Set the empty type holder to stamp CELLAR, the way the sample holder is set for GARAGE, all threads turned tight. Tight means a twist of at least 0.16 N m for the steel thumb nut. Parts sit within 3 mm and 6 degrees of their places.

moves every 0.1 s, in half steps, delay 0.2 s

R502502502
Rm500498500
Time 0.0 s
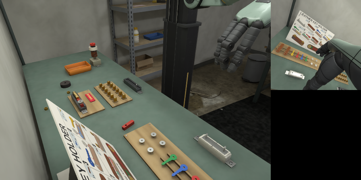C530 R574546359500600500406500465115t519487648i527625649m505626650r484626645e567514448

Ri497500500m500477498r500488501
Ri495500500m501448482r500451492
Ri493500499m502436455r502430465
Rm502455450r503442438
Rm502481465r503474446
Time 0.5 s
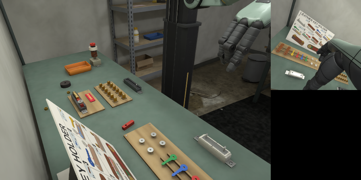C530 R574546359500600500406500466098t519487648i523624649m506584639r483590642e566514448

Rm501496487r501495471
Rm500499493
Rm500500494
B500500499
B499500495
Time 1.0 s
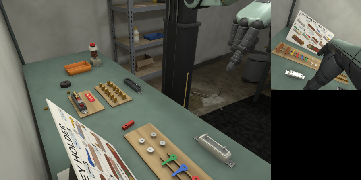C530 R574546359500600500406500466081t520487647i520621650m508553593r487548580e566514448

B498500490
B497500485
B495500480
B494500476
R500500500 B494500472
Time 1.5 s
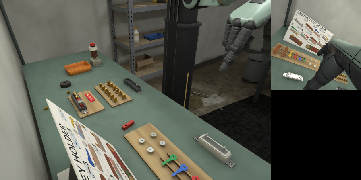C530 R569546359500600500405500469081t520487647i520621650m508553589r487548580e565514448

B493500467
B492500463
B491500459
B490500455
R502502502 B489500451
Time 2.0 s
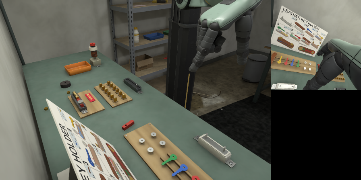C530 R550546358500600500402500481081t520487647i520621650m508553589r487548580e558514447

B488501448
B488501445
B487501443
B487501441
B486501438
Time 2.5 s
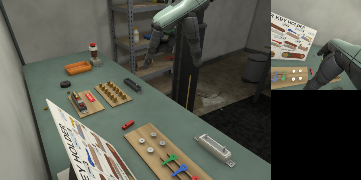C530 R521546363500600500400500501081t520487647i520621650m508553589r487548580e547514448

R502500502 B486501436
B485501434
B485501433
B485501432
B485501431
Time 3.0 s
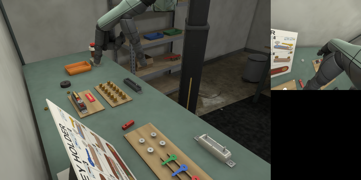C530 R486547374500600501403500525081t520487647i520621650m508553589r487548580e533516453

B484501431
B484501431
B485501431
B485501432
B485501433
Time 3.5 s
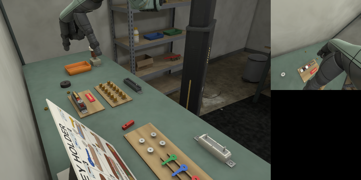C530 R455546399500600500414500550081t520487647i520621650m508553589r487548580e520517462

B486501434
B486501436
B486501438
B486501440
B487501443
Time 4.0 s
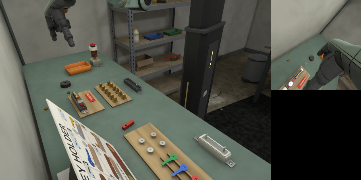C530 R430546429500600500429500571081t520487647i520621650m508553589r487548580e510517473

B488501446
B489501449
B489501452
B490501456
R502500500 B491501459
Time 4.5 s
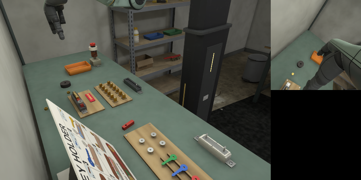C530 R417546458500600500446500584081t520487647i520621650m508553589r487548580e504517484

B492501462
B493500467
B494500472
B495500476
R507498495 B496500481
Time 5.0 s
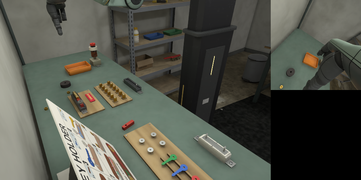C530 R411546478500600500459500591081t520487647i520621650m508553589r487548580e500517493

B497500486
R500502502 B497500490
B499500494
B498500498
B492500502
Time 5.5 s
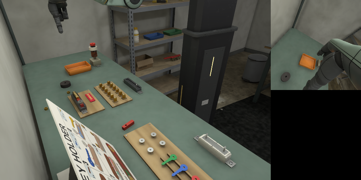C530 R410546486500600500464500593081t520487647i520621650m508553589r487548580e500517497

B483500504
B474500507
B466500509
B459500511
B453500511
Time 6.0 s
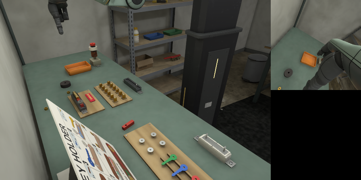C530 R413546476500600500464500593081t520487647i520621650m508553589r487548580e502517490

R505500503 B448500512
B444499513
B442499514
B441499512
B441500510
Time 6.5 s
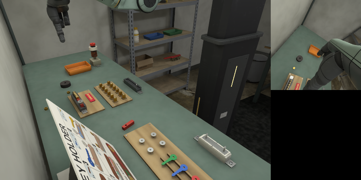C530 R426546442500600500459500591081t520487647i520621650m508553589r487548580e513517461

B442499511
B444499513
B448499511
B454500508
B461500507
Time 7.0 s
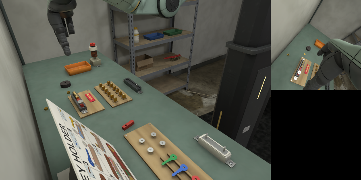C530 R442546404500600500455500589081t520487647i520621650m508553589r487548580e529516427

B468500507
B476500506
B484500504
B493500502
hold
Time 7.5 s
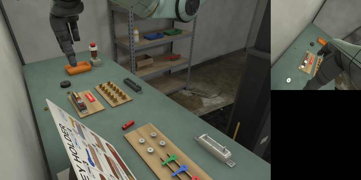C530 R451546384500600500453500588081t520487647i520621650m508553589r487548580e539517407

hold
hold
hold
hold
hold
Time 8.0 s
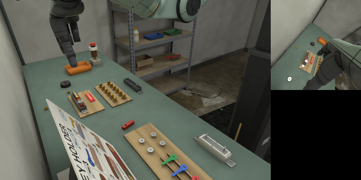C530 R451546384500600500453500588081t520487647i520621650m508553589r487548580e540517405

hold
R507506519500492500500t500501500i499500500
R513514535500484500500t500504501i500496500
R517522548500476500500t500507501i500493500
R519526560500470500500t500509501i500491500
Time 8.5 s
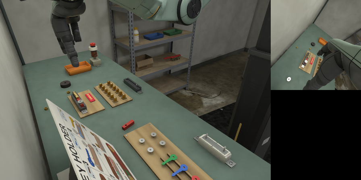C530 R452547386500600500449500586080t520488648i519620650m508553589r487548580e540518406

R520532572500466500500t500511501i500491500
R521536578500460500500t500511500i500490500
R524538583500458500500t500511500i500490500
R524538585500458500500t500510500i500490500
R524538587500456500500t500510500i500490500
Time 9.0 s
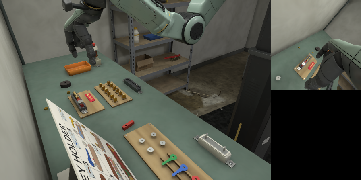C530 R457555404500600500424500565056t520503649i520605650m508553589r487548580e550538420

R524538585500456500500t500510500i500489500
R524538585500458500500t500509500i500489500
R524538585500458500500t500509500i501489500
R524538585500456500500t500510500i501489500
R524538585500456500500t499510500i500494500
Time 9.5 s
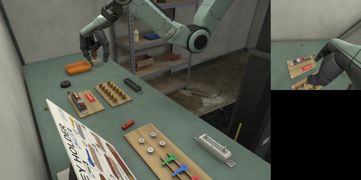C530 R463566428500600500404500528033t520518649i520588650m508553589r487548580e564554440

R522538586498458500500t500511500i500494500
R522540586498458500500t500500499i500497499
R524538585500456500500t501510497i502486497m500500499r500500498
R524538583500456500500t500502500i500499500m500500501r500500499
R524538583500458500500t500503501m500500501
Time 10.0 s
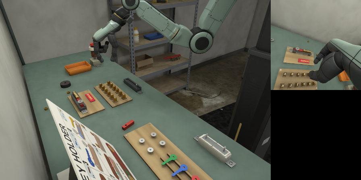C530 R469576451500600500401500486016t519530649i521577650m508553589r487548580e574560456

R524536582500458500500t499501501r500500501
R520530570500464500500t500509498i501491498m500500499r500500499
R513522551500476500500t500502500i500501500m500500499r500500501
R508514529502486500500
R504506512502494500500m500500501r500500501
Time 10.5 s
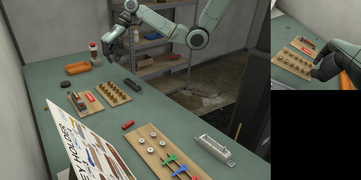C530 R474585472500600499413500450005t519538648i521571649m508553589r487548579e576560466

hold
hold
hold
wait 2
R504502499
hold
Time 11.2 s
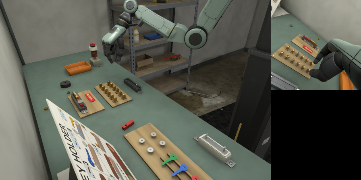C530 R475586474500600500415500447010t519536649i521577650m508553590r487548580e575559468

R504500501
hold
hold
R499512490
R495524477498502500500
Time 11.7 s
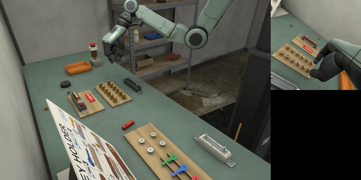C530 R475586474500600500415500447010t519536649i521577650m508553590r487548580e575560468

R488538459498504502500
R482548446498506502500
R479554438498506502500
R479558434499506504500
R481560434499506504500
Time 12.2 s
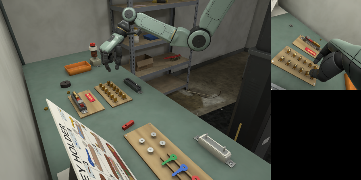C530 R471596464500600499414499449010t519536649i521577650m508553590r487548580e577561465

R481558440499506504500
R486556458499506504500
R494554475
R498546488
R502534498
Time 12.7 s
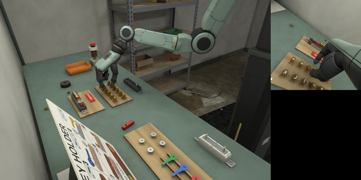C530 R466612449498600498411497454010t519536649i521577650m508553590r487548580e579562459

R502518502
hold
hold
hold
R502502502t500503500i500499500
Rt500506500i500496500
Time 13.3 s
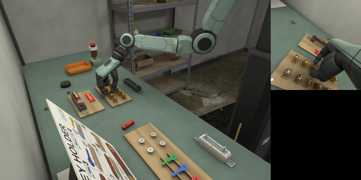C530 R466618448497600498411496454010t519536649i521577650m508553590r487548580e579562458

R502504500t500506500
Rt500505500i500496500
Rt500505500i501496500
R502496502t500500499i501495500
R502484502t500503498i500498499m500500499
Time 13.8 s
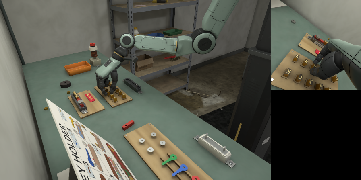C530 R466618448497600498411496454002t519542649i521573650m508553590r487548580e579562458

R505472503500496502500t501508497i501494497m500500497r500501498
R517468520500476502500t501514496i501490496m500499496r500500496
R532470538500454500500i502489496m500500496
R539482549500442498500i502489497m500500496r500500496
R542496555500436498500m500500496r500500497
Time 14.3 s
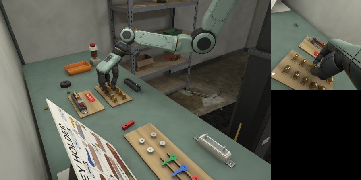C530 R468612451496600498418496443000t519543648i521571649m508552587r487548577e579562459

R544502556500430498500m500500496r500500497
R547502558500426498500m500500496r500501497
R541512551500432498500
R532526540500442498500t502512496m500500496r500501497
R519534524500458498500
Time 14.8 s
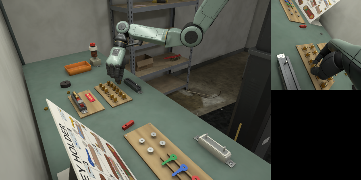C530 R480611465498600497468496405000t519543648i522571650m508553580r487549572e570557469

R509534509500476498500m500501497r500501497
R504522501500490498500
R504508499
Rr500501499
hold
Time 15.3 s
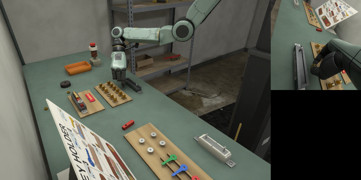C530 R483619469500600495495495400000t520544648i522571650m508554576r487550568e561551474

Rt502510497
R498506502501502496500t501505499i501495499
R496512503503504490500t499500500i500501500r500499500
R498510502501504490500t500499500
R502506502i500501500
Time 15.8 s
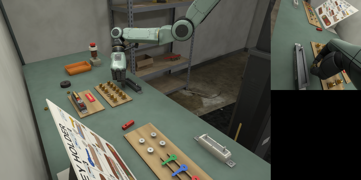C530 R483620469503600496494496400001t520543648i522572650m508554576r487551568e560551474

R502502502t500499500
R502502500t500498500i499502500
Rt500496500i499504500
R502500500t500497500i499503500
R502498502t500497500i500501500m500498504r500499505
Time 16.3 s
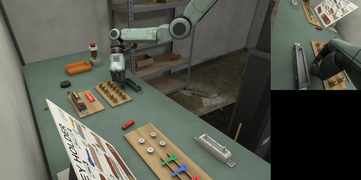C530 R483621469506600496492497400005t519540649i522574650m508554576r487550568e558549475

R504496501500502500500t500498500m500497505r500499506
R504490501500514502500t500498500m500499509r500499507
R506480499501528506500i499500500r500499507
R508478499501544508500m500500504
R508482499501558508500m500500503r500500504
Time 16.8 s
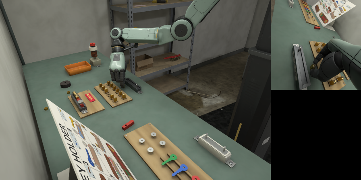C530 R483619470505600496484497401009t519536648i521576650m508551584r487549575e560550474

R506486499501566506500m500500503
R504492499501570504500r500500501
R502498502500572502500m500501502
R502502500500572502500
R504502499500568502500
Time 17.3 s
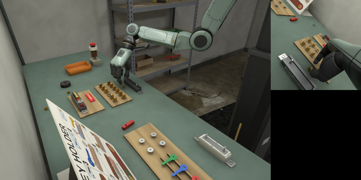C530 R483615469498600497432497427009t519536648i521577650m508552588r487549580e581562467

R504502499500564502500
R502502502500560502500
R502502500502556500500
R502502500502554500500
R502502500500554502500
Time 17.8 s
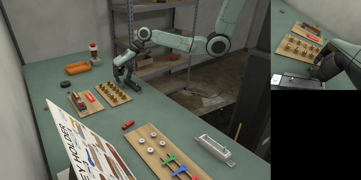C530 R483615469496600499402496481009t519536648i521577650m508552589r487549580e597567459

R502502500500552502500
R502502500502552500500
R502502500502552500500
R502500500500552500500
R502502502500554500500
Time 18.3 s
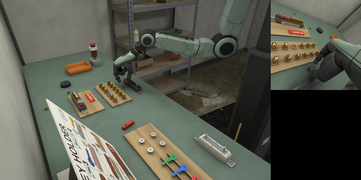C530 R484615469496600501405496531009t519536648i521577650m508552589r487549580e603567456

R500502502500556500500
R500500500500560500500
R502502500500562498500
R502504500500566498500
R502510502500572498500
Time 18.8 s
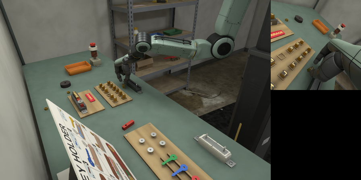C530 R484615469497600503435496576009t519536648i521577650m508552589r487549580e597567454

R500514502500576498500
R500518500502566498500
R502522500502552498500
R504518501500532498500
R504506501498514500500
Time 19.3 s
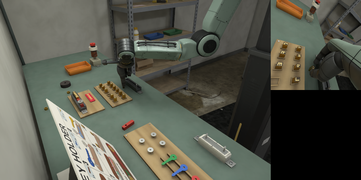C530 R483618469499600505495495600009t519536648i521577650m508552589r487549580e579562449

hold
hold
R502504500500498498500i500499500
R500506500t500504500i500495500
hold
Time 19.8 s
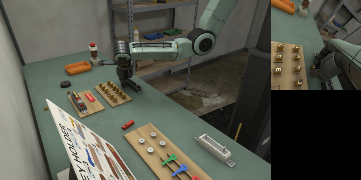C530 R484620469500600504505496600009t519536648i521577650m508552589r487549580e574560449

R502502502t500504500i501494500
Rt500504500i501494500
R502496500500498500500t500504500i501494500
R502484500500486500500t500503499i500496498
R502470502500470500500t501507498i501492497m500500497r500500497
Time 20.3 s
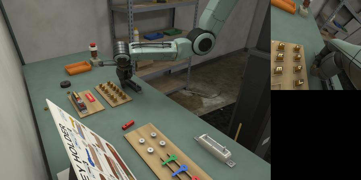C530 R484620469501600504504496600002t519540649i521570651m508552589r487549580e573560449

R505458505498450500500t502512496i502488495m500499496r500500496
R507454507498436500500t502513496
R508468513498432500500t501513496i502487496m500500496r500500497
R506488517496432499500m500500496r500500497
R504498518495434497500m500500496r500500497
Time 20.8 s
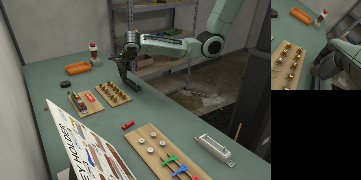C530 R484610470500600503463497593000t520541648i522569650m508552586r487549576e585564451

R504500518496438499500m500500496r500501497
R506500517496440499500t502513496m500500496r500501497
R508498515497442496500
R508498515497442496500m500501497r500501497
R506500515497444496500
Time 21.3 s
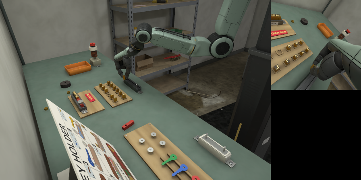C530 R485609474502600500416502554000t519541648i522569650m508552579r487550571e598567455

R504500516499444496500
R504500516499442496500m500501499r500501498
R506500515499442496500
R506498515499440496500
R506498515501438496500
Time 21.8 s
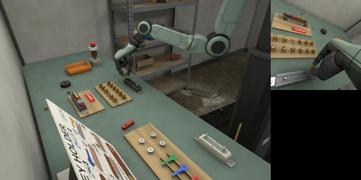C530 R486609478506600501400506501001t519541648i522569650m508554576r487551568e597566459

R506504515501444496500
R504518514501462496500
R501522510500480498500
R503514506500492498500
hold
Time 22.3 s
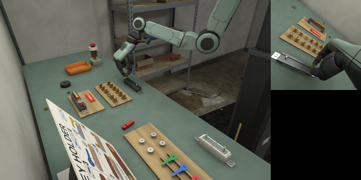C530 R487611482508600506411510456001t519541648i522569650m508554576r487551567e588564465

hold
hold
R502506500498500502500
R502512500499502504500
R502512502
R502510502
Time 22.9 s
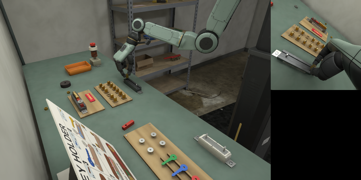C530 R487612482508600506412510454001t519541648i522569650m508554576r487551567e588564465

hold
R500504502
R500504502498500502500
R502504500497500505500
R504504501495500507500
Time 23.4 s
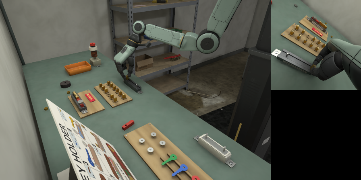C530 R487614482507600505411509455001t519541648i522569650m508554576r487551567e588564465

R505502503495500509500
hold
hold
hold
R503504504497500505500t501506498i501494498
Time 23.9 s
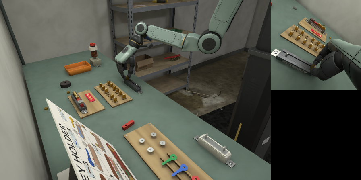C530 R487615482502600502411502455001t519541648i522569650m508554576r487551567e591565465

R505504505493500509500t500501500i500500501
R505504505493500509500t500499500i500501500
R505504503495500509500
R503506504t500499500i500500499
Rt500499500i500501500
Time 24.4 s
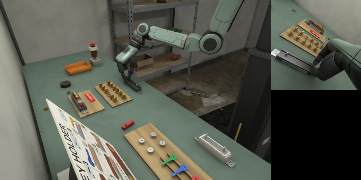C530 R487615483497600498411496455003t519540649i521571651m508554576r487551567e593565465

R502502502t500495500i499505500m500500501r500500501
R504502499t500494500i499507500m500501504r500498506
R504500499t500496500i499505500m500500506
R502494500t501500500m500499505r500499506
R502480500m500496506r500499507
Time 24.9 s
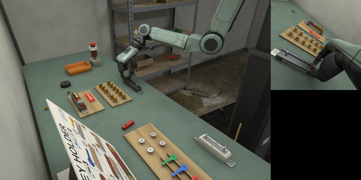C530 R488616483495600497411494455010t519535649i521575651m509554578r487551569e594565464

R497468496t500502500m499498506r500499506
R476470475t500501500m499499504
R453478450500498498500m500500503
R438490434m500501502r500500501
R431500429m500501502
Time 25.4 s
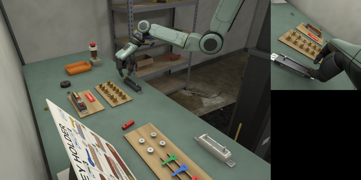C530 R485610480495600497411494455010t520535649i520577651m508551587r487548579e592565464

R431504427502500500500
R435506428
R448518443
R462530459
R481538478
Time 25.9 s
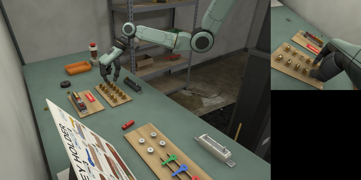C530 R467610461497600499411497454010t520535649i520577651m508552589r487548580e578561462

R497536494
R504522501
hold
R502502502
hold
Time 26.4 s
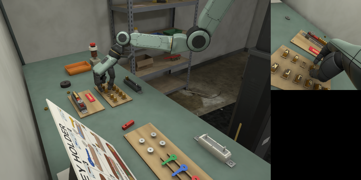C530 R461618455497600499411496454010t520536649i520577651m508552589r487548580e574560461

Rt500501500i501496500
R502502502t500505500i501493500
Ri501493500
R504504501t500505500i501493499
Rt500504500i501493500
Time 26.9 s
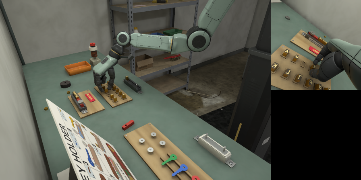C530 R461618455496600498411496454007t520537649i521574651m508552589r487548580e575560461

R502502500t500503499i500495499
R502498500t501508497i501491496m500500497r500500497
R502486502t501513496i502487495m500500496r500500496
R505470503i502488495
R519462518502500498500t501513496i502487496m500500496r500500496
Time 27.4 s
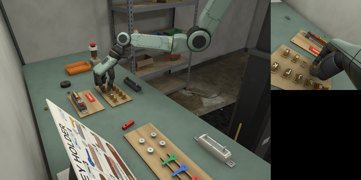C530 R461618455496600498411496454002t519540649i522568651m508552589r487548579e575560461

R539462533503500494500m500500496
R555476547503500494500t502513496m500500496r500500497
R565490558503500492500m500500496r500501497
R569496559505500491500
R569498559507500491500m500500496r500501497
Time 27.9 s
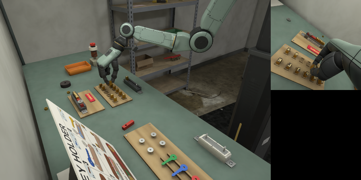C530 R469609461499600500411499454000t519541648i522568651m508552582r487548573e579562462

R567500559507500489500
R560502554505500489500m500501497r500501497
R540514539
R517522522
R506518511502500498500r500501499
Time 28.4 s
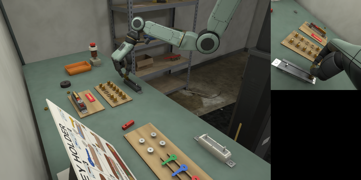C530 R487608477507600505411508454001t519541648i522568651m508553577r487550569e588564464

hold
hold
hold
R504506499500500502500
R502512502499500504500
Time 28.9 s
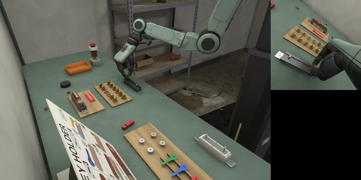C530 R489612480508599506412510454001t519541648i522568651m508553576r487551567e589564464

R502512502
R502508502
R502508500
R502506500
R502504500498500502500
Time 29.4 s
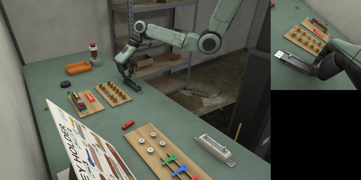C530 R489614480507600505411508454001t519541648i522568651m508553576r487551567e590565464

R502502502497500505500
R503504504497500506500
R505504503495500509500
R505502503
hold
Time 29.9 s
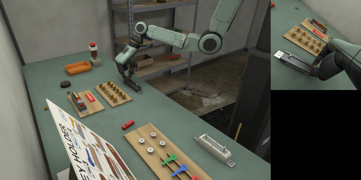C530 R489615480504600503411505454001t519541648i522568651m508553576r487551567e591565464

hold
R503504504497500505500t502509498i502490497
R505504505495500509500t501503499i501497499
R507504505495500509500t500499500i500501500
R505504503495500507500
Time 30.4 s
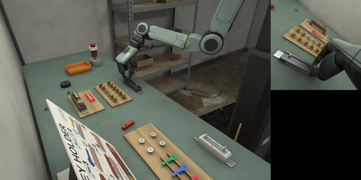C530 R489615480500600501411500454001t520541648i522568651m508553576r487551567e593565464

R502506502497500505500
Rt500499500i500501500
Rt500497500i499503500
Rt500493500i499508499m500500502r500499504
Rt500495500i499507499m500500505r500498506
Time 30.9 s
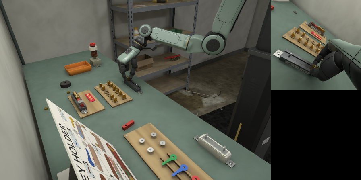C530 R489616481495600498411494454004t519539649i522570651m508553576r487551567e595566463

R502496500t500498500i499504500m500497507r500499507
R502482500t500501500m500499508r500499507
R501470496t500502500i500499500m500501505r500499506
R494468471m500501505r500499504
R485476439
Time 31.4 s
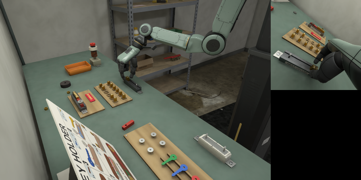C530 R489614481495600498411494454012t519534649i520578651m508551583r487549575e595566463

R483490420500500498500m500500503r500500501
R479500410
R479504408
R480508414500500500500
R484520432
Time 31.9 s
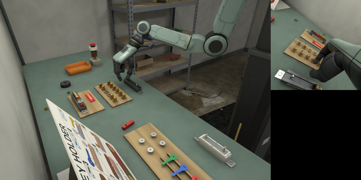C530 R485609464496600498411495454011t519535649i521577650m508552589r487549579e595566460

R489532453500500500500
R497538476
R501534494
R503522504
hold
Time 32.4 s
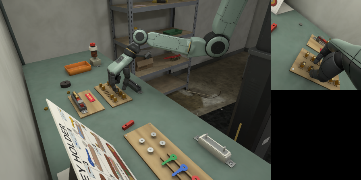C530 R480615447497600499411497454011t519535649i521577650m508553589r487549579e594566457

hold
hold
Rt500503500i500496500
R502502500t500504500i501495500
R502504500t500504500i501495500
R502504502t500504500i501495500
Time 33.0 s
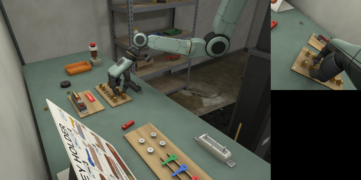C530 R480618447496600498411496454010t519536649i521576650m508553589r487549579e594566457

Rt500504500i500495500
R502496502t500501500i500497500
R502482502t500504499i500495498
R505468505t501509497i502491496m500500497r500500497
R512462531501500496500t501513496i502488496m500500496
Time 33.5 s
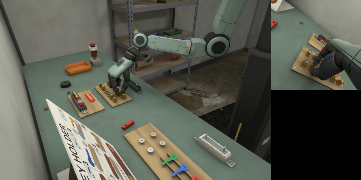C530 R480618447496600498411496454003t519540649i521570651m508553589r487549579e594566457

R521464560503500494500i502489496r500500496
R525476579505500491500i502488496m500500496r500500497
R529490591507498489500m500500496r500500497
R529496593506498487500m500500496r500500497
R526498585507500489500m500500496r500501497
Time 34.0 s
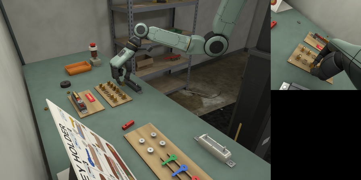C530 R484609458500600501411500455001t519541648i522569650m508553585r487549575e594566459

R519512560505500493500
R511522535503500495500m500500497r500501497
R504516516m500500497r500501497
hold
Rt502512496m500501498r500501498
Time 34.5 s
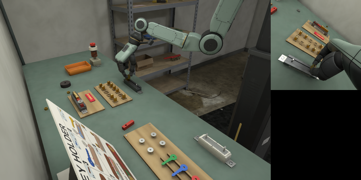C530 R490611477508600505412509454001t519541648i522569650m508553579r487550571e591565463

hold
R502502500
R502508500
R502512502500502502500
R502512502
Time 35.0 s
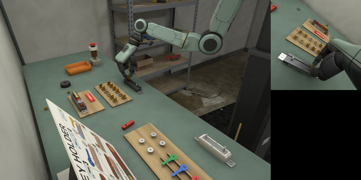C530 R490611478508600505412510454001t520541648i522569650m508554576r487551568e591565463

R502510502500500502500
R502506500
R502504500
R502504500
R502504502499500504500
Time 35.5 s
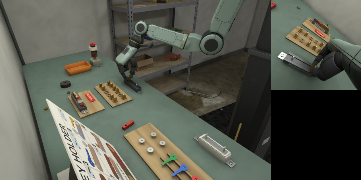C530 R490614478507600506411509455001t520541648i522569650m508554576r487551567e592565463

R503504504495500507500
R505504503495500509500
R505504503497500506500
R502502502
hold
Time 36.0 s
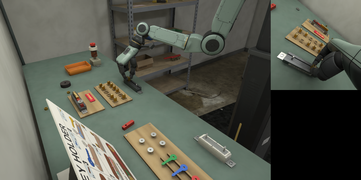C530 R490615478503600503411504455001t520541648i522569650m508554576r487551567e594566462

hold
R505502503497500505500t501509497i501492497
R505504505495500509500t500503499i500497499
R505504505495500509500t500499500i500501500
R505504503495500507500
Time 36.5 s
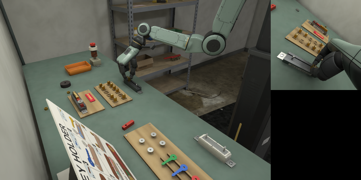C530 R490615478500600502411501454001t520541648i522569650m508554576r487551567e595566462

R503506504t500499500i500501500
hold
Rt500497500i499503500
R502500500t500496500
Ri500504500m500500501r500500501
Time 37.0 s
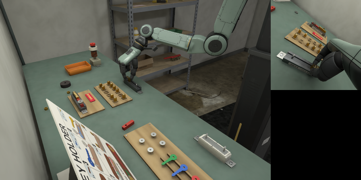C530 R490616479496600499411495455005t519539648i522571650m508554576r487551567e597566462

R504496499t500499500i500503500m500499506r500498506
R504480501m500499505r500499506
R499466496i499502500m500499508r500499507
R481468468m499500505r500499506
R463480437m499501505r500499505
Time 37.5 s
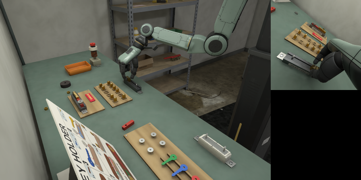C530 R491614478496600499411495455010t519536648i521576650m508553580r487549572e597566462

R452494418m500500503
R450504416m500500503r500500502
R458518429498498500500
R470532448m500500502
R486538472498500500500
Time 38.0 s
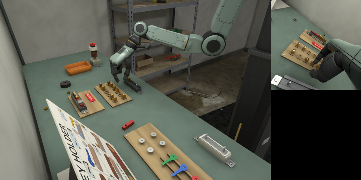C530 R480609462496600499411496455010t519536648i521577650m508553587r487549579e591565460

R499538492
R502524502
hold
hold
hold
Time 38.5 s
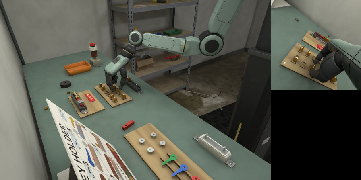C530 R476618454497600498411496454010t519536648i521577650m508552589r487549580e589565459

R504502501500496500500i500498500
R505504503500492500500t500504500i500495500
R503504504500492500500i501495500
R502504502500492500500i501495500
Rt500503500i501495500
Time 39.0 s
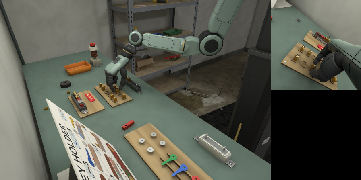C530 R476618454497600498413496451007t519538648i521574650m508552589r487549580e588565459

Ri500495500
Rt500499500i500499499
R502496502t501504499i501495498m500500499r500500499
R502480502t501509497i502491496m500500496r500500496
R505466503500494500500t501513496i502489496
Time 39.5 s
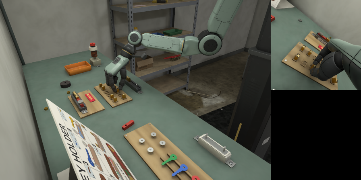C530 R476618454497600498414496448003t519539649i521570650m508553589r487549580e587564459

R512468514500472500500m500500496r500500496
R520478525500448500500t501511497m500500496r500500497
R525488533500434500500m500500496r500500497
R525496535498428500500m500500496r500500497
R527504535498426498500m500500496r500501497
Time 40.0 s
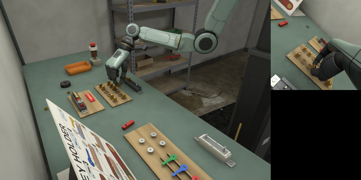C530 R479611458497600498432496427001t519541648i522569649m508553583r487549574e584563462

R525514531500426498500
R520526525500434498500m500500497r500501497
R512536514500458498500
R507534505500478498500t502511497i501490497m500501498r500501498
R504520501
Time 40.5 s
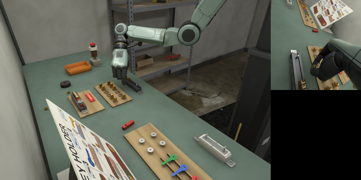C530 R485615466499600496489496401001t519541648i522569649m508553578r487550570e567555471

Rm500501499r500502499
hold
hold
R502506500500498500500t501507498i501493498
R502512500t500502500i500498500
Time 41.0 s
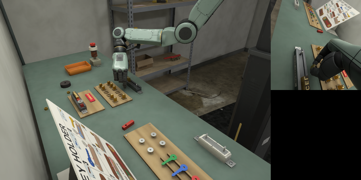C530 R485619466500600496495496400002t519541648i522569650m508554576r487552568e564553472

R502510502t500499500i500501500r500499500
R502504502
R502502502t500499500
R502504502t500499500i500501500
R502502500t500496500i499503500
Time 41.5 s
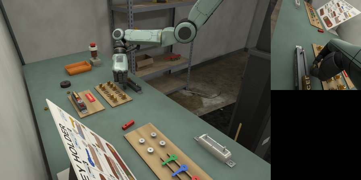C530 R485620466500600496496496400004t519540648i521571650m508554576r487551568e563553472

R502498500i499504500
Ri499504500m500500502r500499503
R502496502500502500500t501500500m500498508r500499506
R502488502500516500500t501500500m500499505r500497508
R504482499500532500500i500501500m500497506r500499507
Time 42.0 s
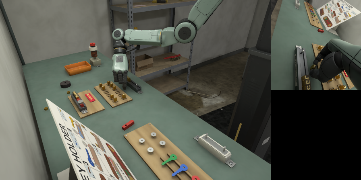C530 R485620466500600496496496400010t519536648i521575650m508554577r487550569e563553472

R506480499500552500500m500498505r500499505
R504480501500568502500r500500503
R504486501500574502500m500500503r500500502
R504494499500576502500m500501502
R502500500500576502500
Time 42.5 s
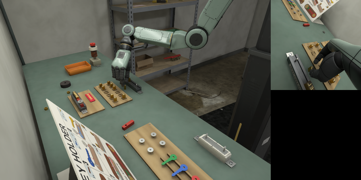C530 R485615466498600497452496412009t520536648i521577650m508550586r487548579e576560468

R502502500500572502500m499501502
R502502500500566500500m499501502
R502502500500562500500
R502502502502558502500
R502502502502554502500m500501500
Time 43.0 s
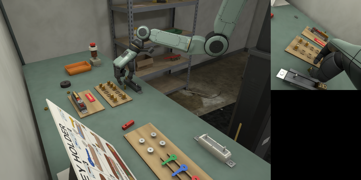C530 R485614466497600498407497462009t520536648i521577650m508552589r487549579e596566460

R502502500502554502500
R504502499500554500500
R502502500500552500500
R502502500502552500500
R502502500502552500500
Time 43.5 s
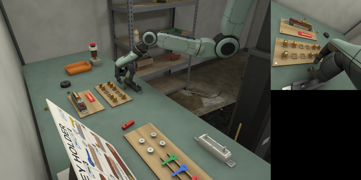C530 R486614466496600500401496515010t520536648i521577650m508553589r487549579e605568456

R502502500500554500500
R502502500500556500500
R502502502500556500500
R500502502500560500500
R500500500500566500500
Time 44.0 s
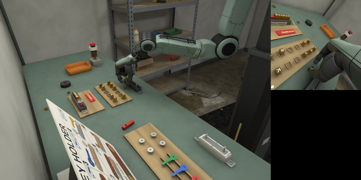C530 R486615466497600502422496562010t520536648i521577650m508553589r487549579e602567454

R500504500502570498500
R502512500500576498500
R502518500500576498500
R502522502500562498500
R502520502500544498500
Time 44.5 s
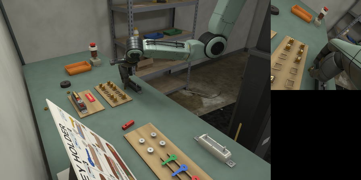C530 R486616466498600504477496597010t520536648i521577650m508553589r487549579e587564450

R502512502500522498500
R502504500500506498500
hold
hold
R502502502t500500501i500498500
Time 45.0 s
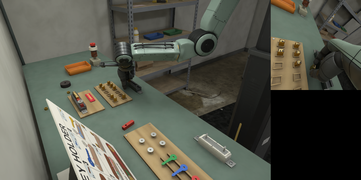C530 R486620466500600505505495600010t520536648i521577650m508553589r487549579e575560448

R502504502498502500500t500503501i501495500
Rt500504500
R502502502t500506500i501495500
Rt500505500i500495500
Rt500504500i500495500
Rt500503499i500497499
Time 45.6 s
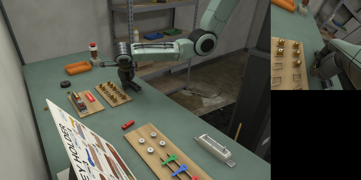C530 R486620466501600504506496600004t520540649i522572650m508553589r487549579e575560448

R502498500500498500500t500507497i501492497m500500497r500500498
R502484500500486500500t501512495i502488495m500500496r500500496
R502468502500470500500
R505458503500450500500t501513496i502488496m500500496r500500497
R507454507498436500500m500500496r500500497
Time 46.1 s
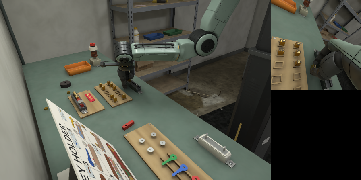C530 R486618466501600504501496600001t519541648i522569650m508553587r487549577e576561448

R510468511496430501500m500500496r500500497
R510488513496430499500m500500496r500501497
R510498513496432499500m500500496r500501497
R508500513496436499500
R508500513497440496500t502512497m500500497r500501497
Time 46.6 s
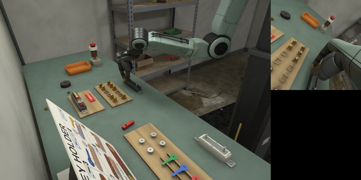C530 R487609468500600502445499583000t519542648i522569650m508553581r487549572e594566452

R510500513497442496500
R510500511497442496500m500501498r500501498
R508500511497444496500
R508500511497444496500
R508498511499442496500
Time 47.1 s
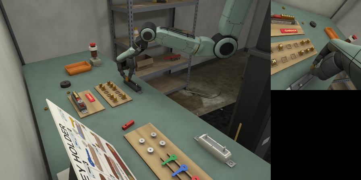C530 R489609470504600500408503539001t519542648i522569650m508553577r487551568e602567455

R508498511499442496500
R508500511499440496500
R508500511501436496500
R508506511501444496500
R506518511501464496500
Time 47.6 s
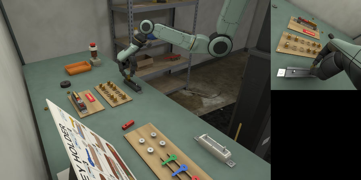C530 R491608473507600502402507484001t520542648i522570650m508554576r487551568e598567459

R503522510500482498500
R503512506
hold
R504500499500500500500
R502500500
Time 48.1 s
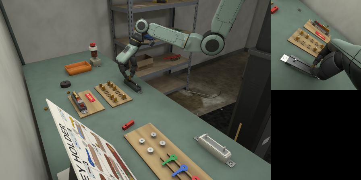C530 R491611476508600505411510455001t520542648i522570650m508554576r487551568e593566462

R502504502
R502510502
R502512502500500502500
R502510502
R502508502
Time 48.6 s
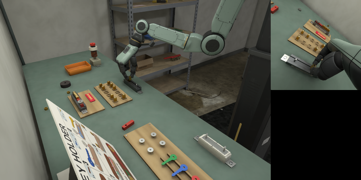C530 R492612476508600505411510455001t520542648i522570650m508554576r487551568e593566462

R502506500
R502506500498500500500
R502504500498500502500
R502502502497500506500
R503502504495500509500
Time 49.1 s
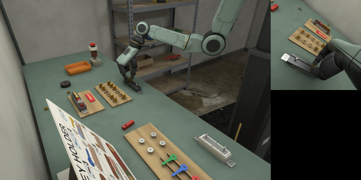C530 R492614475507600505411509454001t520542648i522570650m508554576r487551568e594566462

R505502505495500507500
hold
hold
hold
R502502500
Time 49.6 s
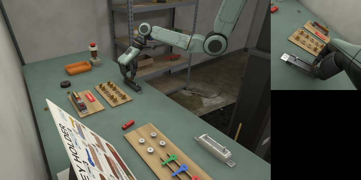C530 R492615476502600502411503454001t520542648i522569650m508554576r487551568e596566461

hold
R502502502500500502500t501510497i501490497r500501499
R503502504497500505500t500504499i500496499r500501500
R505504505495500509500t500499500i501500500r500499500
R505504505495500509500i500501500r500499501
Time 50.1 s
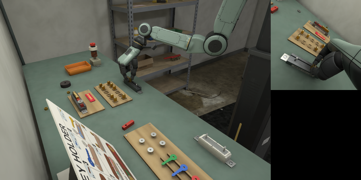C530 R492615476502600502411503454001t520542648i521570650m508554576r487551568e596566461

R505504503495500507500t500499500
R503504504497500505500i499501500
Rt500498500i499502500
R502502502t500495500i499505500m500500502r500499503
R504502499t500496500m500498508r500499506
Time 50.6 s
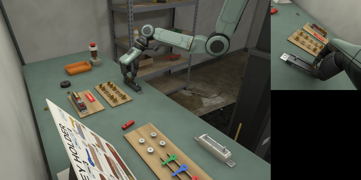C530 R492616476495600498411495454004t519539649i521571650m508554576r487551568e599567461

Rt500498500m500499505r500499507
R502498500m500497506r500499507
R502484502m500498505r500499505
R500470498
R490468473m500500503r500500502
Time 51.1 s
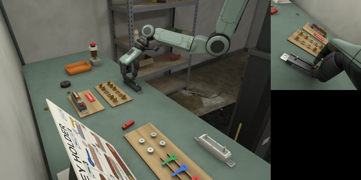C530 R492616476495600498411495454010t519535649i521577650m508552583r487549576e599567461

R478474445m500501502r500500501
R471488423
R468498414m500501501
R465502410500500500500m500501501
R465502412500500500500m500501501
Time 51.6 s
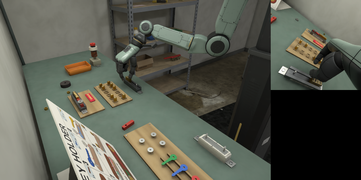C530 R488609465496600498411495454009t519535649i521577650m508551588r487549579e597567460

R467502412
R468506414
R472518429
R483532452
R493538477
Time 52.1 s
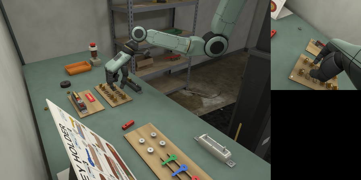C530 R477609440496600499411496454010t519536649i521577650m508552589r487549580e591565456

R499534494
R502522502500500500500
hold
hold
hold
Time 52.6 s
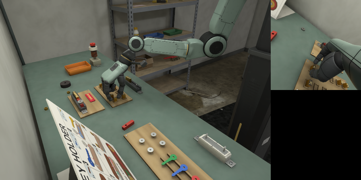C530 R475618433497600499411496454010t519536649i521577650m508552589r487549580e589565454

R502502502t500503500i500496500
R502504502t500505500i501494500
R502504502t500505500i501494500
Rt500505500i501493500
Rt500504500i501494500
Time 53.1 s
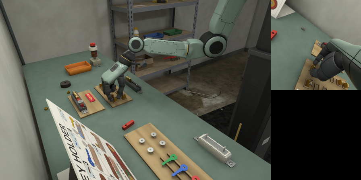C530 R475618433497600499411496454004t519539649i521572651m508552589r487549580e589565454

R504496501t501504499i501495498
R504482501t501508497i501491496m500500497r500500497
R505468505t502513496i502487495m500500496r500500496
R514462530500500498500t501513496i502488496m500500496
R528466559501500494500t501513496i502487496m500500496r500500497
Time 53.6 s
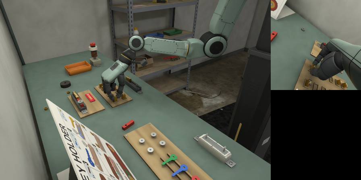C530 R475615434497600499411496454001t520541649i522569650m508552588r487549578e589565454

R537478578503500494500m500500496r500500497
R541492589505500491500m500500496r500500497
R543498591507500491500m500500496r500501497
R543498591507500491500m500500496r500501497
R543498591505500491500
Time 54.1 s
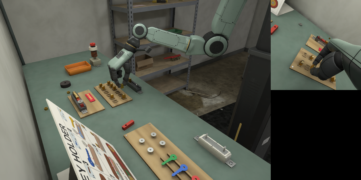C530 R484609452502600501411502454000t519541648i521569650m508552581r487549573e593566457

R538502585505500491500m500501497r500501497
R527514561
R513522535503500495500
R506518513m500501499r500501499
hold
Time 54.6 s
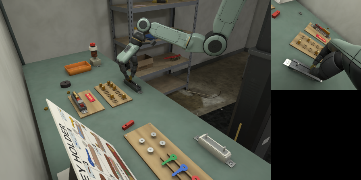C530 R493610472507600505411509455001t519541648i521569650m508553576r487550568e595566461

R502502502
hold
hold
hold
R502506502500498502500
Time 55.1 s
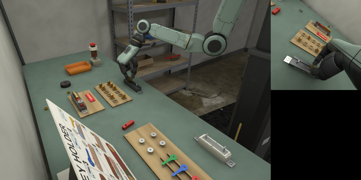C530 R493611473508599506411510455001t519541648i521569650m508554576r487551568e594566461

R502512502
R502512502498500502500
R502510502
R502508502
R502506500
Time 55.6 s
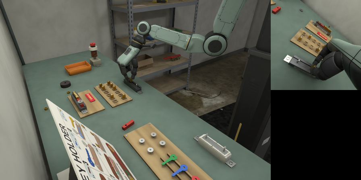C530 R493613473507600505412509454001t519541648i521569650m508554576r487551568e595566461

R502502500498500502500
R502502500499500504500
R503502504497500506500
R505504503495500509500
hold
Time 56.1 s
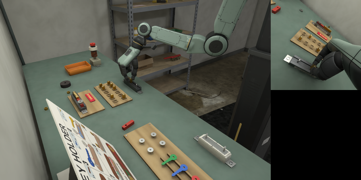C530 R493614473505600504411506454001t519541648i522569650m508554576r487551568e596566461

hold
R500500502
hold
R502502502498500500500t502509498i502490497
R505502503497500505500t500503499i500497499
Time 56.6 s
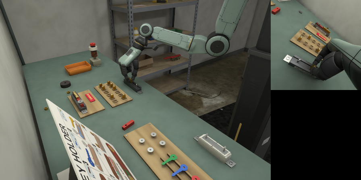C530 R493615473502600503411503454001t519541648i522569650m508554576r487551568e598567460

R505504505495500509500t500499500i500501500
R505506505493500509500
R505504503495500507500i500501500
R503504504t500499500
Rt500497500i499503500
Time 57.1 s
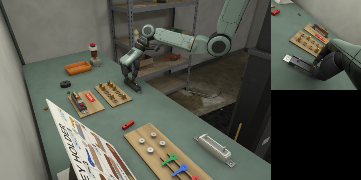C530 R493615474497600498411496454004t519539649i521571651m508554576r487551568e600567460

Rt500494500i499507499m500498503r500499503
R502502500t500496500m500499504r500498507
R504500499t500499500i499503500m500499509r500497508
R504496499m500501506r500499507
R502480502i500499500m500500504r500499505
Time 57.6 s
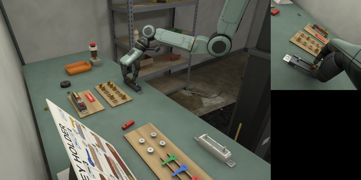C530 R493616474496600498411495454012t519534649i521577650m508553579r487549573e600567460

R496466501m500500503r500500503
R465470493
R431480485m499500503r500500501
R411492482m499500503
R407504483
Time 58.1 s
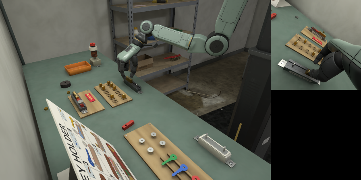C530 R488609473496600498411495454010t519535649i521577650m508553586r487548579e597566461

R423518485m500500502
R446532489500500500500
R473538496
R494536499
R504524501
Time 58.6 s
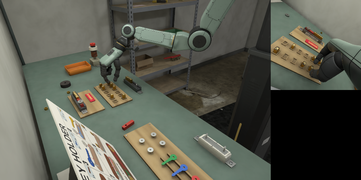C530 R467614469498600498411497454010t519535649i521577650m508553590r487548580e578561465

hold
hold
hold
R502502502t500502500i500499500
R502504502t500505500i500495500
Rt500505500
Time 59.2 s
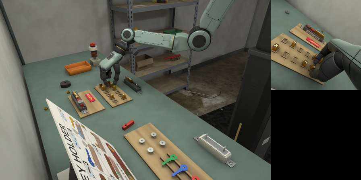C530 R467618469497600498411496454010t519535649i521577650m508553590r487548580e578561465

R504504499t500505500i500495500
R504502499t500505500i500495500
R502496500t500502500i500497500
R502482502t501504498i501495498m500500499r500500499
R504470501500496500500t501509497i501491497m500500496r500500497
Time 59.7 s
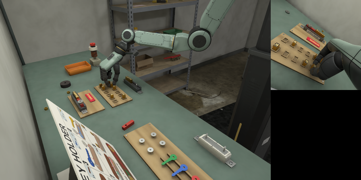C530 R467618469497600498411496454002t519541649i521572651m508553590r487548580e578561465

R517468504500474500500t501513496i502488496r500500496
R529472506500448500500m500500496r500500496
R535484507500432500500i502488496m500500496r500500497
R540496509498424500500t502512496m500500496r500500497
R542502508498420498500m500500496r500500497
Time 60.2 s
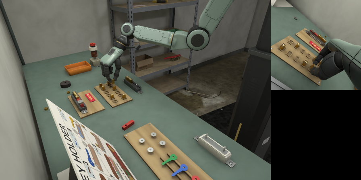C530 R470611469497600498422496437000t519542648i521570650m508553586r487548576e576560467

R541502506500420498500m500500496r500501497
R535514505500430498500m500500496r500501497
R525528505500442498500
R514534502500460498500m500501497r500501497
R506532501500476498500
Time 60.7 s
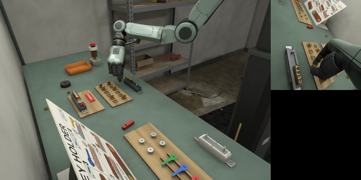C530 R480612471498600496483496402000t519542648i521570650m508553579r487549571e563553474

R504520499
R504504499500498500500m500500499r499502499
hold
hold
R502508502t501509498i501491497
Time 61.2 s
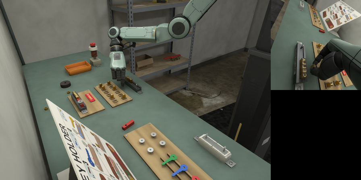C530 R482619471500600496504496400001t519542648i521570650m508554576r486551568e557548475

R500514502498500498500t500503499i500497499
R500510502t500499500i500501500r500499500
R500504502
R502502502t500499500i500501500
hold
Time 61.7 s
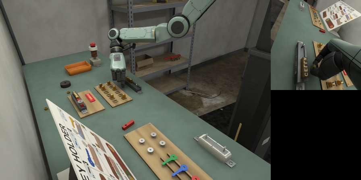C530 R482620471501600495504495400002t519541648i521571650m508554576r486552567e556547476

Rt500497500i499503500
Rt500496500i499505500
R502498500m500500502r500500501
R504494499500504500500i500502500m500499506r501499506
R504486499500520500500m500499504
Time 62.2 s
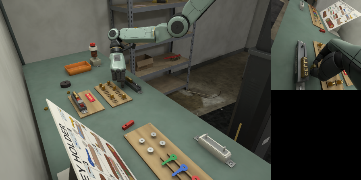C530 R482621471501600495504495400007t519538648i521575650m508554576r486551567e556547476

R504478499500538502500m500499508r500499506
R506480499500556502500m500500505r500499506
R506484501502568500500m500501505r500499506
R504488501500572500500m500500503r500499504
R502494500500576502500m500500503
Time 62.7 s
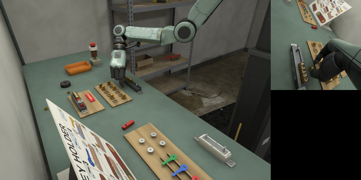C530 R482617471499600496477496403009t519536648i521577650m508552585r486549575e566554473

R502500500500580502500
R504502499500576502500m500500502
R504502501500568502500t501499500
R504502501500564502500
R502502500500560500500
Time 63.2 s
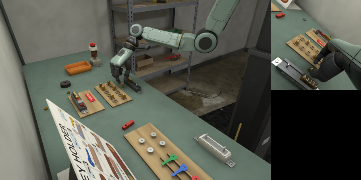C530 R482615471497600497418496443009t519536648i521577650m508553588r486548579e588564464

R502502500502556500500
R502502502502554502500
R502502502502554502500
R502502500500552500500
R502502500500552500500
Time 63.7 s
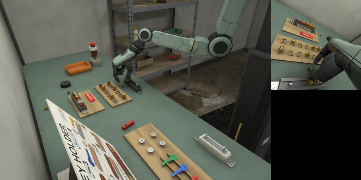C530 R482615471496600499400496497010t520535648i521577650m508552589r486548579e600567458

R502502502502554500500
R502502500502554500500
R502502500500554500500
R502500500500558500500
R500502500500560500500
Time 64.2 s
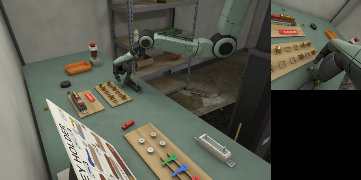C530 R483615471496600502411496546010t520535648i521577650m508552589r486548579e601567455

R500502500500562500500
R502508502500568498500
R502514502500572498500
R500518500500568498500
R502522500500558498500
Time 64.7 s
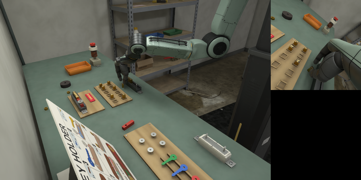C530 R483615471497600503453496588010t520535648i521577650m508552589r486548579e590565452

R502518500500540498500
R502510502500518498500
hold
hold
hold
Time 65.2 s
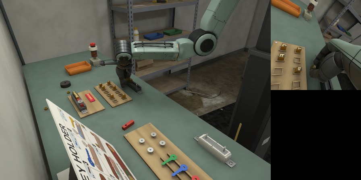C530 R482619471500600504496496600010t520535648i521577650m508552589r486548579e576561450

R502502500500502500500t500502500i500496500
R502504500500506500500t500504500i501494500
R502504502500508500500i501494500
R502502502500506500500t500504500i501494500
R502500502500504500500t499503500i500494500
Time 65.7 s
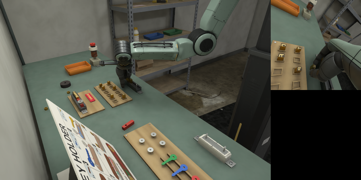C530 R483620471500600504498496600007t520537648i521573650m508553589r486548579e575560449

R502498502500500500500t499500500i500498499
R502484502500486500500t501505499i501494498m500500499r500500499
R504468501500470500500t502510497i502490496m500500496r500500496
R506458501498452500500t502513496i502488496
R510456501498436500500t501512496m500500496r500500496
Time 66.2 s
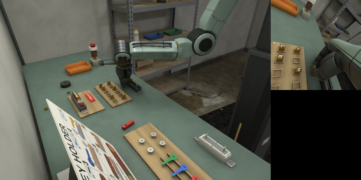C530 R483619471500600504497496600003t519539649i522569650m508553589r486548579e575560450

R512468500496430499500t501513496i502487496m500500496r500500497
R514486502496432499500m500500496r500500497
R516498502496434499500m500500496r500501497
R516500500495436497500
R516500502497438496500m500500496r500501497
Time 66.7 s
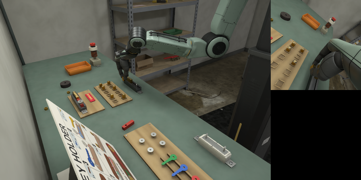C530 R485609471500600502443499582001t520540648i522568650m508553582r486548573e593566453

R516500502497440496500
R516500502497442496500m500501497r500501497
R516500500497442496500
R514500500497442496500
R514498500499440496500r500501499
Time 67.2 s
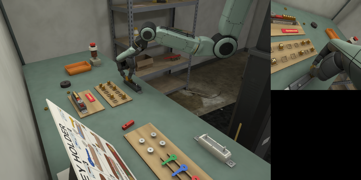C530 R489609471504600500407503536001t520540648i522568650m508553577r486550569e602567455

R516498500499438496500
R516500500501436494500
R516502502501436494500
R513512504499452496500
R507522505499474496500
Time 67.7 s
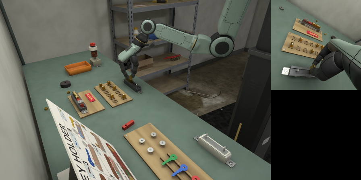C530 R493608470507600503403508478002t520540648i522568650m508554576r486551567e600567458

R505518503500490498500
R502508502500496500500
hold
R502500502
hold
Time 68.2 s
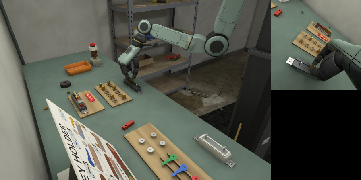C530 R494611471508600505412510454002t520540648i522568650m508554576r486551567e596566460

R502506502498502502500
R502512502
R502512502498502502500
R500510502
R500508502
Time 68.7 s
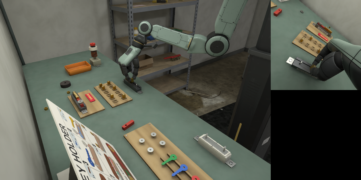C530 R494613471507600504411508455002t520540648i522568650m508554576r486551567e597566460

R500504500
R502502500498500502500
R502502500499500504500
R503504504497500506500
R505506505495500509500t503512497m500500499
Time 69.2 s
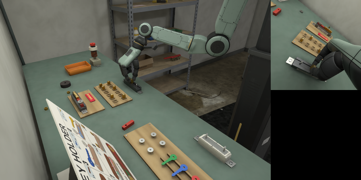C530 R494614471506600503411507455002t520540648i522568650m508554576r486551567e597567460

hold
R502502502498500502500
hold
hold
R504502501497500505500t501507498i501493498
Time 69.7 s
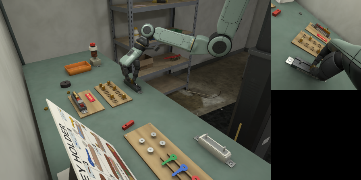C530 R494615471501600501411501455002t521540649i522568650m508554576r486551567e600567459

R505504503495500509500t500501500i500499500
R505504505495500509500t500499500i500501500
R505504505495500507500
R503506504497500505500t500499500i500501500
hold
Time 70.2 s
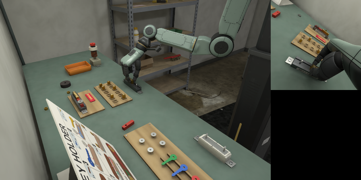C530 R494615472496600498411495455004t520538649i522569651m508554576r486551567e602567459

Rt500496500i499504500
Rt500495500i499508499m500499506r500498505
R504500499i499506499m500499505r500497508
R504496499t499499500m500499509r500497508
R502480502t499502500m500500505r500499507
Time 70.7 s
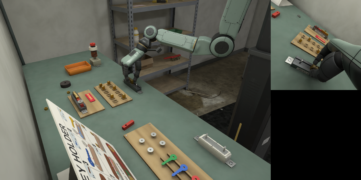C530 R494616472494600497411494455011t520534649i521575650m508553579r486550570e603567459

R502462502m499501505
R500456502m500500503r500501503
R502460502m500500503
R502476502m500500502r500500501
Rm500500502
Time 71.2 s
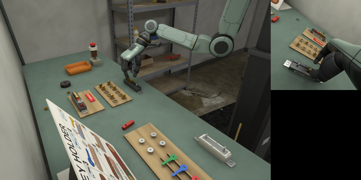C530 R494607472494600497411493455010t519535649i521577650m508553587r486548579e602567459

R502500500
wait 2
R502502502t500495501i500507502m499500505
Rt500481503i501520503m498506527
Rt500464501i504534502m498533551
Rt500460498i506536498m500560551
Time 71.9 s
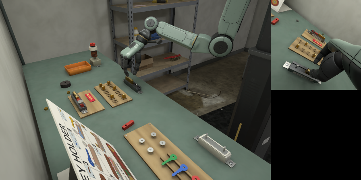C530 R494605472494600497411494455012t519535649i521579650m508552590r486548580e602567459

Rt500471496i505525496m501559530
Ri506513497m501541508
Rm501519500
hold
R502500500t500502501i501499500m501497500
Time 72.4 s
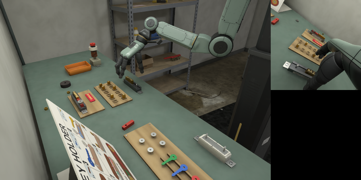C530 R494605472494600497411494455111t519489648i528620651m507617650r486548580e602567459

R501500490500504500500t500505501i500495500m500492500
R501502478500510500500t500508501i500493500m500489500
R500502460500518500500t500510501i501494499m500489500
R500500443500526500500t501509500m500489500
R498500428500532500500t500507499i500495499m500490500
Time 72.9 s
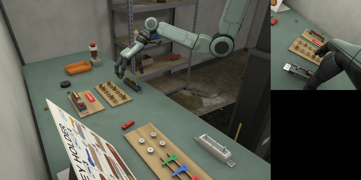C530 R494605469495600497409494458106t519492648i530616652m508617650r486548580e603567458

R497500420502536500500t500505498i500493499m500490500
R498500417500536500500t500507499i500490499m500489500
R498500417500536500500t500509500i500490500m500489500
R497502420500536500500t500510500i500490500m500489500
R497500420498536500500t500511500i500490500m500490500
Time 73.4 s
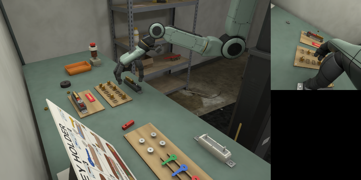C530 R493605449495600499401495488078t519505648i531604650m508600650r486548580e611568454

R496500418498538498500t500511500i500489500m500495500
R496500414498538498500t500511500i500495500m500497500
R496500412500538498500t500508500i500495500
R496500412500540498500t500503500i500497500
R495500410498540498500t500498500i500499500
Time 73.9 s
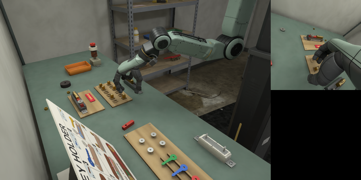C530 R492605426496600501403496524047t519522649i531589650m508587650r486548580e606568451

R495500410498540498500t500503500i500498500m500497500r500500499
R496504416498538498500t500501500i500499500m500499500r501500500
R497512422498534498500t500502500m500499500r501500500
R499522437500528498500m500501500r500500501
R500534456500520498500r499500500
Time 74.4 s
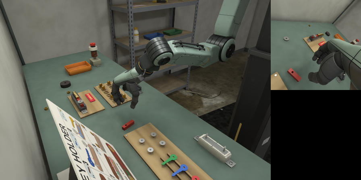C530 R490605401498600502419497559040t520526649i531586650m508584650r487548579e589564437

R501540476498512500500
R501532492
R502520502
hold
R502502502
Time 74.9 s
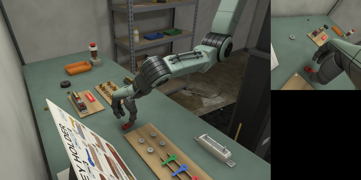C530 R490614390499600502430498572040t520526649i531586650m508585650r486548580e582559427

hold
hold
R502504502t500503500i500497500m500497500
R502508502t500505500i500495500m500495500
R502510502m500495500
R502512502t500504500i500495500m500495500
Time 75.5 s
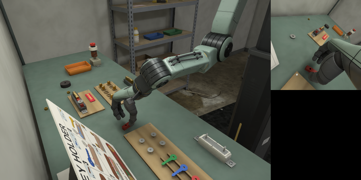C530 R490615390499600501430498571039t520527649i531585650m508585650r486548580e582559427

R504514501t500504500i500495500m500495500
R504514501t500504500i500495500m500495500
R502514502t500504500i500495500m500495500
R502514502t500504500i500495500m500495500
R502512502t500504500i500495500m500495500
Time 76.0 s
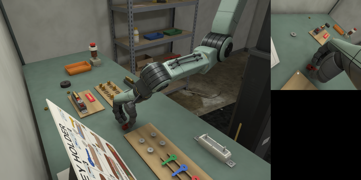C530 R490618390499600501430498571024t520534649i531577650m508576650r486548580e582559428

R502508502t500504500i500495500m500495500
R502504502t500504500i500495500m500495500
R502504502t499504500i500495500m500498500
Rt500503499i500499499m500499499
Rt501509497i499497498m500497498r500500498
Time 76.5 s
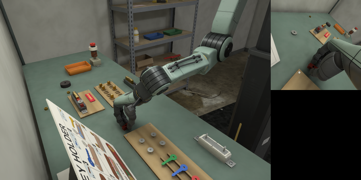C530 R490621390499600501430498571012t520538649i531569650m508569650r486548580e582559428

Rt502515496i499495498m500493497r500500496
R502500500t502515496i498493498m500493497
Ri498492498m499492497r500500496
Rr500500497
Ri499492497r500500497
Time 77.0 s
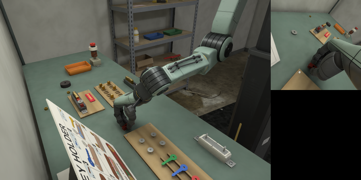C530 R490621390499600501430498571009t520540649i531569650m508569650r486548576e582559428

R502498502t501515495r500501497
R502486502
R502468502r500501497
R503448510500496500500
R506426525500488500500r500501497
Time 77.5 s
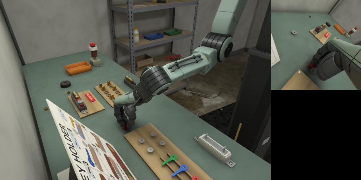C530 R490620390499600501430498571009t520540649i531568650m508568650r486549571e583560428

R509430549500476498500
R513460575500460498500
R515484595500450500500r500501499
R516494597500450502500
R515498593500452502500
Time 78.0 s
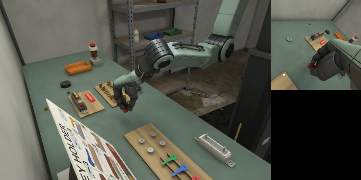C530 R491605400499600501418499557009t520540648i531568650m508568650r486550568e590564437

R514502587500454502500
R513502581500456502500
R513500579502460500500
R513500577502462500500
R513502575500460502500
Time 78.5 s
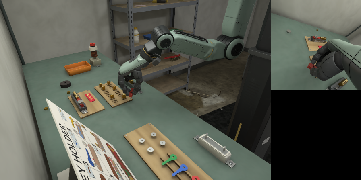C530 R495604425498600500401498514009t520540648i531568650m508568650r486551567e608568452

R513502577500460502500
R513500577502460500500
R513506575502460500500
R513512577502458500500
R513516575502460500500
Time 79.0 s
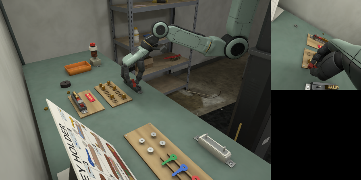C530 R498604446498600499403498476009t520540648i531568650m508568650r486551567e612568454

R510526555500470498500
R506532531500484498500
R504520514502494500500
hold
R502500500
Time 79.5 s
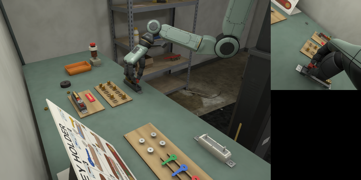C530 R500609462499600498415498448009t520540648i531568650m508568650r486551567e606568457

hold
R502502502
R502504500500498502500
R502508500501498504500
R502510500
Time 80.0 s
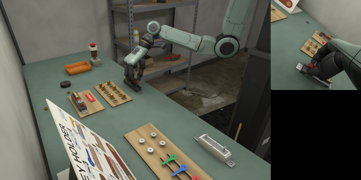C530 R500610462498600499415498447009t520540648i531568650m508568650r486551567e606568457

R504508499
R502506502
R502506502
hold
hold
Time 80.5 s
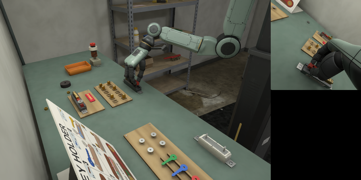C530 R500612462497600500416497446009t520540648i531568650m508568650r486551567e607568456

hold
R502506502
R502510502
R502510502
R502508502
R502508500500498502500
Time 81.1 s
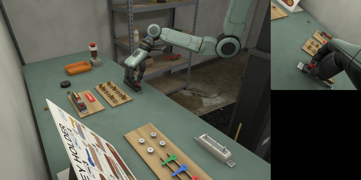C530 R500613462497600500416497446009t520540648i531568650m508568650r486551567e608568456

R502508500502496502500
hold
R502502502500504500500
R502502502498506500500
R502504502498506500500
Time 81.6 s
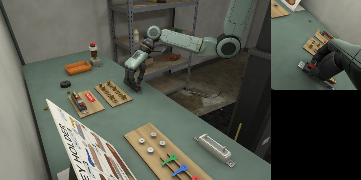C530 R500615462496600501417497445009t520540648i531568650m508568650r486551567e608568456

R502504502500502500500
R502504502500496500500
hold
hold
hold
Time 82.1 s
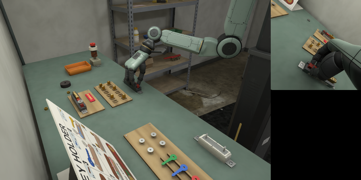C530 R500616462496600500415497447009t519540648i531568650m508568650r486551567e608568456

R502504502t501508498i499496499m500496498
Rt500499500i500499500m500499500
R502506502i500501500m500501500
hold
Rt500500499i500502500m500502500
R502504502i500503500m500502500
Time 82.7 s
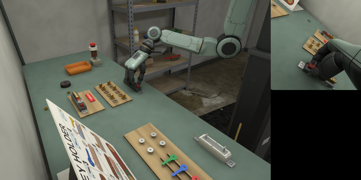C530 R500616462496600499416496447011t519538649i531568650m508568650r486551567e608568456

Rt500496500i500507500m500506500r500500501
R502502500t500493500i500512500m500512500r500498506
R502498500t500495500m500512500r500497508
R500492502t500499500i500504500m500507500r500497508
R500478502m501500500r500499506
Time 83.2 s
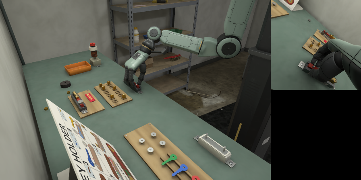C530 R500616462496600500416497447022t519534648i531575649m508575650r486551569e608568456

R502464502m500497500r500500504
R502456502m500497500
R502458502
R502476502r500500501
hold
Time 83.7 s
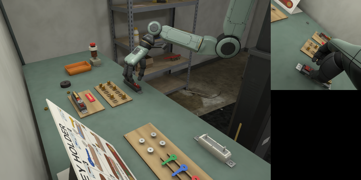C530 R500608462496600500416497447027t519533648i531579649m508579650r486548579e607568456

hold
Ri500500501
Rt500496501i500506502m500496498
Rt500482503i497521504m499482483
Rt500467502i494533501m499473461
Rt500463499i491535497m500479453
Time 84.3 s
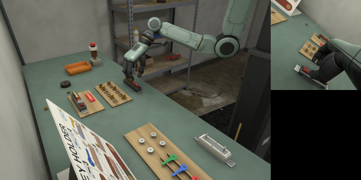C530 R500605462496600500416497447028t519532649i531581650m508578649r486548580e607568457

Rt500472496i493524495m501493464
Ri495512497m501499483
Rm500500494
Rm500501495
hold
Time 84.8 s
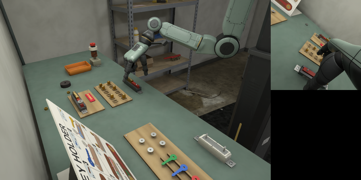C530 R500605462496600500416497447079t519489648i521623649m508551595r486548580e607568457

hold
hold
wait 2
R495500491t500506501i499491502
R486502476t500510501i499488502
R474502459500502500500t501512501i500487501
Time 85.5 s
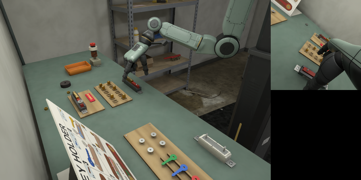C530 R500605462496600500416497447082t519487648i520625648m508552590r486548580e607568457

R464502443500504500500t500511500i500489500
R454502430500506500500t500510500i500490500
R450504420498506500500t500510500i500490496
R448502416498506500500t500509496i500489490
R448504416t501511489i502490485
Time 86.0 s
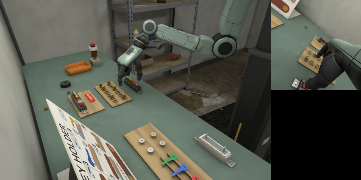C530 R492606449497600500414498449056t519504649i519606650m508552590r486548580e601567456

R448504418498504502500t501510484i502491485
R448502418498506502500i501497492
R446502419500506500500t501504490i501497496
R446502419500506500500t501502497i500501500
R448502416498506502500t500504499i500497500m500500498r500500499
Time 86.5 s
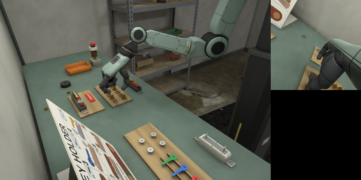C530 R476607426498600500412498453032t521520634i522589632m508552590r486548580e589565452

R448502416498506502500t500502499i500499500m501500500r501500500
R448502418498506500500t500501500
R448502420t501501498i500500499m500500501r500500501
R449506422500504502500
R451512426500506502500
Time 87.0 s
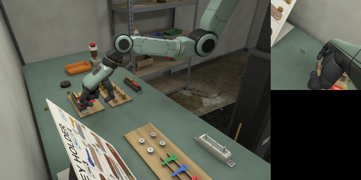C530 R461607402499600500409499458027t521524630i522588631m508552589r487548579e572558443

R461526441
R474538457498504502500
R489548477
R497552496
R503544506
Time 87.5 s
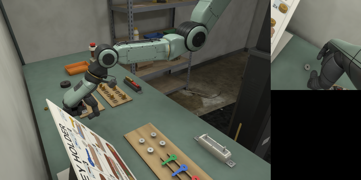C530 R449613384499600500408499462026t522525628i522588630m508552590r486548580e557548432

R503532506
R503518504
hold
hold
hold
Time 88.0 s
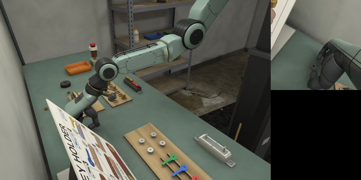C530 R448624383498600499407498462026t522525628i522588630m508552590r486548580e555546431

hold
hold
R504498501
hold
hold
R505500503
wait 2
R502502500t500503500i500497500
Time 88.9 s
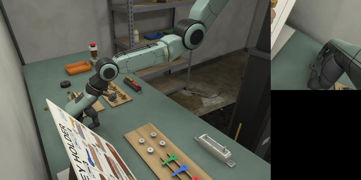C530 R448623383498600499407498462026t522525628i522588630m508552590r486548580e555547431

R502506500t500505500i501495500
R502508500i501495500
R502508500t500503500i501495500
R502508500t500502500i500495500
R502506502t500502500i500495500
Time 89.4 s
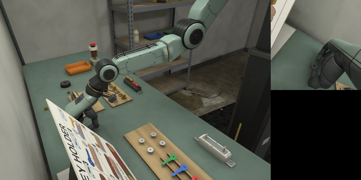C530 R448625383498600499407498462020t522529628i523583630m508552590r486548580e554546431

Rt500502500i500495500
Rt500503500i501495500
Rt500504500i501495500
Rt500504500i501495500
Rt500504500i500495500
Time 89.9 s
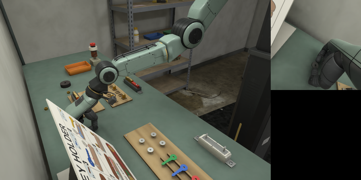C530 R448626383498600499407498462012t522533628i524576630m508552590r486548580e554545430

Rt500499500i500499500
Rt500502499i500498498m500500499r500500498
Rt500503498i500497497m500500496r500500496
R502496502t500504498i500496498
R502490502t500503499m500500496r500500496
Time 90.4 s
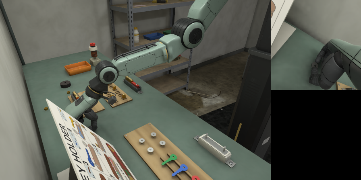C530 R448626383498600499407498462009t522535629i524572631m508552589r486548580e554545430

R502478502i501494498m500500496r500500497
R505464503t500504498m500500496r500500497
R510446511500496500500m500500496r500501497
R517434520500494498500t500505497i501493497m500500496r500501497
R528442541500490500500
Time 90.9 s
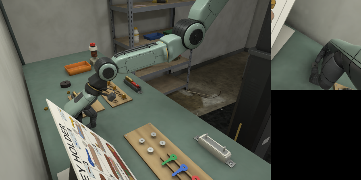C530 R448621383498600499407498462008t522536629i524573631m508552583r487548574e555547431

R546466566500484500500m500501497r500501497
R559486587500478498500
R564496596500476498500
R567500600500476498500m500501498r500502498
R569502601500474498500
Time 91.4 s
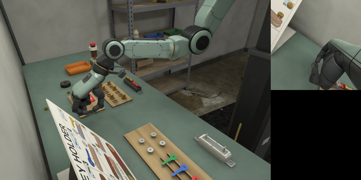C530 R457609396498600499413498451008t522536629i524573631m508553577r486550569e567556441

R567504600500474498500
R567504602502474498500
R567502602502474498500
R567502602500476498500
R567504600500476498500
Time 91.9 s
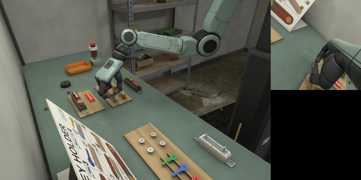C530 R475609424498600499427498432009t522536629i524573631m508554576r486552567e582563453

R567504600502474498500
R566506598502474498500
R559514591500478498500
R549520572500482498500
R531528546502488498500
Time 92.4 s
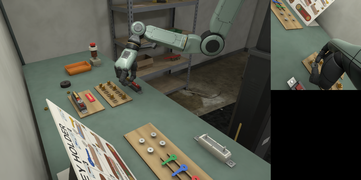C530 R493609451498600498445498416009t522536629i524573631m508554575r486552567e591565460

R516528524502494498500
R507516509
hold
R502500502502500498500
R502500502
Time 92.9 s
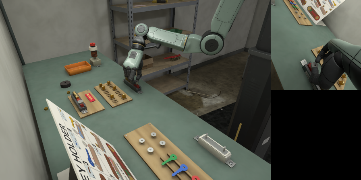C530 R500615462499600498453498412009t522536629i524573631m508554575r486552567e592565462

hold
hold
hold
R500502500
hold
hold
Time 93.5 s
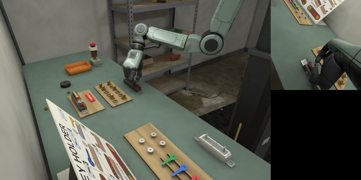C530 R500615462500600499453499412009t522536629i524573631m508554575r486552567e592565463

R502504502
R502506502
R502506502500508502500
R502506502500516502500
R504504501498522500500
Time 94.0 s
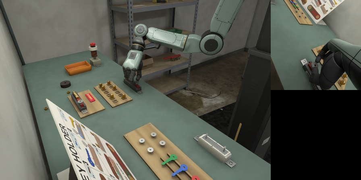C530 R500615462500600499453499412009t522536629i524573631m508554575r486552567e592565463

R504504501498526500500
R502504502500526500500
R502504502502526500500
R502504502500526502500
R502504502500524502500
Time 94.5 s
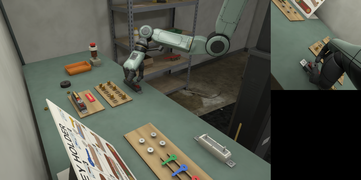C530 R500616462499600498434498425009t522536629i524573631m508554575r486552567e598567460

R502502502500516500500
hold
hold
R502502502500510500500t500504498i501495497
R502502502500518500500t500501499i500498499
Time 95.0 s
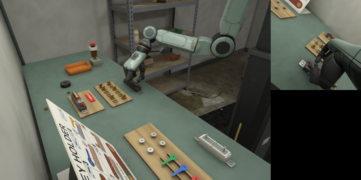C530 R500617462499600499424498435009t522536629i524573631m508554575r486552567e603567458

R502502502500520502500t500499500i500501500
R502502502500518502500
R502500500t500498500
R502498500500500500500i500502500m500500501r500500501
R502498502t500495500i499507500m500499505r500498504
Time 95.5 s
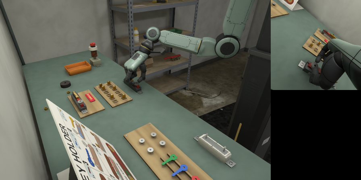C530 R500617462498600499415498447010t522535629i524573631m508554575r486552567e607568456

R502496502t501492501i499510499m500498509r500497507
R502492502t500490501i498511499m500498509r500497508
R504490501t499490504i499510500m500500507r500499507
R508490501t497490509i498510506m500500505r500500505
R514492500t496491514i497510512r500500503
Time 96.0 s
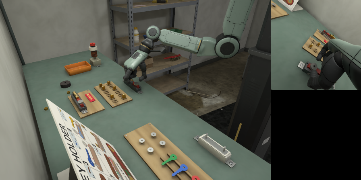C530 R500615462498600499415498447025t522525630i522585630m508552585r487548575e607568456

R520496501t499492514i498510516m500500502
R524500501t501495509
R524502501t501499503
R522504499i500500501
R518502499t500500499
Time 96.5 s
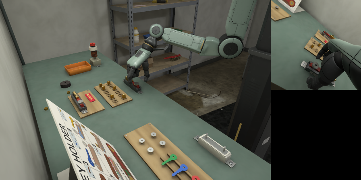C530 R505613462498600499415498447046t520512648i519601648m508552589r487548579e610568455

R514502502t500499500
R510502501
R508502501t500499500
R506502511
R501500520
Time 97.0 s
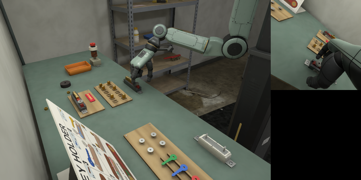C530 R508614462498600499415498447046t520512648i519600648m508552589r487548579e614568454

R497500525
R496502527
R496502529
R500502526i499494500
R507504521i500492500
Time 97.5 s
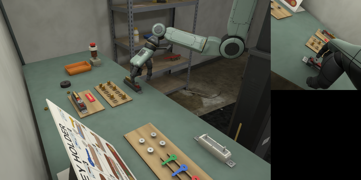C530 R507614467498600499416497446049t520511647i520606648m508552589r487548579e612568455

R514504516
R522504511t499500500i501493501
R525504505i501492501
R528504498t499500500
R527504490i502494500
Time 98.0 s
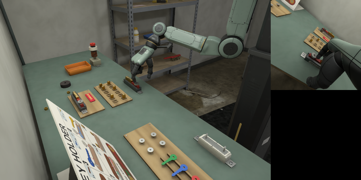C530 R509613471497600499415497447047t519511647i518602648m508552589r487548579e612568455

R524506481
R517506475i502500500
R507504477t501500500i502503500
R497502480i501505500
R490500483i500507500
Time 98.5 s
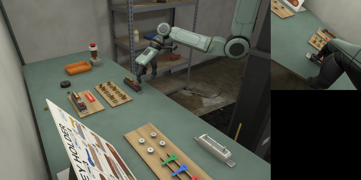C530 R514614468498600499415498447043t519511647i520594648m508552589r487548579e617568453

R484500486i499510501
R481502493i498511500
R480502503500500500500i498511500
R480502513i497509500
R483500521i497506500
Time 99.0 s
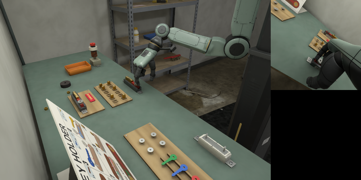C530 R511614463499600499416498446045t520511647i521598648m508552589r487548579e616568453

R487502524
R493502523i499497500
R499500522i499495500
R505502520i500494500
R512502514t498500500i501493500
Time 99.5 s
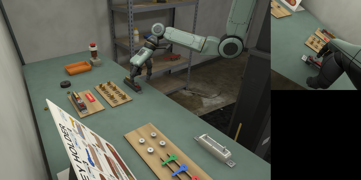C530 R507614468498600499416498446050t520511647i518607648m508552589r487548579e611568455

R516502512i501494500
R513502506i502493500
Ri502494500
Ri502494500
Ri502495500
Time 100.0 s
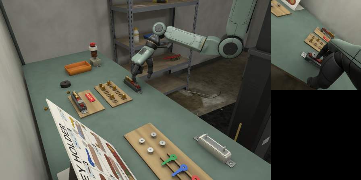C530 R509613471498600499415498447047t518511647i518603648m508552589r487548579e611568455

Rt501500500i503495501
hold
Rt501500500
Rt501500500
Ri502499500
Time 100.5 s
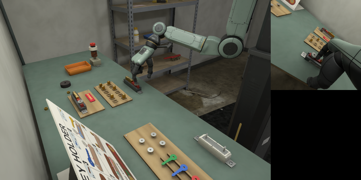C530 R509613472498600499415498447045t518511647i519599648m508552589r487548579e611568455

R512504498
R520504497i502500500
R525504490
R526504484i502500500
R521504477i503501501
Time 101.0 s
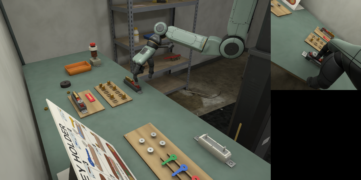C530 R511613472498600499415498448046t519511647i519599648m508552589r487548579e613568455

R510504472i502504501
R501504476
R493504479i500506500
R486504484i500508500
R482504490i499510500
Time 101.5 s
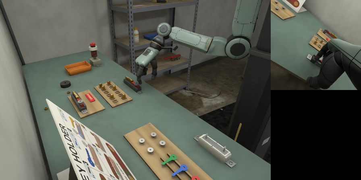C530 R514614466498600499415498447043t519511647i521594649m508552589r487548579e617568452

R482502499i498509500
R479502507i497508500
R480500515
R485500520
R491502523i498498499
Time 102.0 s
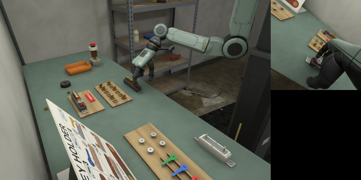C530 R510614464499600499416498446049t519511647i521606649m508552589r487548579e614568454

R495502525i498496499
R503500522i499494500
R508502517t499500500i501494500
R516502512i501494500
R521502507i502494500
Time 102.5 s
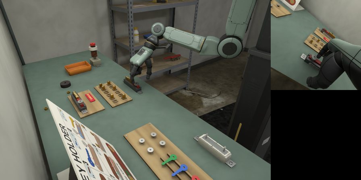C530 R508614470498600499415498447048t519512647i518605648m508552589r487548579e610568456

R524502501t499500500i502494501
R527502494i502494501
R526504486
R521504477t501500500i503496500
R510504472
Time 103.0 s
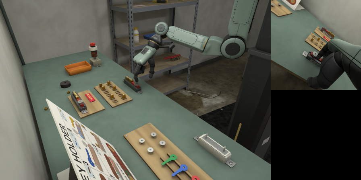C530 R512613472498600499415498448045t518511647i518599648m508552589r487548579e614568454

R500504474i501501500
R493502481t501500500i500503501
R488502486i500507501
R485502492i500509501
R482502499i499509500
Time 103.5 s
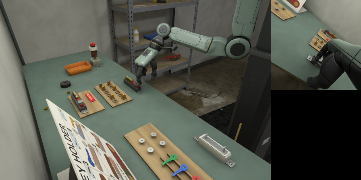C530 R513614465499600499415498447042t519511647i521592648m508552589r487548579e617568452

R479502507i498510500
R480502515i497509499
R483502523
R489504526
R495502525i499498500
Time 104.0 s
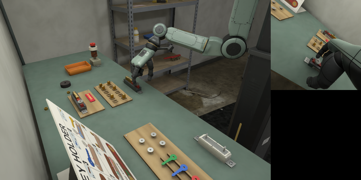C530 R509614465499600499416498446049t519511647i520606648m508552589r487548579e613568454

R503500522i499495500
R510502517i500494500
R516502512t499500500i501494500
R515502508t498500500i501494501
hold
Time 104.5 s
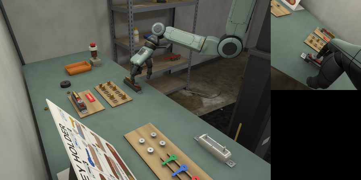C530 R508614471498600499415498447048t519512647i518604648m508552589r487548579e611568456

Ri501494501
Ri502494500
Rt501500500
Ri503495500
hold
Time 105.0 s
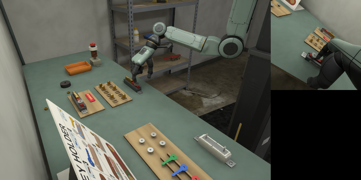C530 R509614471498600499415498447046t518512647i518601648m508552589r487548579e612568455

Rt501500500i502496501
Ri502497501
R508504499t501500500
R518504499
R526504496
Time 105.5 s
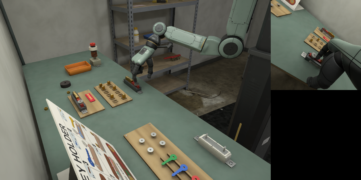C530 R509613472498600499415498447046t519511647i519600649m508552589r487548579e612568455

R527504488
R524504481i503499500
R513504476
R503502475i499503499
R495502478
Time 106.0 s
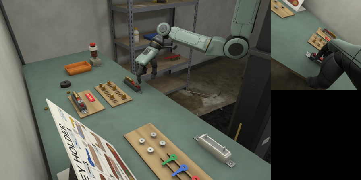C530 R515614469498600499415498447044t520511647i521597649m508552589r487548579e616568453

R490502483i498505500
R484502490i499507500
R481502497i498508500
R480502505i498508500
R480502513i498508500
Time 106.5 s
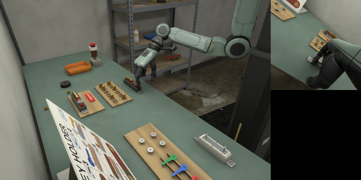C530 R512614464499600499416498446044t520512647i521596648m508552589r487548579e617568453

R482502519i498506500
R487502522i498502500
R493502521i499498500
R497502521i499496500
R501502520t499500500i500495500
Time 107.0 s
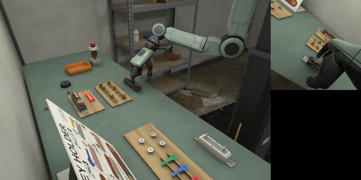C530 R508614467498600499416498446049t520512647i518608648m508552589r487548579e612568455

R508502517t498500500i500494500
R514502514t500499500i501494500
R519502509t501500500
R525502505i502495500
R526502498t499500500i502495501
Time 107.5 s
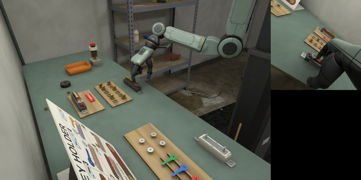C530 R509614471498600499415498447047t519511647i518603648m508552589r487548579e611568455

R525504488t499500500
R525504478i503494501
R522504469i503492500
R518504459i504492500
R511506452i504493500
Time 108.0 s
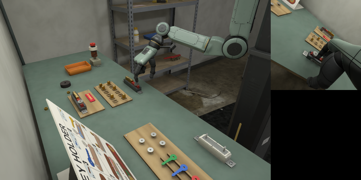C530 R512613472497600500414498450048t519511647i517603648m508552589r487548579e616568453

R511504446
R507502461i503504501
R498498484i500505500
R498500500t501500500i499505500
Ri498504500
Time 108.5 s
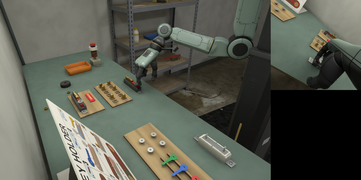C530 R514613462498600500415498447044t519511647i522595649m508552589r487548579e618568452

hold
Ri499501500
R502500500
hold
hold
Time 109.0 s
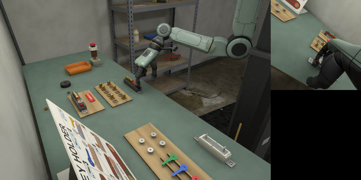C530 R514613462499600499415498447046t520511647i520600649m508552589r487548579e618568452

R503502504
hold
hold
hold
R494492503500494500500i500499498
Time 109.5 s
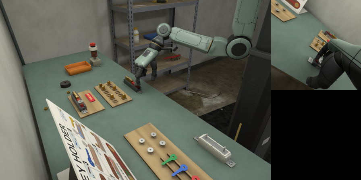C530 R514613463499600499415498447046t520511647i520600649m508552589r487548579e618568452

R486484502500488500500t500503495i500496492
R470490500500478500500t501508487i501493487
R453500498500468500500t502510483i502492485
R451508499500464500500t502510487i502492490
R460518500500464500500t501509494i502491496
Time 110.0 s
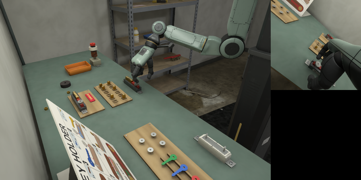C530 R508611463498600499423498436036t521518638i521593638m508552589r487548579e612568455

R476524499500468500500t500506499i500501500
R492526499498472500500t500505498i500496498m500500499r500500499
R500524500498480500500t500494500i500498499m500500501r500500501
R502522502500486500500t500497500i500495500r500500501
R500516502t500501500i500497501m500500501
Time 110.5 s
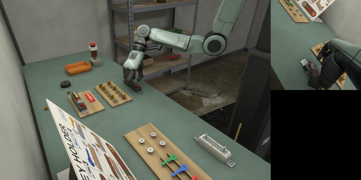C530 R500617462499600498446498416020t522529629i522585630m508552589r487548579e595566461

R502510502
R502506502t500505500
Rt501506498i501493497m500500498r500500498
Rt502514495i503486494m500499496r500500496
Rt500501500i500501500m500501500r500500501
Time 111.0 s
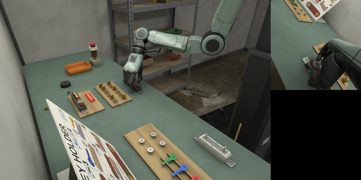C530 R500620462499600498450498413018t522530629i523581631m508552590r487548580e593566462

Rt500496502i499506503m500500502r500500502
Rt499495502i498508503
R504500499i499503501
Rt500499500
hold
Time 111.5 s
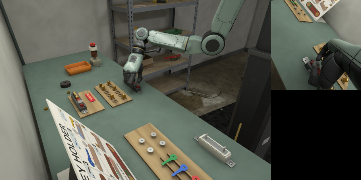C530 R500620462499600498450498413017t522531629i523582631m508552590r487548580e593566462

R502502500t500501500i500499500
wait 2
Rt500503500i501496500
Rt500504500i501494500
Rt500504500
Rt500501500i501494500
Rt500497500i501495500
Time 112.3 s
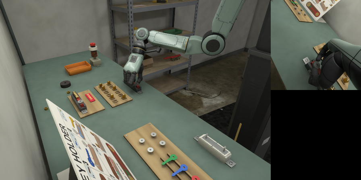C530 R500620462499600498450498413012t522534629i524578631m508552590r487548580e593566462

Rt500502498i500496498m500500499r500500499
Rt501513494i502488493m500500497r500500497
Rt502522491i503481488m500499496r500500496
R503500504500506500500t502522489i504479487m500500496
R506500501500518500500t502523489i500477486m500500496r500500497
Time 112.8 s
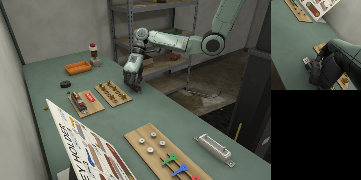C530 R500620462500600499450499413009t522535628i524573630m508552589r487549579e593566462

R512500498500524500500m500500496r500500497
R506500501500526502500t503522489m500500496r500500497
R502500502500528500500m500500496r500501497
R501500504500530500500m500500496r500501497
R501500504500530500500
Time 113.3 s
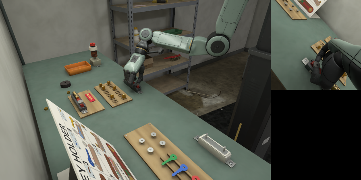C530 R501620462499600498436498423006t519537628i525573630m508552582r487549573e599567460

R502498502502530502500t507522489i504478487m500501497r500501497
R503500504500530502500
R501500504500530500500
R501500504500530500500m500501499r500502498
R503500504500530502500
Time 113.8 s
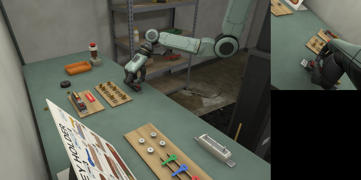C530 R501620462498600499417498444006t518537628i524573630m508553577r486550569e607568457

R501500504500532502500
R501500504500532500500
R503500506500530500500t510522489
R501500506500532500500
R501500506500526500500
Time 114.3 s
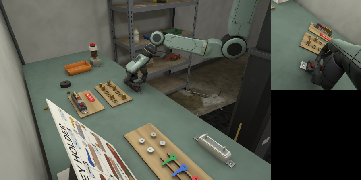C530 R501620462499600499405498469007t516537628i524573630m508554576r486552567e613568454

Rt511523488i504479488
R504500499500504500500
hold
hold
R502500500500500500500
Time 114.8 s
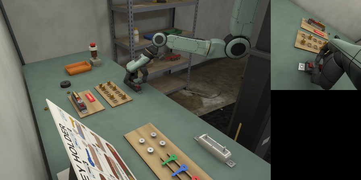C530 R500620463498600499401498485007t520537628i525572630m508554576r486552567e616568454

hold
hold
hold
R503502494500502500500t505514493i501486493
R505502491500506500500t501503499i500497499
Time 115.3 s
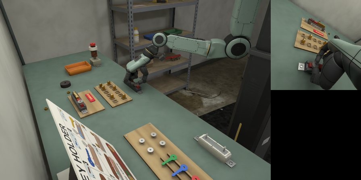C530 R500620464498600500401498485007t520537628i525572630m508554576r486552567e616568453

Rt500499500i501500500
R503502495500500498500i501500500
R503504495500488498500t502499499i501500499
R503504495502472498500t502499499i500500499
R503502495502456498500t502496500i500503499
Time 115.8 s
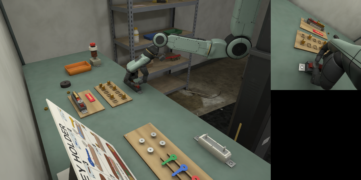C530 R501619463498600499401498487010t518535629i525574631m508554576r486552567e617568453

R502502498500446500500t503493501i499507499m500499506r500498505
R502502500498440500500t503494501i498507500m500500507r500496508
R500502502500434500500t502499500i498504501m500500507r500497509
R500500502500430498500t501502499i499500500m500500507r500499507
R500500500498436498500t500503499m500499506
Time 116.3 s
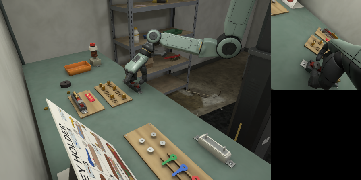C530 R501620462498600499418498443020t522528629i524582630m508553582r487549573e608568456

R500500500498450498500i500499500m500499505r500500503
R502500500500472498500m500500502
hold
R502500502500500500500
hold
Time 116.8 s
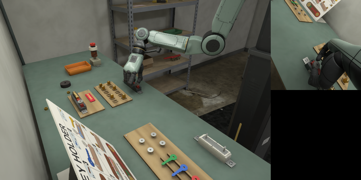C530 R500620462499600499451498413016t522531628i523581631m508552589r487548580e594566462

R502502500
hold
hold
R502502502
hold
hold
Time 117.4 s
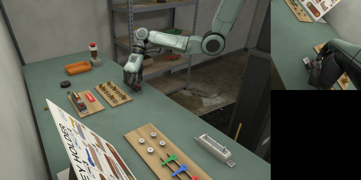C530 R500620462499600499450498413016t522532628i523581631m508553589r487548580e593566462

hold
Rt500503500i500496500
Rt500504500i501495500
Rt500504500i501495500
Rt500501500i501495500
Rt500498500i500495500
Rt500502499i500496498
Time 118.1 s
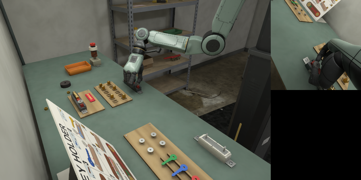C530 R500620462499600499450498413011t522534629i524576631m508553589r487548580e593566462

Rt501512495i502489494m500500497r500500497
Rt502521491i504482489m500500496r500500496
R502500502500506500500t502523489i504480488m500500496
R502500500500518500500t502524489i503478488m500500496r500500497
R504500499500526500500t503523489i502478487m500500496r500500497
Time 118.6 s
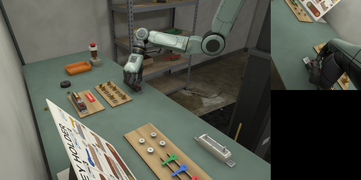C530 R500620462499600499450498413008t522536628i525573630m508553587r487549577e593566462

R502500500500528502500m500500496r500500497
R500500502500528502500m500500496r500501497
R500500502500528500500i504479488m500500496r500501497
R500500502500528500500
R500500502500530500500t508523488m500501497r500501497
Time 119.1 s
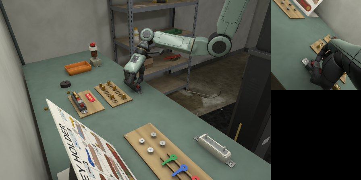C530 R501620462499600499432498426007t519537628i525572630m508553580r487549572e600567459

R501500504500530502500
R499500504500530502500
R499500506500532500500t510524488r500502499
R497500508500532500500
R495500511500530502500
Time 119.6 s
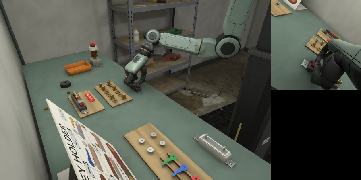C530 R501620461499600499415498447007t519537628i524572629m508554576r487550568e608568456

R496498515500530502500t501520489i504481489
R496498515500524500500
R496500515500514502500
R496500517500506502500
hold
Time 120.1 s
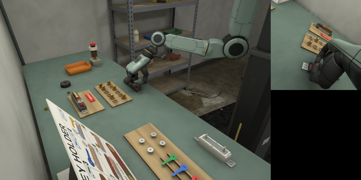C530 R501620460499600499405499470004t524539628i525570629m508554576r486552568e614568454

hold
R501502504500500500500
hold
hold
hold
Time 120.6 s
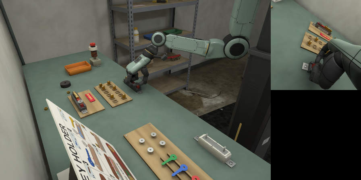C530 R502620460499600501404499471003t522539628i525569629m508554576r486552568e615568454

R500502502500500500500
hold
hold
hold
R502502500500500500500
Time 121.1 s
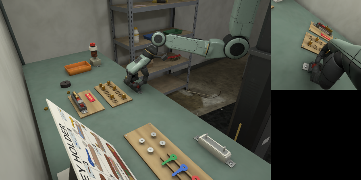C530 R502620460499600501405499470003t522539628i525569629m508554576r486552568e615568454

hold
hold
hold
R497500510498506500500t504517491i503486492
R495500519498510502500t501507497i501494497
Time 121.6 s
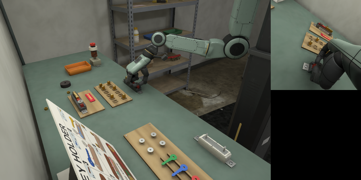C530 R502620460499600501405499470003t521539628i525569629m508554576r486552568e615568454

R494500517498508502500t499500500i499500500
Rt497499500i496502500
R496500515
R496496515t499500499i500501499
R498482514t499498499i499501499
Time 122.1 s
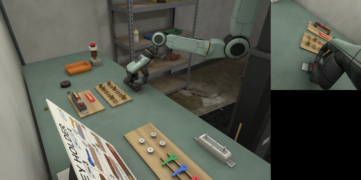C530 R501620460499600499404498474006t523537629i526570629m508554576r486552568e615568454

R498466512500502500500t498494499i498505500m500499503r500499503
R493440523500504502500t499490499i498509498m500500507r500498506
R485412540t500490500i497512496m500500507r500499506
R477398566501506508500t500493501i496511495m500500507r500499506
R492442574t501497501i499505500m500499506r500498505
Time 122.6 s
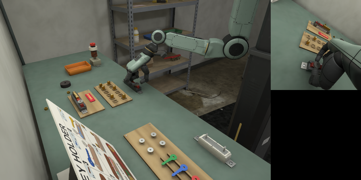C530 R503617462502600499403501475017t521531628i524580634m508553579r487551571e614568454

R486454575i500500501m500499505r500498505
R486456571500502500500m500500503
R489466554
R497476537500502500500m500500501
R501488518
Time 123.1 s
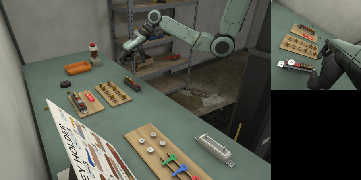C530 R497597481498600499403498478027t522524629i522588630m508552589r487548579e602567459

R501498506
hold
hold
hold
hold
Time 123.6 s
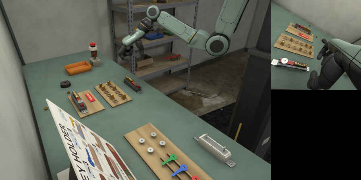C530 R496594486498600499402498478027t522524629i522588630m508552589r487548580e599567462

R505500503
hold
R503500504
hold
hold
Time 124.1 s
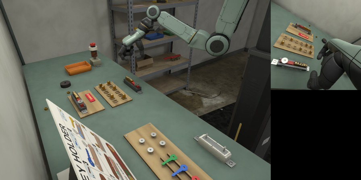C530 R496593486498600499402498479027t522524629i522588630m508552589r487548580e599567462

hold
hold
hold
hold
hold
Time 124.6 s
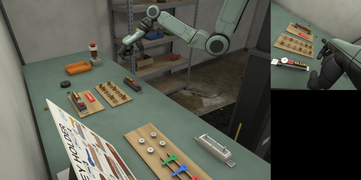C530 R496593486498600499402498479027t522524629i522588630m508552589r487548580e599567462

hold
hold
hold
hold
hold
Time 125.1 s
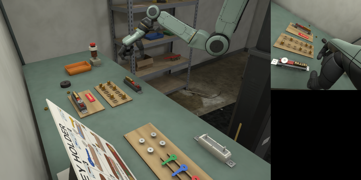C530 R496593486498600499402498478027t522524629i522588630m508552589r487548580e599567462

done
